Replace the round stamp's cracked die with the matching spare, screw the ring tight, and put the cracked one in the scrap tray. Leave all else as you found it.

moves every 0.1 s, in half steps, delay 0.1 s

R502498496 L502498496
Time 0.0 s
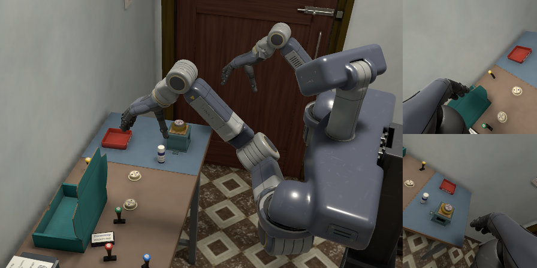C536 R544700601500600500409500541096t515488623i521606624m504606625r487607622l472604602e625700580 L471691514500600500591500459096t515512623i521394624m504394625r487393622l472396602e549692490

B501498500
B503491501
B506482502
B509473503
B512466504
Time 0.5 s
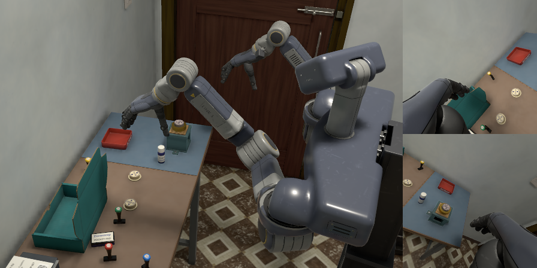C536 R544700607500600500408500540096t515488623i521606624m504606625r487607622l472604602e625700587 L471691520500600500592500460096t515512623i521394624m504394625r487393622l472396602e549692497

B515459505
L500500500 B517453506
R500498498 B518449507
B519446507
B520444507
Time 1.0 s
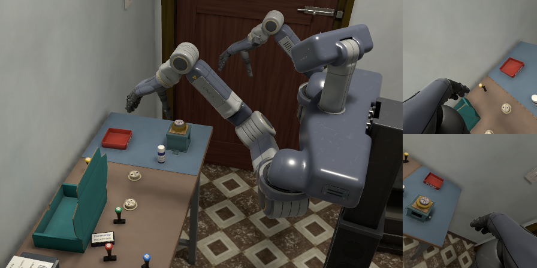C536 R543700635500600500407500538096t515488623i521606624m504606625r487607622l472604602e624700616 L472691545500600500593500462096t515512623i521394624m504394625r487393622l472396602e550692524

B520443507
B520443507
B519445506
B518449506
B516454506
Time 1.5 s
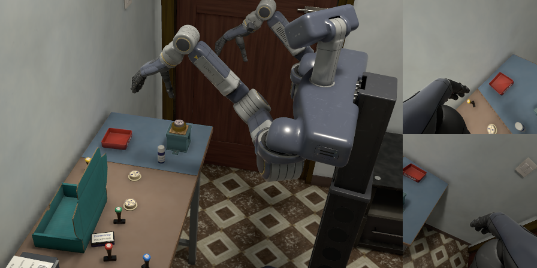C536 R540701666500600500407500536096t515488623i521606624m504606625r487607622l472604602e622700649 L472691575500600499593500464096t515512623i521394624m504394625r487393622l472396602e551692555

B514460505
B511467504
B509474503
B506482502
B503491501
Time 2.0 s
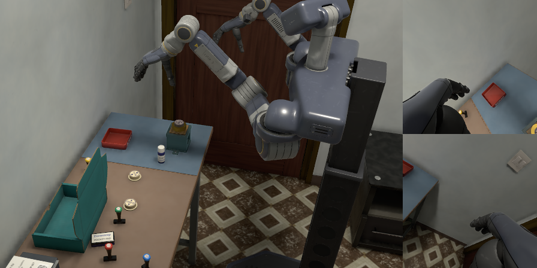C536 R539701683500600500406500534096t515488623i521606624m504606625r487607622l472604602e621700667 L472691591500600500594500466096t515512623i521394624m504394625r487393622l472396602e551692572

hold
hold
hold
hold
hold
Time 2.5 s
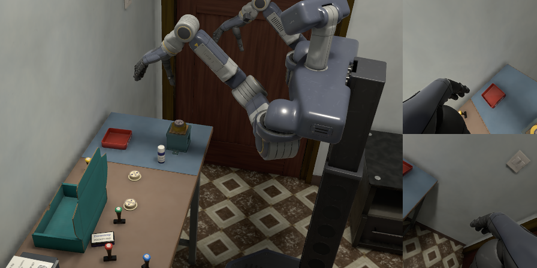C536 R539700682500600500406500534096t515488623i521606624m504606625r487607622l472604602e620700667 L472691591500600500594500466096t515512623i521394624m504394625r487393622l472396602e551692572

hold
hold
hold
hold
hold
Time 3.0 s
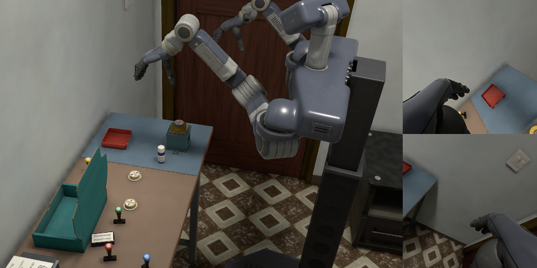C536 R539700683500600500406500534096t515488623i521606624m504606625r487607622l472604602e620700668 L472691591500600500594500466096t515512623i521394624m504394625r487393622l472396602e551692573

hold
Ri501500500r500489501l500498501
Ri502500500m501500500r500458494l502476507
Rm502500500r502436467l506446496
Ri502500500m502500500r503449447l507439468
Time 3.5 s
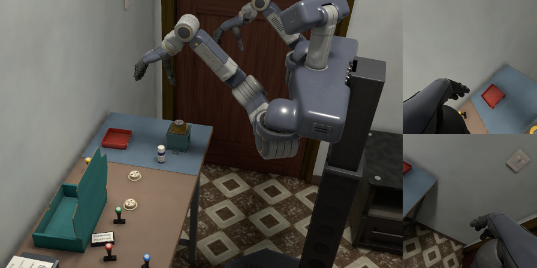C536 R539700683500600500406500534096t515488623i523605624m505606625r488563614l474578609e620700668 L472691591500600500594500466096t515512623i521394624m504394625r487393622l472396602e551692573

Rr502476456l504462454
Rl502488463
Rl500500483
Rr500501495l501500494
Rr500500498
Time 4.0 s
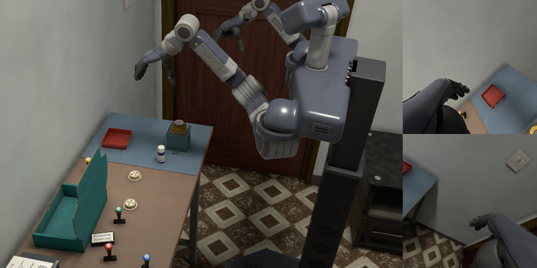C536 R539700683500600500406500534096t515488623i524605624m506606625r490540569l478539560e620700668 L472691591500600500594500466096t515512623i521394624m504394625r487393622l472396602e551692573

Rr500500498 Li501500500r500511501l500502501
Rr500500499 Li502500500m501500500r500542494l502524507
Li502500500m502500500r502564467l506554496
Lr503552448l507561468
Lr502523455l504538454
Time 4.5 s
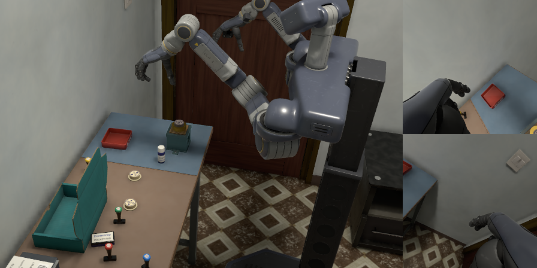C536 R539700683500600500406500534096t515488623i524605624m506606625r490540567l479539559e620700668 L472691591500600500594500466096t515512623i523394624m506394625r489457592l477450598e551692573

Lr501503476l502512463
Ll500500483
Lt500499500i501502501m500501500r500500496l501500495
L506506500t500491501i501512501m500509500l500500498
L512516504500504500500t500489501i500513501m500512500
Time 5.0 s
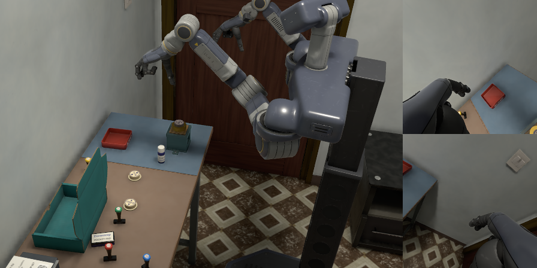C536 R539700683500600500406500534096t515488623i524605624m506606625r490540567l479539559e620700668 L472692591500600500594500466096t515510624i524398625m506396625r490460566l479461560e551692573

L524530512500516500500t500492501i500507500m500512500
L536548519502530500500t500495500i500503499m500505500
L542564523500546500500t500495501i500502500
L545574525500558500500t500485501i500508501m500505500r500500498l501499498
L545578525500564500500t500499500i500500501m500501500r500499500l501500500e526542491
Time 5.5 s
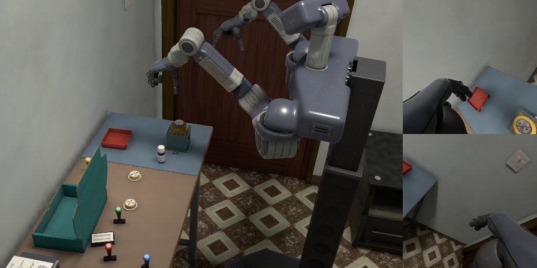C536 R539700683500600500406500534096t515488623i524605624m506606625r490540567l479539559e620700668 L481706597500600500577500437073t515496625i524410626m506408625r490460566l478461560e558703572

L543582525500566500500i500498500r500500501e524536492
L538584521502566500500t500506499r500500501
L532588517502566500500
L524586512500560500500
L516580506500550500500
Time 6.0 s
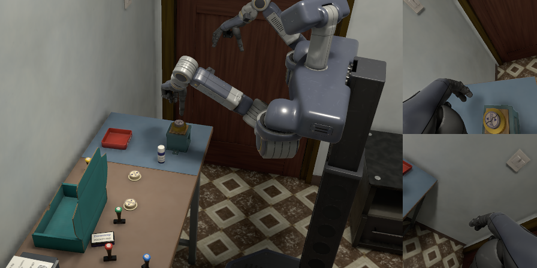C536 R539700683500600500406500534096t515488623i524605624m506606625r490540567l479539559e620700668 L491730604500600500527500404076t515498624i524408626m506408625r490460566l479461560e561714568

L508564502500534500500
L504544500500516498500e496516492
L502524498e502504498
hold
L502500496500500502500
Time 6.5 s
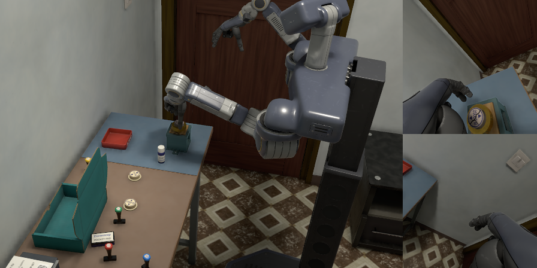C536 R539700683500600500406500534096t515488623i524605624m506606625r490540567l479539559e620700668 L492741604500600500511500401076t515498624i524408626m506408625r490460566l479461560e560718566

hold
L500498498
hold
Lt500494500i500504500m500505500
L500504498
L498512498i500504500m500505500
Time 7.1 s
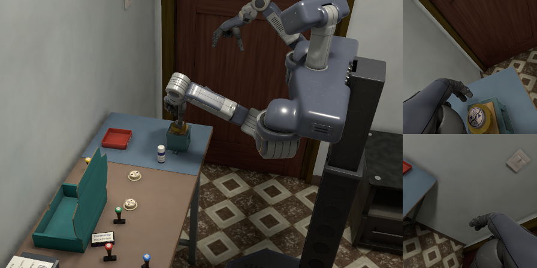C536 R539700683500600500406500534096t515488623i524605624m506606625r490540567l479539559e620700668 L491741604500600500511500401068t515494624i524411626m506412625r490460566l479461560e560719566

L498518498t500495500i500504500m500505500
L500518496t500495500i500504500m500505500
L502516496i500504500m501505500
L502510498t500496500i500504500m501505500
L502506498t500496500i500504500m500505500
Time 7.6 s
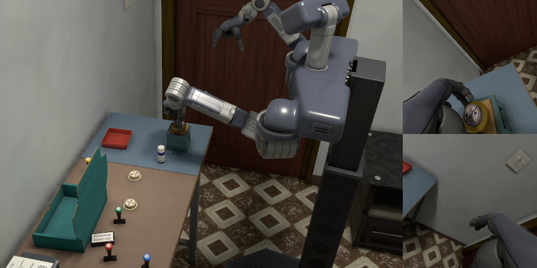C536 R539700683500600500406500534096t515488623i524605624m506606625r490540567l479539559e620700668 L491746604500600500511500401056t515488624i524416626m507419625r490460566l479461560e560721565

Lt500496500i500505500m500505500
L502502498502498500500t500501500i500505500m500505500
L502500498502492500500i500505500m500500499
L502500498500486500500i500505500m500499500
L502500496500478500500t501493499i500502499m500504499l500500499
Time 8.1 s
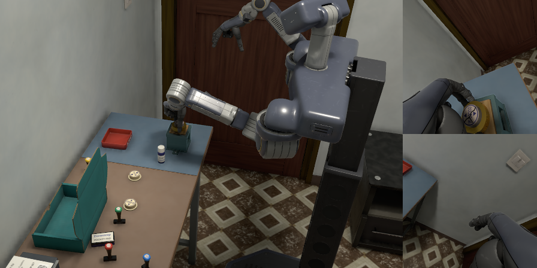C536 R539700683500600500406500534096t515488623i524605624m506606625r490540567l479539559e620700668 L491746604500600500516500401052t514489624i524422626m506421625r490460566l479461560e562722564

L502500496500468500500t502482498i499506499m500509498r500500497l500500498
L502500496500460500500t503473496i499511498m499513497l501500497e534502497
L502500496500450500500t503473495i499512498m499513497r500500497
L502500498500442500500t503473495i499514498m500514497r500500497l501499497
L502500498500434500500r500500497
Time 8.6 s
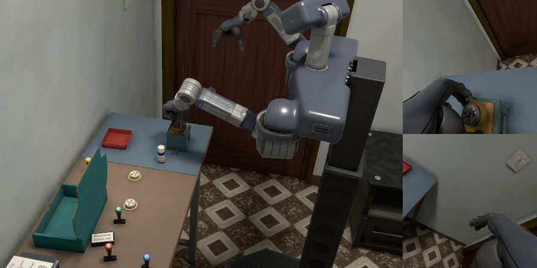C536 R539700683500600500406500534096t515488623i524605624m506606625r490540567l479539559e620700668 L491746604500600500555500416048t515486624i524422625m506423625r490460563l479461557e571724563

L502500498500428500500i498514498r500500497l500500498e546500491
L502500498500434502500r500500497l500500498
L504500498500448502500
L502500498500470500500m499514496r500499497l500499498
hold
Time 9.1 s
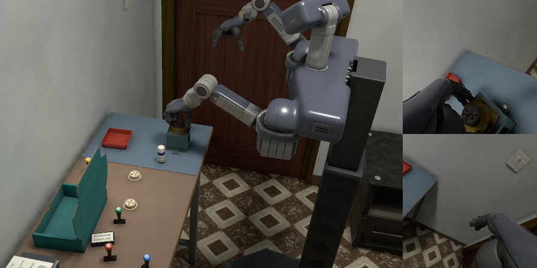C536 R539700683500600500406500534096t515488623i524605624m506606625r490540567l479539559e620700668 L491746604500600500589500454048t514486624i524423625m506423625r490460559l479460553e579724561

hold
Lt504474495i499513498m500513497l500499499
L500500502t502487499i499506500m500506499
L498500506t499500500i500499500m501500500l500500501
L498500514500502500500t500501500i500498500m500498500l500501501
L498500522500504500500t501502500i500497500m500497500
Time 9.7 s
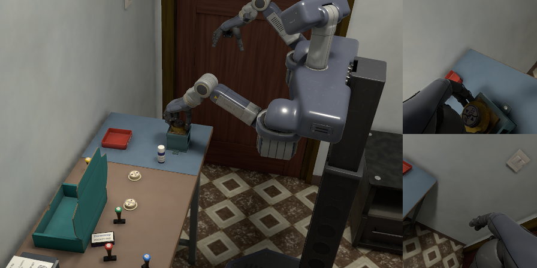C536 R539700683500600500406500534096t515488623i524605624m506606625r490540567l479539559e620700668 L491746605500600500589500455051t513489624i523422626m506423625r490459557l478459552e578723562

L495498532500508500500t502501500i500495500m500495500
L487498538502508500500t502500500i500495500m500494500r500500502l500500502e482482514
L475498541502510502500t502497500r500500504l500500503e472480517
L463498535500512502500t500493500r500501503e460480517
L452498517500514502500t498491500r500501506l500500503
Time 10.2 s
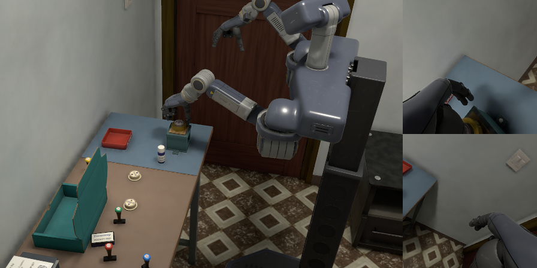C536 R539700683500600500406500534096t515488623i524605624m506606625r490540567l479539559e620700668 L488746615500600500585500448066t518497624i524416626m506416625r490459560l478460555e572718565

L446498495502514502500t496491500
L455498469502514500500t494494500r500499503
L471500451500514500500t492499500r500499502l501501503
L497500444500514502500t493504500
L523500448500514500500t494508500l501500501e520514492
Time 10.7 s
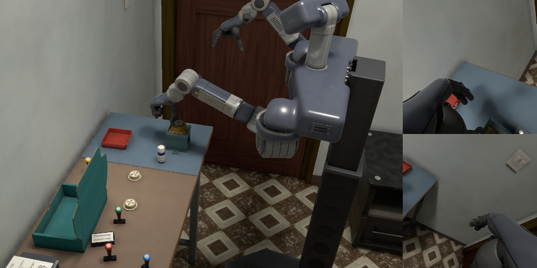C536 R538700683500600500406500534096t515488623i524605624m506606625r490540567l479539559e620700668 L477746610500600500578500438050t515481624i524416626m506416625r490460565l478461559e565719566

L545498465500514500500t498509500l500500501e532512491
L556498485500514500500t501511501e538512491
L556498509500514500500t506509501
L551498529500514500500t508506501
L533498543500514500500t510500501
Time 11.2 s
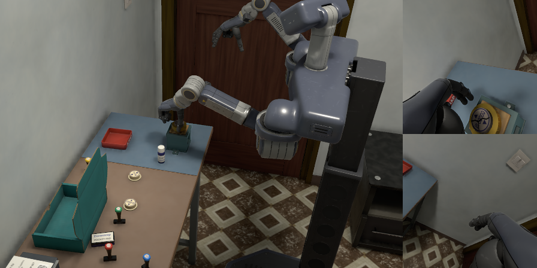C536 R539700683500600500406500534096t515488623i524605624m506606625r490540567l479539559e620700668 L488746606500600500570500428066t507497624i524416626m506416625r490459566l478461560e574722564

L515498552502514500500t509495501
L491498550502512500500t506491501
L471498543500512500500t503490500
L454498523500514500500t499489500e450474517
L448498499502514500500t496491500
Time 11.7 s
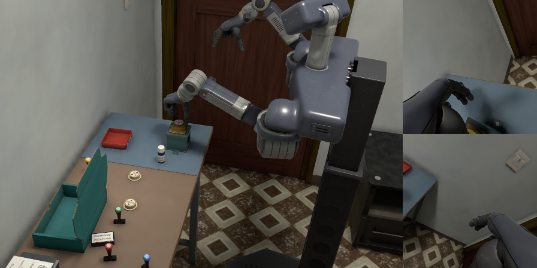C536 R539700683500600500406500534096t515488623i524605624m506606625r490540567l479539559e620700668 L488746619500600499560499420063t522494624i524416626m506416625r490459566l478461560e567717567

L453498473502512500500t493494500
L469498455502514502500t492499500
L495498444500514502500t492504500
L519500444500514500500t494509500
L541500459500514500500t498512500
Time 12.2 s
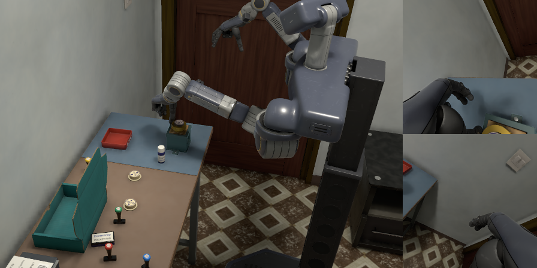C536 R538700683500600500406500534096t515488623i524605624m506606625r490540567l479539559e620700668 L480746611500600500550500413049t512480624i524416626m506416625r490459566l478461560e562718566

L554500477500514500500t502513500e534510493
L560498503500514498500t507510501
L554498523500514498500t509504501
L541498539500514500500t510499501
L523500550500512500500t508494501
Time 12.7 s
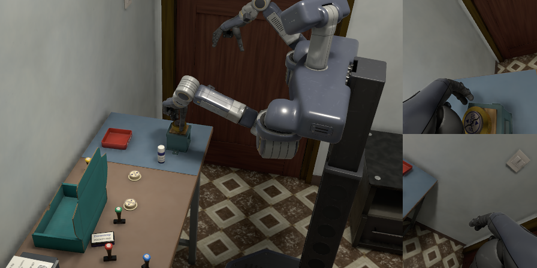C536 R539700683500600500406500534096t515488623i524605624m506606625r490540567l479539559e621700667 L493745609500600500538500408069t513500624i524416626m506416625r490459566l478461560e569720565

L497500552500512500500t503491501
L475498545502514500500t500489500
L459498525502514500500t497489500
L448498501502512502500t493492500e446480509
L451498475502514502500t491497500e456486505
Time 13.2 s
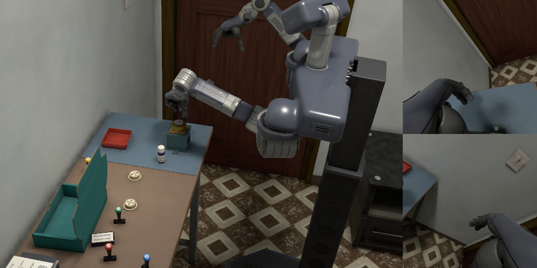C536 R539701683500600500406500534096t515488623i524605624m506606625r490540567l479539559e620700668 L489745621500600499527499404056t523487624i524416626m506416625r490459566l478461560e559715568

L467498457502514500500t492502500e466496499
L491500444500514500500t494506500e486506496
L515500444500514500500t497510500
L537498455500514500500t501510500
L551498473500514500500t505507500
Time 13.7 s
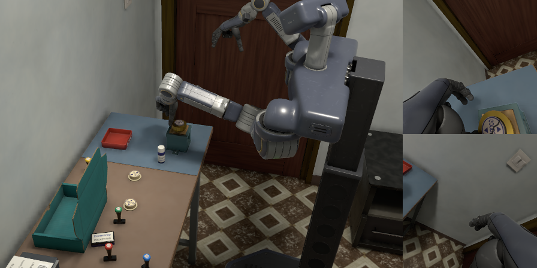C536 R538700683500600500406500534096t515488623i524605624m506606625r490540567l479539559e620700668 L484745609500600500515500401058t508488624i524416626m506416625r490459566l478461560e557717567

L558498497500514500500t507503501
L556500515500512500500t507499501
L545500535500512498500t506495501
L527500547500514498500t503491501e504484506
L501498550500514500500t500490500
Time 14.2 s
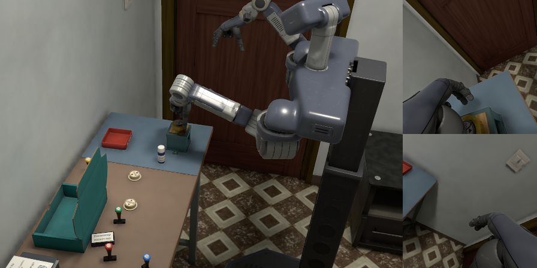C536 R539700683500600500406500534096t515488623i524605624m506606625r490540567l479539559e620700668 L498745612500600500502500400067t519498624i524416626m506416625r490459566l478461560e563718566

L479498542502514500500t497491500
L461500525502512502500
L450500505502512502500t493498500
L454500479502514500500t494502500
L465498459502514500500t496505500
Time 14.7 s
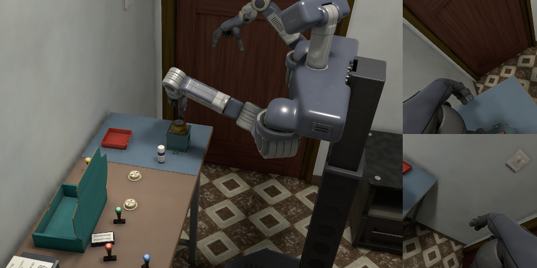C536 R539700683500600500406500534096t515488623i524605624m506606625r490540567l479539559e620700668 L490745620500600500490500401053t516483624i524416626m506416625r490459566l478461560e551713568

L487500446500514500500t498508500
L509500444500512500500t501509500e502508498
L521498450500510500500t504507500
L527498459500510500500t507504501
L523498470t507501501
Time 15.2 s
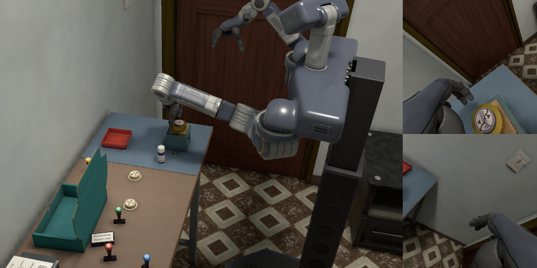C536 R539700683500600500406500534096t515488623i524605624m506606625r490540567l479539559e621700667 L489745608500600500478500402063t511494624i524416626m506416625r490459566l478461560e551716566

L514500478500504500500t505499501
L506500488t501497500
Lt499497500
hold
Lt499498500
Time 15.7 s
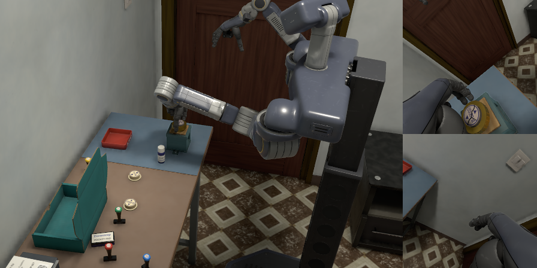C536 R539700683500600500406500534096t515488623i524605624m506606625r490540567l479539559e620700668 L491745604500600500476500403060t515491625i524416626m506416625r490459566l478461560e552717566

hold
hold
L502498496
L504496494
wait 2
L500500498
hold
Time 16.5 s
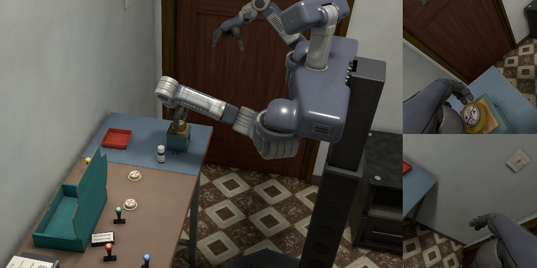C536 R539700683500600500406500534096t515488623i524605624m506606625r490540567l479539559e620700668 L492745604500600500476500403059t515490625i524416626m506416625r490459566l478461560e552717566

L500500498500498500500t500496500i500505500m500505500
L502498498500496500500
L502498496500494500500t500496500i500505500m500505500
L502498496500490500500t500501500i500505500m500505500
L502498498500482500500i500501500m500505500
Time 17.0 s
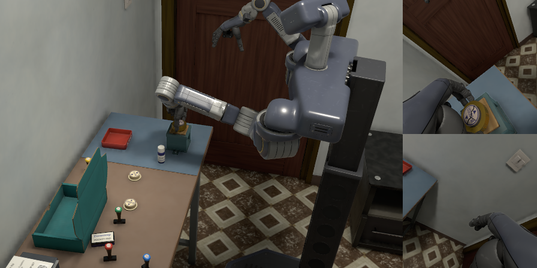C536 R539700683500600500406500534096t515488623i524605624m506606625r490540567l479539559e620700668 L491745604500600500481500402052t515488625i524421626m506421626r490459566l478461560e553717566

L502498498500472500500t500496499i500502499m500502499l500500499
L502496496500466500500t501488499i500504499m500503499r500500497l501500497
L502492496500466500500t501483498i499506499m500505498e530498503
L502490496500472500500t501486499
L502490498500480500500t501485498i499509499m500508498r499500497l501500497
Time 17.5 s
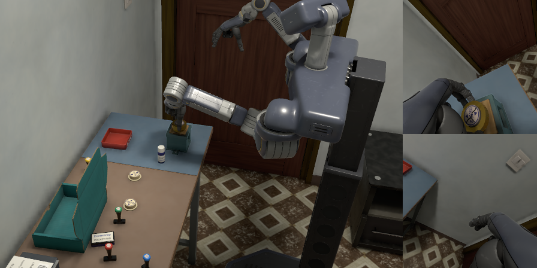C536 R539700683500600500406500534096t515488623i524605624m506606625r490540567l479539559e620700668 L492744604500600500509500400049t515486624i524421625m506422625r491460563l479461557e561718566

L500494498500488500500
L500496498r500500497
Lr500499497l500500498
hold
Lm500507499r500499497l500500498
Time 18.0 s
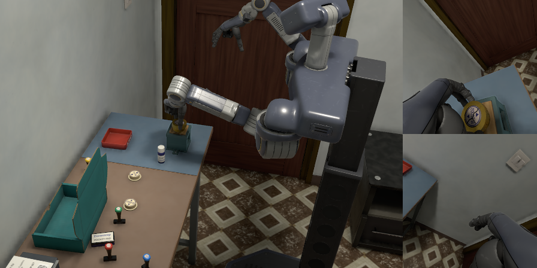C536 R539700683500600500406500534096t515488623i524605624m506606625r490540567l479539559e620700668 L491743604500600500514500401049t515486624i524422625m506422625r490459559l479461554e562718566

L502494498
L502484498
L498474496r499499498l500499499
L494464496
L474466493500492500500
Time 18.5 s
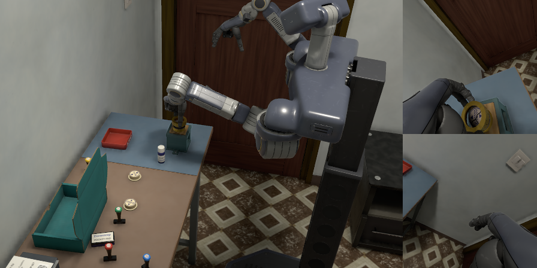C536 R539700683500600500406500534096t515488623i524605624m506606625r490540567l479539559e620700668 L491738604500600500514500401049t515486624i524422625m506422625r490458556l478460552e560716567

L444478487500478500500r500499499l500499499
L420494482500466500500e456482503
L408502480500458500500e458484501
L414522482500454502500e468496497
L430550485502454502500
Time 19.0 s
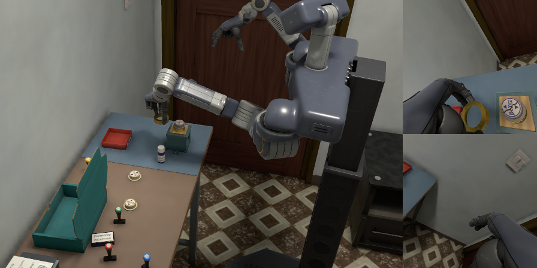C536 R538700683500600500406500534096t515488623i524605624m506606625r490540567l479539559e620700668 L470738600501600499545499411049t515486624i524422625m506422625r490457556l478459551e550712568

L450574489502454502500
L470590491500456502500
L486586494500466502500
L496574496500482500500e516530486
L502556498500494500500e510520490
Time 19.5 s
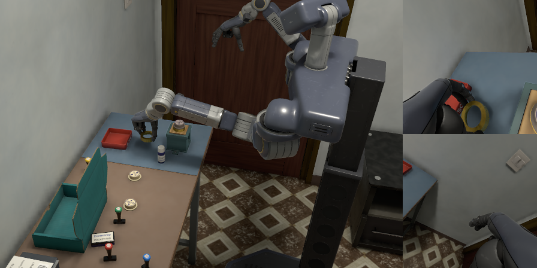C536 R539700683500600500406500534096t515488623i524605624m506606625r490540567l479539559e621700668 L462760598501600500571500430049t515486624i524422625m506422625r490457556l478459551e552722564

L502540498e506516492
L502528498
L502518498
L502508498
L502502498
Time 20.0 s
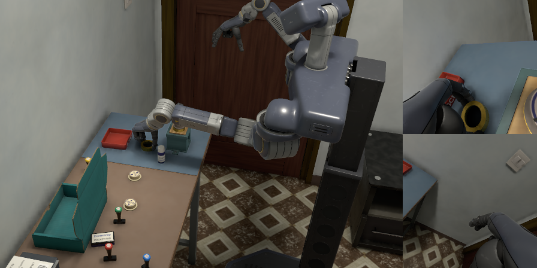C536 R539700683500600500406500534096t515488623i524605624m506606625r490540567l479539559e620700668 L462767599500600500572500430049t515486624i524422625m506422625r490457556l478459551e553725562

hold
hold
R494502486t500504501i500493501m500496500 Lt501489499i499506500m500506499
R485506470t500512501i500485501m500488500 Lt500496500i500502500m500502500
R475512451500496500500t500511501i500486501m500488500 L502496496t500501500i500499500m500499500
R465516433500490500500t500513500i500489500m500488500 L502492496t500502500i500498500m500498500
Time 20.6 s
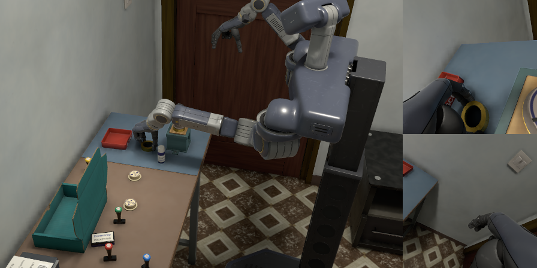C536 R536702679500600500406500534086t515496624i524594626m506599625r490540567l479539559e618701668 L462767599500600500572500430050t515487625i524421625m506422626r490457556l478459551e553725562

R456518421500486500500t500511500i500496500m500489500e468506507 L502480498t500503500i500497500m500497500
R452520415500482500500t500506500i500496500m500495500e462504507 L500466498500498500500t500504500i500496500m500496500
R450522413500480500500t500504500i500497500m500495500e454506507 L500444494500496500500i500496500m500495500r500501504l500500503
R450522413500478502500t500508500i500496500r500500498e454508507 L500426484500492500500t500502500i500497500l500501503
R452522413500478502500t500502500i500499500r500500499 L499428458500480500500i500498500r500502507l501502506
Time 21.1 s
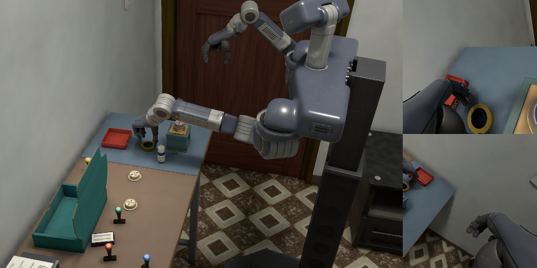C536 R523708657501600500402500518064t515507624i524586626m506587625r490540567l479539559e607703670 L462758598500600500573500432060t515491625i524417625m506416626r490458557l478459552e553720565

R452522413500480500500t500509500i500496500m500495500r500501498l500500499 L497440432500468500500r500501504l500501503
R450522413500480500500t500497500i500501500m501500500r500501500l500501500 L492464412500462500500l500500503e510496502
R450522411500480500500m500501500 L492488400500458500500r500500502l500500502e510504498
R452522413500480500500m500502500r500500501l500500501 L492498396500456500500r500500502e508510496
R452522413500478502500 L492500396500456500500r500500502l501500502e504510496
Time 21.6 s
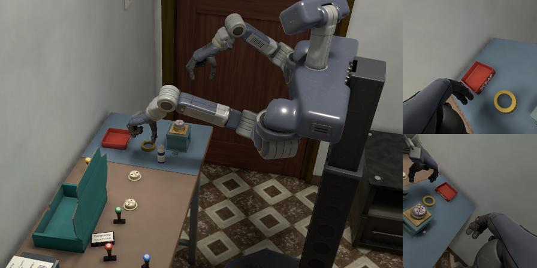C536 R509714634501600500400501499060t515510624i524585626m506585625r490541566l479540559e590703670 L460747577500600500592500460062t515492625i524415625m506415626r490459563l478460558e556720565

R452526415500478502500 L494498398500458500500r500500502
R452532417500480500500 L494500398498458500500l501500501
R454540419500480500500e438510479 L492500396498456500500
R458548425500480502500e452518479 L492500396500456500500
R469558441498486502500e468528479 L492498398500458498500
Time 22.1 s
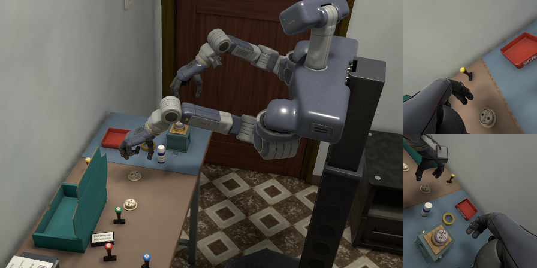C536 R496724612501600501402501479061t515509624i524585626m506585625r490540566l478539560e572706665 L457747549499600500600501500062t515492625i524415625m506415626r490459566l479461559e554723563

R479562456498490500500 L492500398500458498500
R488552476 L494506400500458500500e470500495
R496536490500498502500 L494516404498460500500e472504491
R502518498 L494538424498470500500e482518484
L497556450498480500500e496528482
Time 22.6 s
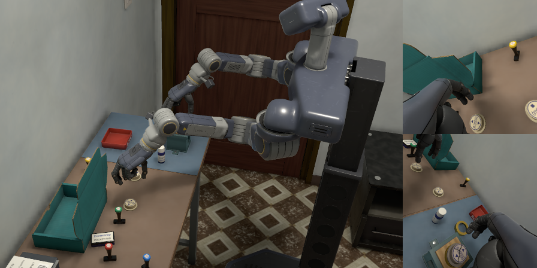C536 R491737604500600500404500472061t515509624i524585626m506585625r490540566l478539560e571712662 L455750522500600500592500538062t515492625i524415625m506415626r490459566l479461559e546724561

L499552474500490500500
L500536492
L502518498
hold
hold
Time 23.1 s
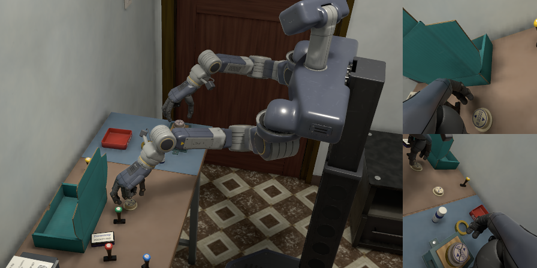C536 R492737604500600500404500472061t515509624i524585626m506585625r490540566l478539560e571713662 L455760518500600500590500544062t515492625i524415625m506415626r490459566l479461559e547728559

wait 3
R502498496
hold
hold
R502498498
hold
R502500498t500505500i500496500m500496500 L502502498t500496500i500504500m500504500
R502506500m500495500 L500508498t500495500i500505500m500505500
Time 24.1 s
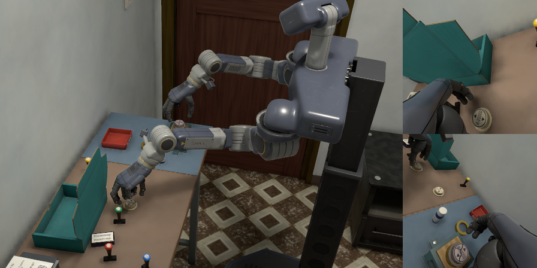C536 R492737604500600500404500472060t515509624i524585626m506584625r490540566l478539560e571712662 L455760518500600500590500544061t515491625i524416625m506416626r490459566l479461559e547728558

R502514500t500505500i500496500m500495500 L500514500i500505500m500505500
R500518500t500504500i500495500m500495500 L500518500t500496500i500505500m500505500
R500518498t500504500i500495500m500495500 L502520498t500496500i500505500m500505500
R502516498t500504500i500495500m500495500 L502520498t500496500i500505500m500505500
R502514498t500504500i500494500m500495500 L502514498t500496500i500505500m500505500
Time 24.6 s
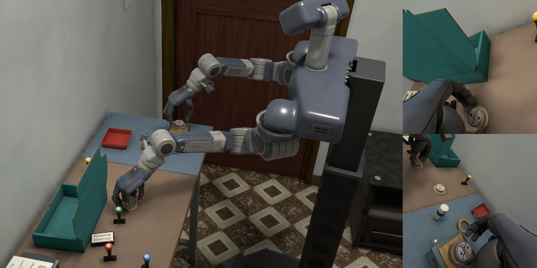C536 R492742604500600500404500472045t515516624i524577626m506576625r490540566l478539560e572715661 L455765518500600500590500544045t515485625i524424625m506424626r490459566l479461559e549731557

R502508498t500504500i500494500m500495500 L502508498t500496500i500505500m500506500
Rt500504500i500494500m500495500 Lt500496500i500505500m500506500
R502500498t500504500i500494500m500495500 L502502498t500495500i500505500m500506500
Rt500504500i500494500m500495500 Lt500495500i500505500m500506500
Rt500504500i500499500m500499500 Lt500499500i500505500m500503500
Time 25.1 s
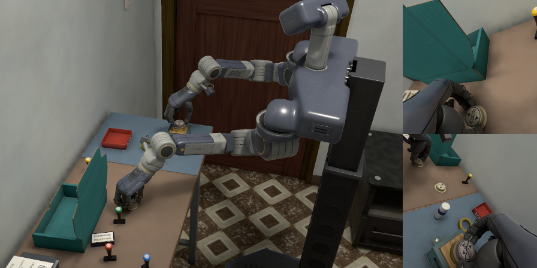C536 R492743604500600500404500472033t515521625i524569626m506569626r490540566l478539560e573716661 L455767518500600500590500544033t515480625i524431626m506432626r490459566l479461559e549731557

R502500498t500502499i500497499m500498499 Lt500498500i500501500
Rt500507498i499495498m500496498r500500498l500500499 Lt500492498i499502499m500503498
Rt501512497i499491498m500493497r500500497l501500497 Lt501486497i499504498m500506497r500500497l500500497
R502498498t501514497m500492498 L500498498t501483496i499507498m500507497
R502488498m500493498r500500497l501501497 L500488498t501485497r500500497l501500497
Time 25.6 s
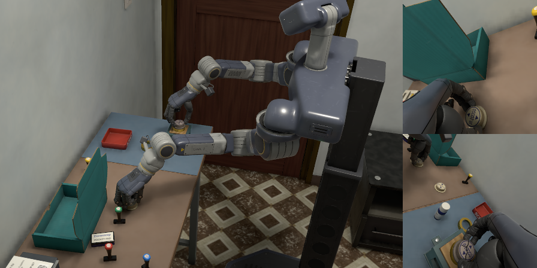C536 R491743604500600500404500472030t515523624i524568625m506568625r490540564l479539557e573716661 L455767518500600500590500544031t515478624i524432625m506433625r490459563l479461557e549731557

R502476498r500500497l501501497 L502476500m500508497r500500497l501499498
R500462500502496500500 L502460500l501499498
R496452506502492500500r500500497l500500498 L502444500500504502500r500500497l500500498e484472516
R478444524500478500500 L504422506500512500500r500500497l500500498e480462520
R461444545500462500500r500501497l500500498 L508406514500522500500e476456520
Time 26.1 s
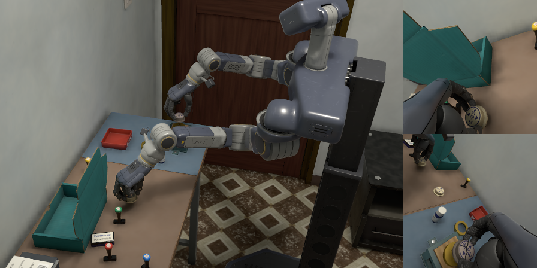C536 R489733607500600500407500464030t515523624i524568626m506568625r490540560l479540554e570710662 L455753519500600500592500540030t515478624i524433625m506433625r490460559l479460554e546726560

R445462561500454500500 L517404532500534500500r500499497l500499498e484456522
R435486571500452500500 L525416551500544500500e496460522
R434500575500452500500r500501498l500501499 L531442571500548500500e518474518
R438504575500452502500 L538468585500546500500r499499499l500499499e536488513
R443510567500458502500 L540486589500544500500e544498509
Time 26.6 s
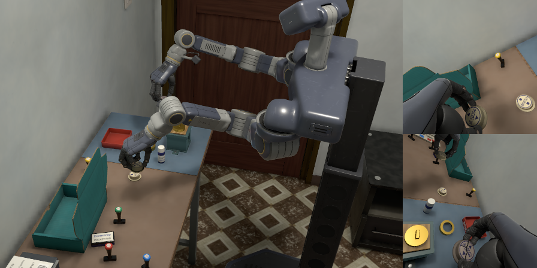C536 R472729626501600500431500427030t515523624i524568626m506568625r490542557l478541552e559703659 L462735535500600500600500502030t515478624i524433625m506433625r490459557l478459552e549717565

R449516561502464502500r499501499l500501499 L540496587502542500500e544502507
R459516547502474502500 L540500587502542498500e542502505
R473516531502488500500 L542500593500544498500e540502503
R486512518502496500500 L544500597500546500500e540502501
L546500599502548500500e534498501
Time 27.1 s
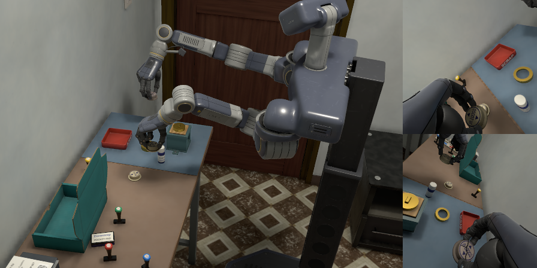C536 R462733637501600500447500415030t515523624i524568626m506568625r490542556l478542551e547697651 L473735561500600499592500461030t515478624i524433625m506433625r490458556l478458551e561718566

L546498599502548500500e528496501
L544498599500548500500e522494502
L542500597500546500500e516492502
L542500597502546500500e514490504
L542500595502538500500
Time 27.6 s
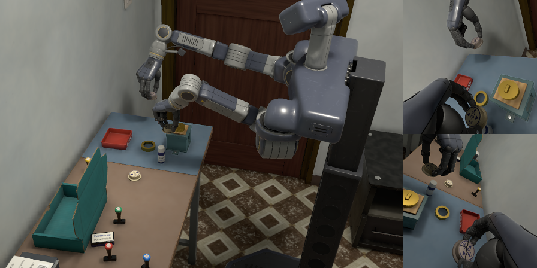C536 R462733638500600500447500415030t515523624i524568626m506568625r490542556l478542551e547697651 L485735589500600499566500425030t515478624i524433625m506433625r490458556l478458551e568717567

L540504589502528500500
L531512565502516500500
L519522534
R500498496 L506520510
hold
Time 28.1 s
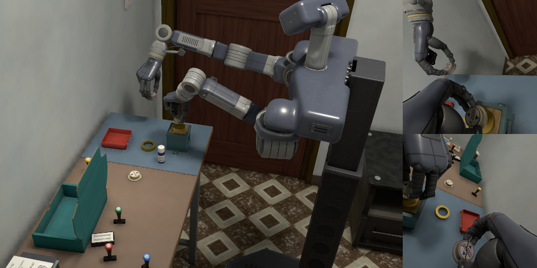C536 R462733638500600500447500415030t515523624i524568626m506568625r490542556l478542551e547697651 L491739605500600500555500416030t515478624i524433625m506433625r490458556l478458551e572718566

L500500496
hold
L502498498
L502500498
L502504496500502500500
L502510494
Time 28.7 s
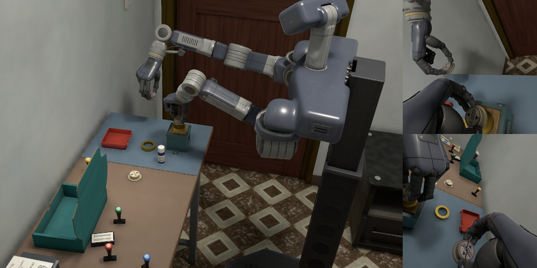C536 R462733638500600500447500415030t515523624i524568626m506568625r490542556l478542551e547697651 L491739605500600500554500416030t515478624i524433625m506433625r490458556l478458551e572719565

L502514496500502500500
L502514498
L502514496e500500500
L502510496
L502506498
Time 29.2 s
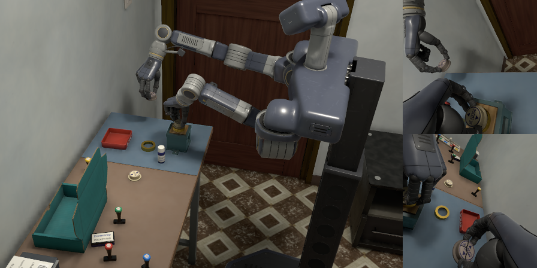C536 R462733638500600500447500415030t515523624i524568626m506568625r490542556l478542551e547697651 L491743604500600500553500415030t515478624i524433625m506433625r490458556l478458551e572720565

L502504498
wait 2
Rt502514497i498492498r500501500 Lt500490498i499505499m500505499r500499500
L502498498t500497500i500501500m500501500r500499500
Lt500501500i500499500m500499500r500501500
L502496498t500502500i500498500m500498500r500501500
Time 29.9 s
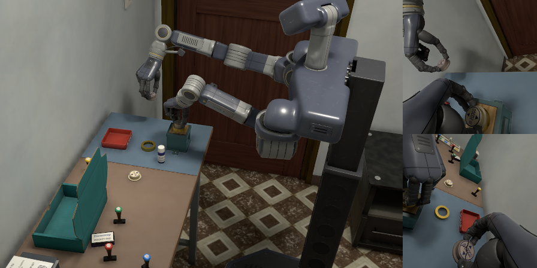C536 R462733638500600500447500415030t516523624i523568626m506568625r490543556l478542551e547697651 L491744604500600500554500416032t515479624i524432625m506432626r490457556l478458551e572720565

L502494498t500503500i500497500m500497500
L500490496t500504500i500495500m500495500
L500484496t500512500i500487500m500486500r500501502l500500503
L500476496t500519500i500479500m500479500r500501506l501502505
L490470494t500515500i500482500m500482500l500501503
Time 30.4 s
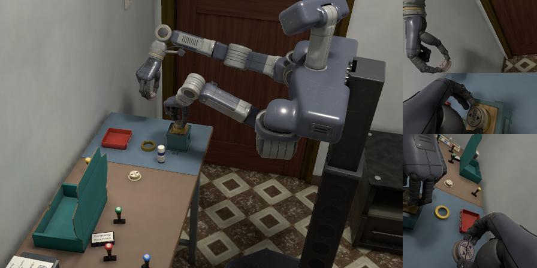C536 R462733638500600500447500415030t516523624i523568626m506568625r490543556l478542551e547697651 L491741604500600500553500415051t515487625i524422626m506422626r490459558l478458553e572719565

L476468492500498500500l501502504
L448476489500492500500r500500502
L424488484500488500500r500500502l501501503e438474513
L410506480500484500500r500500502l500500502e432480507
L410524480502482500500r500500502l500500502e436492499
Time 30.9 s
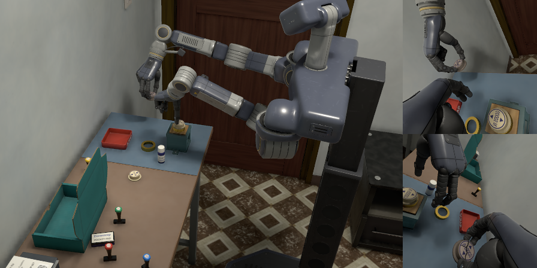C536 R462733638500600500447500415030t516523624i523568626m506568625r490543556l478542551e547697651 L478736602500600500559500419077t515500624i524407625m506407626r490460564l479461558e559713569

L428552483502482500500r500500502
L450574487500484502500
L472584491500486502500
L488582494500488502500
L498562496e506524488
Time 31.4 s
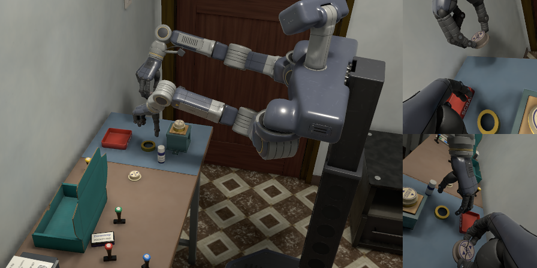C536 R462733638500600500447500415030t516523624i523568626m506568625r490543556l478542551e547697651 L462753599500600500571499429077t515500625i524407625m506407626r490460566l479461560e553721564

L502540498
Rt500514497i500492498m500495498 L502518498
L502504498502498500500
hold
L500498498500500500500
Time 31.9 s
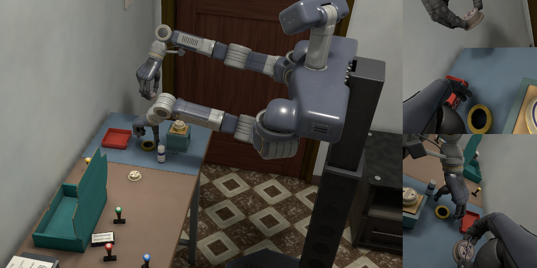C536 R462733638500600500447500415030t515523624i524568626m506568625r490543556l478542551e547697651 L462761599500600500572500431077t515500625i524407625m506407626r490460566l479461560e554722563

hold
L502498496
hold
L502500498t500496500i500504500m500504500
L502506498i500505500
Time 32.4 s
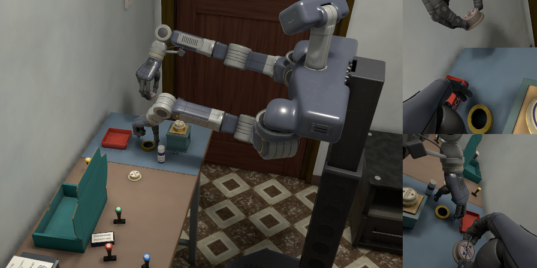C536 R462733638500600500447500415030t515523624i525567625m506568625r490543556l478542551e547697651 L462761599500600500572500431076t515499625i524408625m506408626r490460566l479461560e553722563

L504514496t500496500m500505500
L504520496t500496500i500505500m500505500
L502520496t500496500i500505500m500505500
L502516498t500496500i500505500m500505500
Rt502514497i498492498 L502512498t500496500i500505500m500505500
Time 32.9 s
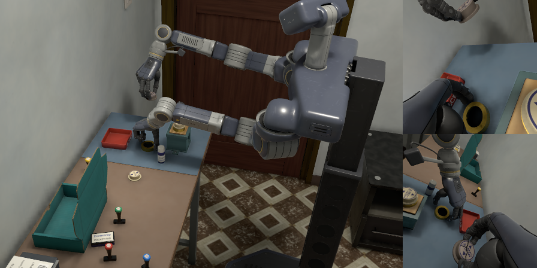C536 R462733638500600500447500415030t515523624i525567625m506568625r490543556l478542551e547697651 L462766599500600500572500431062t515493625i524416625m506416626r490460566l479461560e554725562

L502508498t500496500i500505500m500505500
L502504498t500496500i500505500m500506500
Lt500496500i500505500m500506500
Lt500496500i500505500m500506500
Lt500500499i500501500m500501500
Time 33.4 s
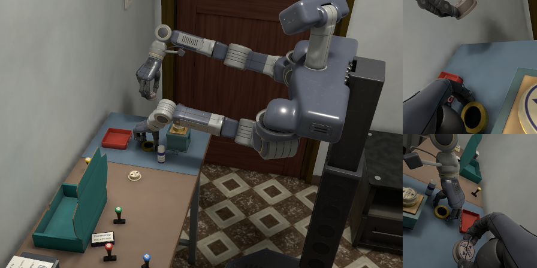C536 R462733638500600500447500415030t515523624i524568626m506568625r490543556l478542551e547697651 L462767599500600500572500431051t515489625i524423626m506423626r490460566l479461560e554725562

Lt500494500i500502500m500503499l500500499
Lt501488499i499504499m500505498r500500497l501500497
Lt501483499i499506499m500507498
Li499506499r500500497
L502488498t501484498i499508499m500508498r500500497l501500498
L502476498l501500498
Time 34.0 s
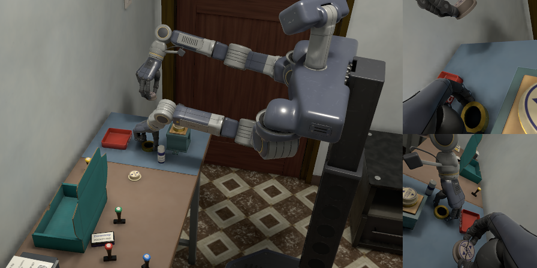C536 R462733638500600500447500415030t515523624i524568626m506568625r490543556l478542551e547697651 L462767599500600500572500431049t515488624i524423625m506423625r490460562l479461556e554725562

L502460498r500500497l500500498
L502444498500496500500r500500497l500500498e498474516
L506422498500486500500e504464522
L514406500500478500500r500499497l500499498e512460522
L528400503500474500500e524460520
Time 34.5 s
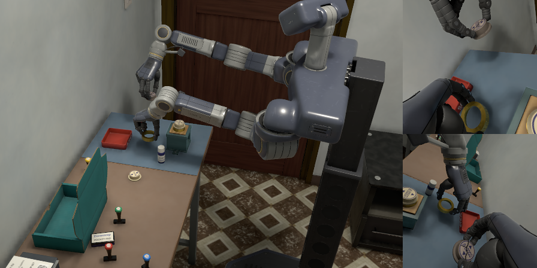C536 R462733638500600500447500415030t515523624i524568625m506568625r490543556l478542551e547697651 L464749599500600500578500438049t515488624i524423625m506424625r490460559l479460553e556718566

L546406507500470500500e538464517
L570432511500468500500t500485498r500499499l500499499e560482509
L590462514500470500500e576498498
L596488516500474500500
L588506514498478500500t500484498i500508499r499499499l500499499
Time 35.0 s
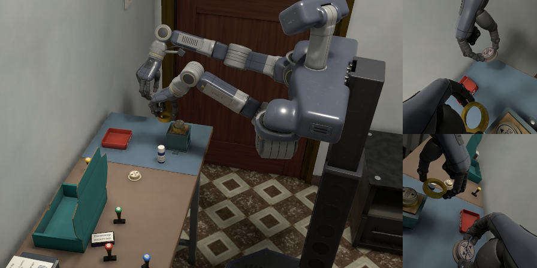C536 R462733638500600500447500415030t515523624i524568626m506568625r490543556l478542551e547697651 L483734603500600501592501462049t515488624i523423625m506424625r490459557l478459552e574715567

L558522509498486500500
L526526503
L508518500
hold
hold
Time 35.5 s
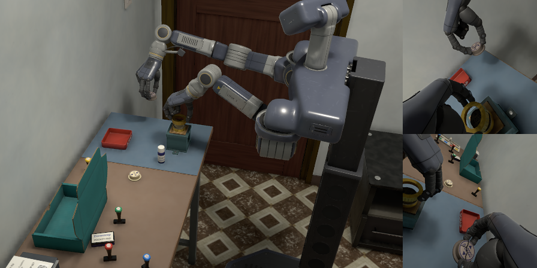C536 R462733638500600500447500415030t515523624i524568626m506568625r490543556l478542551e547697651 L491739604500600500595500468049t514488624i524424625m506423625r490458556l478458551e580719563

hold
L502504496
L502510496
L500516498
L500518498
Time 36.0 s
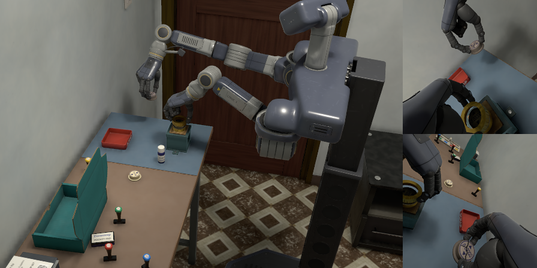C536 R462733638500600500447500415030t515523624i524568625m506568625r490543556l478542551e547697651 L491741604500600500595500467049t514488624i524424625m506423625r490458556l478458551e580721563

L502516496t502484498r500499500
L502512498
L502510498
L502508498502502500500
L502502498502514500500
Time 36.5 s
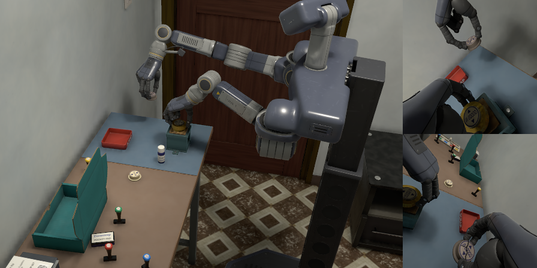C536 R462733638500600500447500415030t515523624i524568626m506568625r490543556l478542551e547697651 L491745604500600500594500467049t515487624i524423625m506423625r490457556l478458551e580723561

Rt503514497m499495499 L502498498500528500500e496496504
L504500498500548500500
L504500498500568500500
L504498498500576500500
L504500498500574500500e454492513
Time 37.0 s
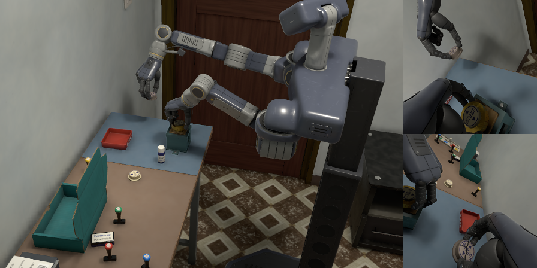C536 R462733638500600500447500415030t517522624i524568626m505568625r490543556l478542551e547697651 L491745604500600500567500426049t515487624i524423625m506423625r490457556l478458551e575723563

L504500498500564500500
L502498498500548500500
Rt500514497 L502498498502528500500
hold
hold
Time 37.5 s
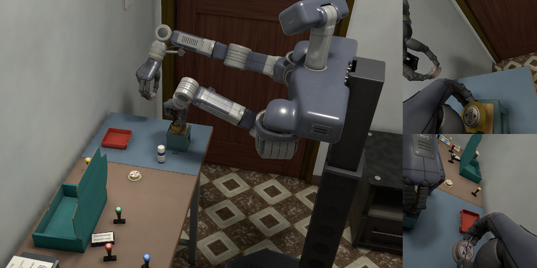C536 R462733638500600500447500415030t516523624i524568626m505568625r490543556l478542551e547697651 L491745604500600500536500407049t515487624i524423625m506423625r490457556l478458551e567722564

L500500500t501488499i499506499m500506499
L498500500500498500500t500496500i500502500m500502500
L490500502t500501500i500499500m500499500
L480500504500496500500t500502500i500497500m500497500
L468500507500492500500t499502500i500496500m500496500
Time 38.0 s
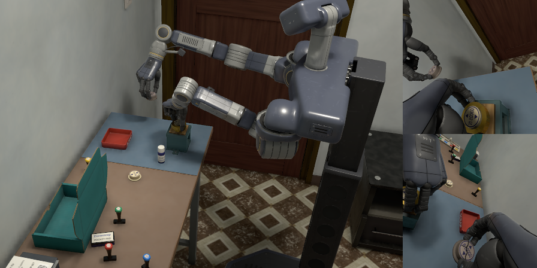C536 R462733638500600500447500415030t516523624i524568626m505568625r490543556l478542551e547697651 L490745605500600500537500407055t516493624i524423625m506423626r490457556l478458551e566721565

L460500513500490502500t499501500i500495500m500495500
L461500525500488502500
L467500537502484500500t501495500e480478510
L487498548502484500500t504493500m500499500
L511498552502484502500t507493501
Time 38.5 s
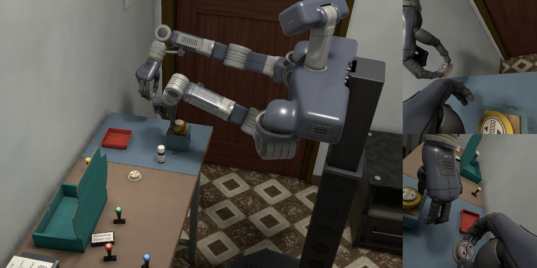C536 R462733638500600500447500415030t516523624i524568626m505568625r490543556l478542551e547697651 L480746613501600500548499412063t508496623i524418625m506418625r490457556l478458551e560717567

L535498541502484502500t510494501
L552500523500484500500t513499501
L556502493500484500500t512507501
L547502467500484500500t507511501
L525502449500482500500t502512500e538518485
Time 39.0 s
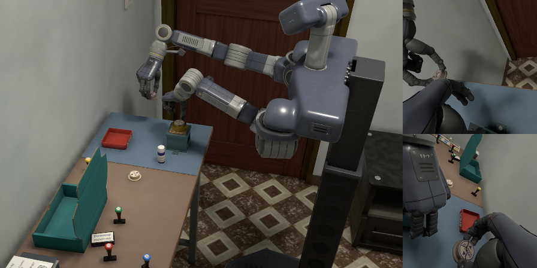C536 R463733638500600500447500415030t516523624i524568626m505568625r490543556l478542551e547697651 L491745616500600500559500420055t521487624i524418625m506418625r490457556l478458551e571720565

Rt500514497 L505502444500484500500t499510500e522512490
L485502448500486500500t496508499e502506496
L467500457500486500500t494505500
L453498471500484500500t493501500
L448500489500484500500t493497500
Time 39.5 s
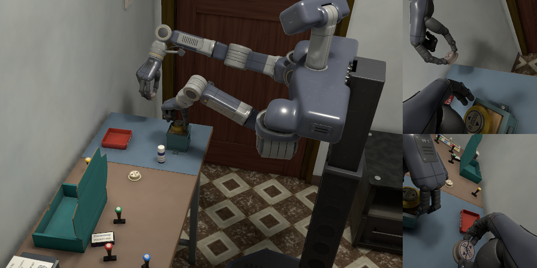C536 R462733638500600500447500415030t515523624i524568625m505568625r490543556l478542551e547697651 L486746604500600500571500430069t519502624i524418625m506418625r490457556l478458551e571722564

L452498515500486500500t494493500
L463498535500486500500t497492500
L485498548500486502500t502492500
L509498552502486502500t506493501
L537498543502484500500t510496501e522492504
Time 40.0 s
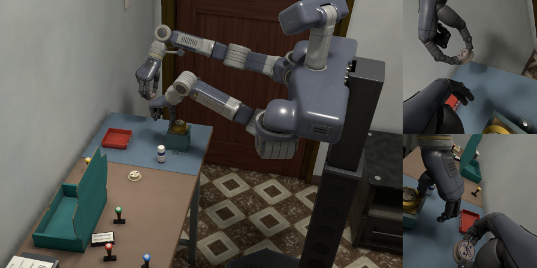C536 R462733638500600500447500415030t515523624i524568625m505568625r490543556l478542551e547697651 L477746612500600500580500440056t505489623i524418625m506418625r490457556l478458551e565718566

L557500527502484500500t513502501e540500497
L560502499500484500500t512510501
L551502471500484500500t506516501
L531504451500486500500t500516501
L511502444500486500500t497512500
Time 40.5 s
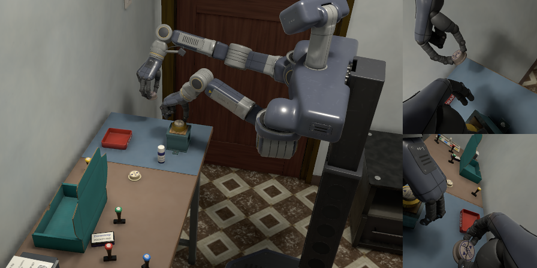C536 R463733638500600500447500415030t515523624i524568625m505568625r490543556l478542551e547697651 L489746611500600500588500452060t523493624i524418625m506418625r490457556l478458551e576721563

L489502446500484500500t494508500
L473502455500486500500t493503500
L459502471500486500500t493499500e476492510
L452500487500486500500t494495500
L452498511500486500500t496492500
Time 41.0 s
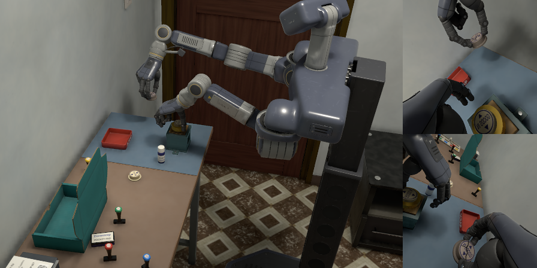C536 R462733638500600500447500415030t515523624i524568625m505568625r490543556l478542551e547697651 L481746601500600500594500465070t512502624i524418625m506418625r490457556l478458551e573722564

L461498531500486502500t501491500
L485498546500484502500t505492500
L511498554502484500500t508494501
L537498545502486500500t512499501
L557500529500484500500t513507501
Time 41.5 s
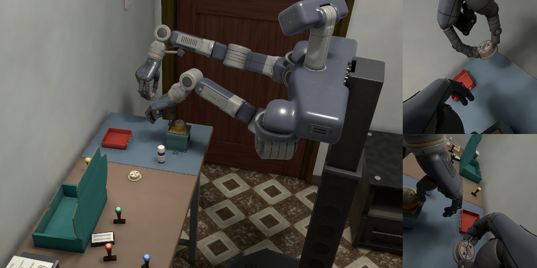C536 R462733638500600500447500415030t515523624i524568625m505568625r490543556l478542551e547697651 L477746610500600500598500479047t512480623i524418625m506418625r490457556l478458551e568718566

L566502505500484500500t509514501e542506491
L566504483500486500500t503518501e548512485
L551502465500488500500t497516500e540518483
L533500461500490500500t496510500i500499500m500499500e530516485
L517498470500494500500t495498500i500498500m500498500r500500503l500501501
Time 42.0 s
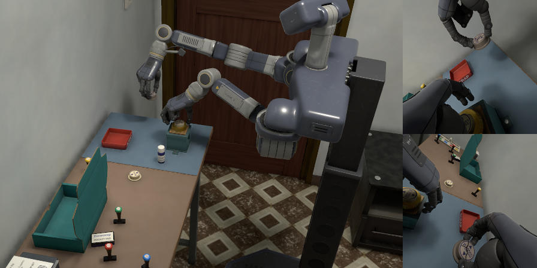C536 R462733638500600500447500415030t515523624i524568625m505568625r490543556l478542551e547697651 L491747606500600500600500491065t520498624i524418625m506417625r490457556l478458551e579722563

L508498480500496500500t496493501r500501504l501502505
L504500488t497493500m500499500r500502507l500502504
Li499500500l501502506
Lt499498500r500500503
Lr500500502l501500504
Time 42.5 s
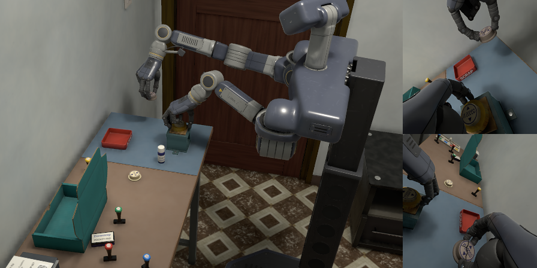C536 R462733638500600500447500415030t515523624i524568625m505568625r490543556l478542551e547697651 L492747604500600500600500493060t515491624i524416625m506416625r490459563l478461557e580723561

Lt500495500i500504500m500504500r500501503
L502498498500502500500t500495500i500505500m500505500
L502498498500504500500t500495500i500505500m500505500
L502498498500508500500t500496500i501500500m500505500
L502500498500512500500t499500500m500501500
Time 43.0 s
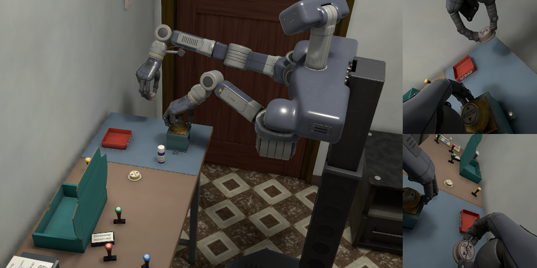C536 R462733638500600500447500415030t515523624i524568625m505568625r490543556l478542551e547697651 L492747604500600500599500490052t515486624i524419625m506420626r490460566l479461560e580723561

L502500498500522500500t500491499i500505500m500504499r500500499l500500499
L502498498502532500500t501480497i499510499m500509498r500500497l500500497
L502500500502550500500t501474494i498514498m500513496l501500497
L502500500500564500500t500475495r500500497e492504500
L502498500500558500500t499474495i499515498m501514497r500500497l501499498
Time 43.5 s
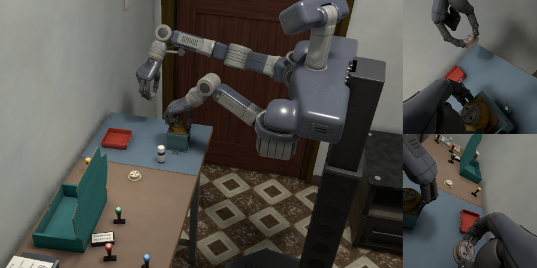C536 R462733638500600500447500415030t515523624i524568625m505568625r490543556l478542551e547697651 L492747604500600500589500454048t518484624i523420625m505422625r490460563l479461557e580725561

L502498500500546500500l501500498
L504498500500542500500t497474494r500500497l500500498
L506498502500538500500t495474494m502512497r500500497l500500498
L506498502502530500500
L506498502502522500500t492474494r500499497l500499498
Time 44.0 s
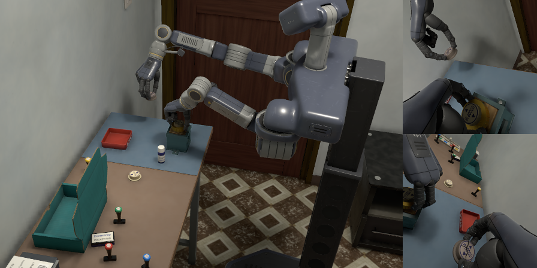C536 R462733638500600500447500415030t515523624i524568625m505568625r490543556l478542551e547697651 L491747603500600500568500427047t521484624i523421625m505423625r490460559l479460554e575725561

L508498502500518500500
R504498498 L508498502500518500500t489474494i500514498l500499498
L508498502500518500500
L502498498500500500500t488474494r500499499l500499499
hold
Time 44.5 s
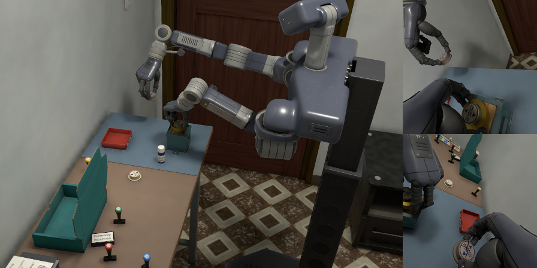C536 R462733638500600500447500415030t515523624i524568625m505568625r490543556l478542551e547697651 L491747603500600500563500422047t521484624i524421625m505423625r490459557l478459551e573725562

Lt486474493r500498499
hold
hold
Lt490475494i500513498
L502498498502500500500t493488498i500506499m501506499
L502498498502496500500t500501500i499500500m500500501
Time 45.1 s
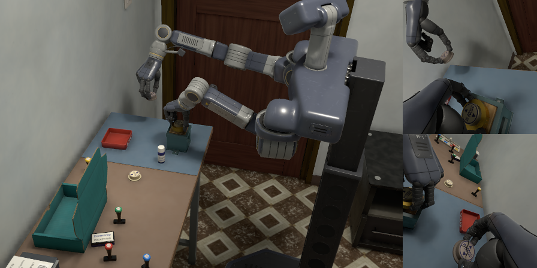C536 R462733638500600500447500415030t515523624i524568625m505568625r490543556l478542551e547697651 L491747603500600500565500424048t520484624i524421625m505423625r490457556l478458551e574725561

L502496498502494500500t500502500i499498500m500498500
R500498496 L502494498500496500500t500502500i500497500m500497500
R492502486500504500500 L502486498500498500500t499503500i500496500m500496499
R479508474500510500500 L502476496t498509500i500492500m501491500r500502502l500501502
R461516457500530500500 L500464494t497508500i500494500m501491500r500501504l501502503
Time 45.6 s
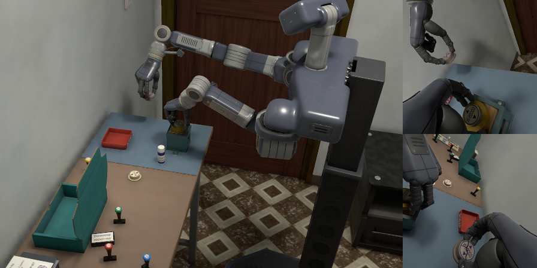C536 R460734636500600500444500417030t515523624i524568625m505568625r490543556l478542551e546697650 L491744604500600500568500427059t519490625i524415626m504417625r490458556l478458551e574724562

R445522441502554500500t502514497m501494498 L500452490t497506500m501494500r500503505l501502506e492472518
R435528433502572500500 L497442470t497502500r500501506l500500504e488466520
R430532427500580502500 L495438446500502500500m501500500l500500503
R430536425500582502500 L490450420500504500500r500499503l500500502
R432538427502582502500e457488447 L488468402500504500500r500500502
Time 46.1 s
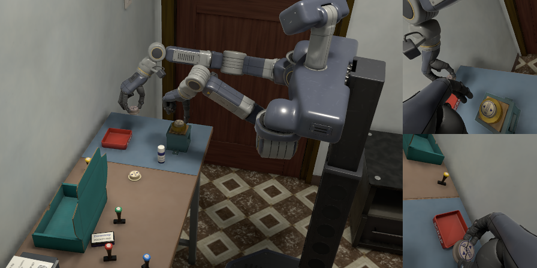C536 R442743618501600500405501468030t515523624i524568625m506568625r490543556l478542551e541701643 L490730593500600500567501426069t516496625i524411625m506411626r490460564l478460557e570718566

R439546433502576502500 L488478396r500500502
R447550445502564504500 L488482396500502500500l500500501e458488507
R469546467500542504500 L488484402500504500500e452484509
R488534488500520502500 L490484412e454474511
R498518500 L495488436l501501501e468464513
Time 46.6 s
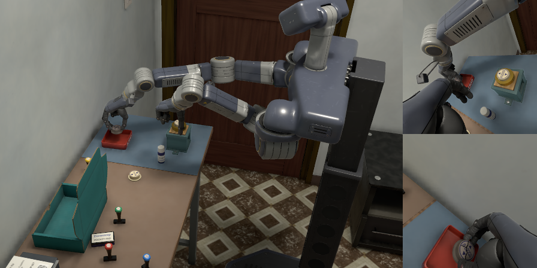C536 R430755607500600500401500515030t515523624i524568625m506568625r490543556l478542551e531701628 L486725566499600501565501424069t516496625i524411625m506412626r490460566l478460559e560714568

L497492460e484458514
L500496480
hold
hold
hold
R502514498
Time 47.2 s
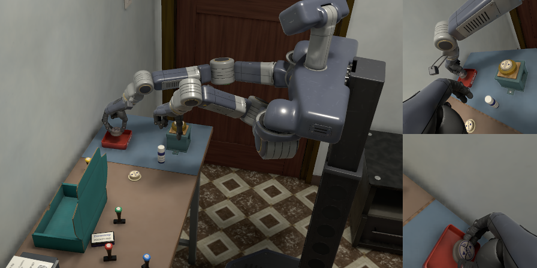C536 R430756607500600500401500515030t515523624i524568625m506568625r490543556l478542551e531701628 L485724561499600501565501424069t516496625i524411625m506412626r490460566l479461560e558709570

R502528498
R502534498 L502498498
R502532498
R502526498
R502516498
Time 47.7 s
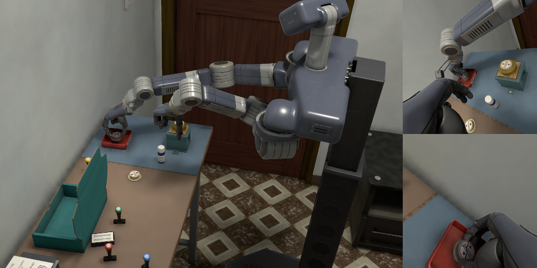C536 R430764607500600500401500515030t515523624i524568625m506568625r490543556l478542551e531705626 L485724561499600500565501424069t516496625i524411625m506412626r490460566l479461560e558709570

R504508498
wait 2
L502500498
Rt501510498i499494498m500496498
R502498500t500504500i500498500m500499500
R502496500t500499500i500501500m500501500
Rt500498500i500502500m500502500
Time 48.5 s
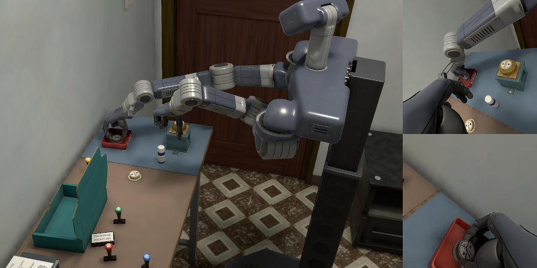C536 R430765607500600500401500516032t515522624i524568626m506569625r490543556l478542551e532705626 L485724561499600500565501424069t516496625i524411625m506412626r490460566l479461560e558709570

R502492498t500497500i500503500m500503500
R502480498t500496500i500504500m500504500
R502464498t500496500i500507500m500507500r500498503l501498502
R506438498t500498500m500505500r500499503l501497503
R510414496r500498506l500499504e496458518
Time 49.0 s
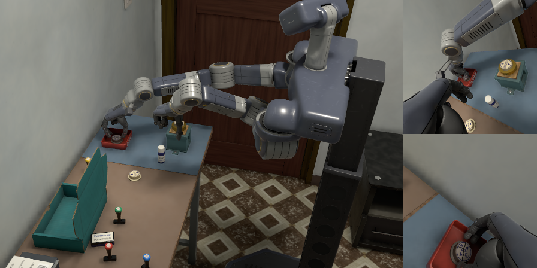C536 R430760607500600500401500516043t515517624i524575626m506575625r490542558l478541552e532702628 L485724561499600500565501424069t516496625i524411625m506412626r490460566l479461560e558709570

R522408498i500501500r500500504l500499503e505454530
R534416497r500499503
R536438497r500500502l501500502
R528462497r500500502l501500502
R514482498r500500502
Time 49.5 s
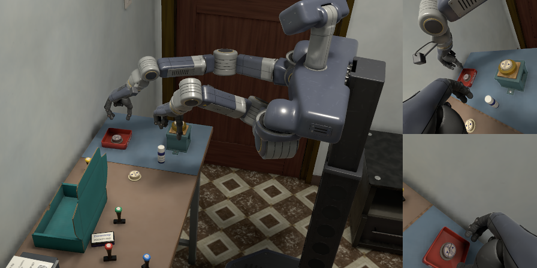C536 R437739607500600500401500516045t515517624i524577626m506576625r490541563l478539556e535694637 L486724561499600500565501424069t516496625i524411625m506412626r490460566l479461560e558709570

R504494496r500500502l500500502
Rl500500502
hold
Rr500499501
hold
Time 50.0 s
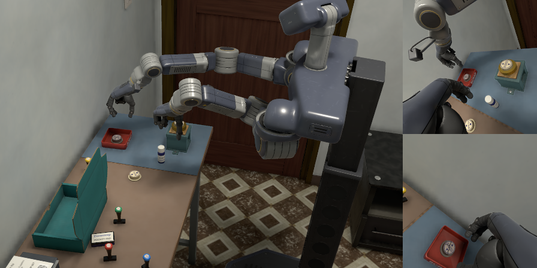C536 R438738606500600500401500515045t515517624i524577626m506576625r490541565l478539559e535694637 L485724561499600500565501424069t516496625i524411625m506412626r490460566l479461560e558709570

hold
hold
hold
hold
hold
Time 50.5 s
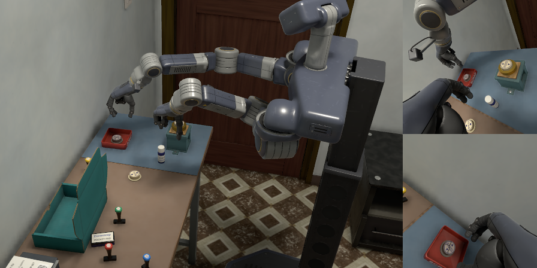C536 R438738606500600500401500515045t515517624i524577626m506576625r490540566l478539559e535694637 L485724561499600500565501424069t516496625i524411625m506412626r490460566l479461560e558709570

done
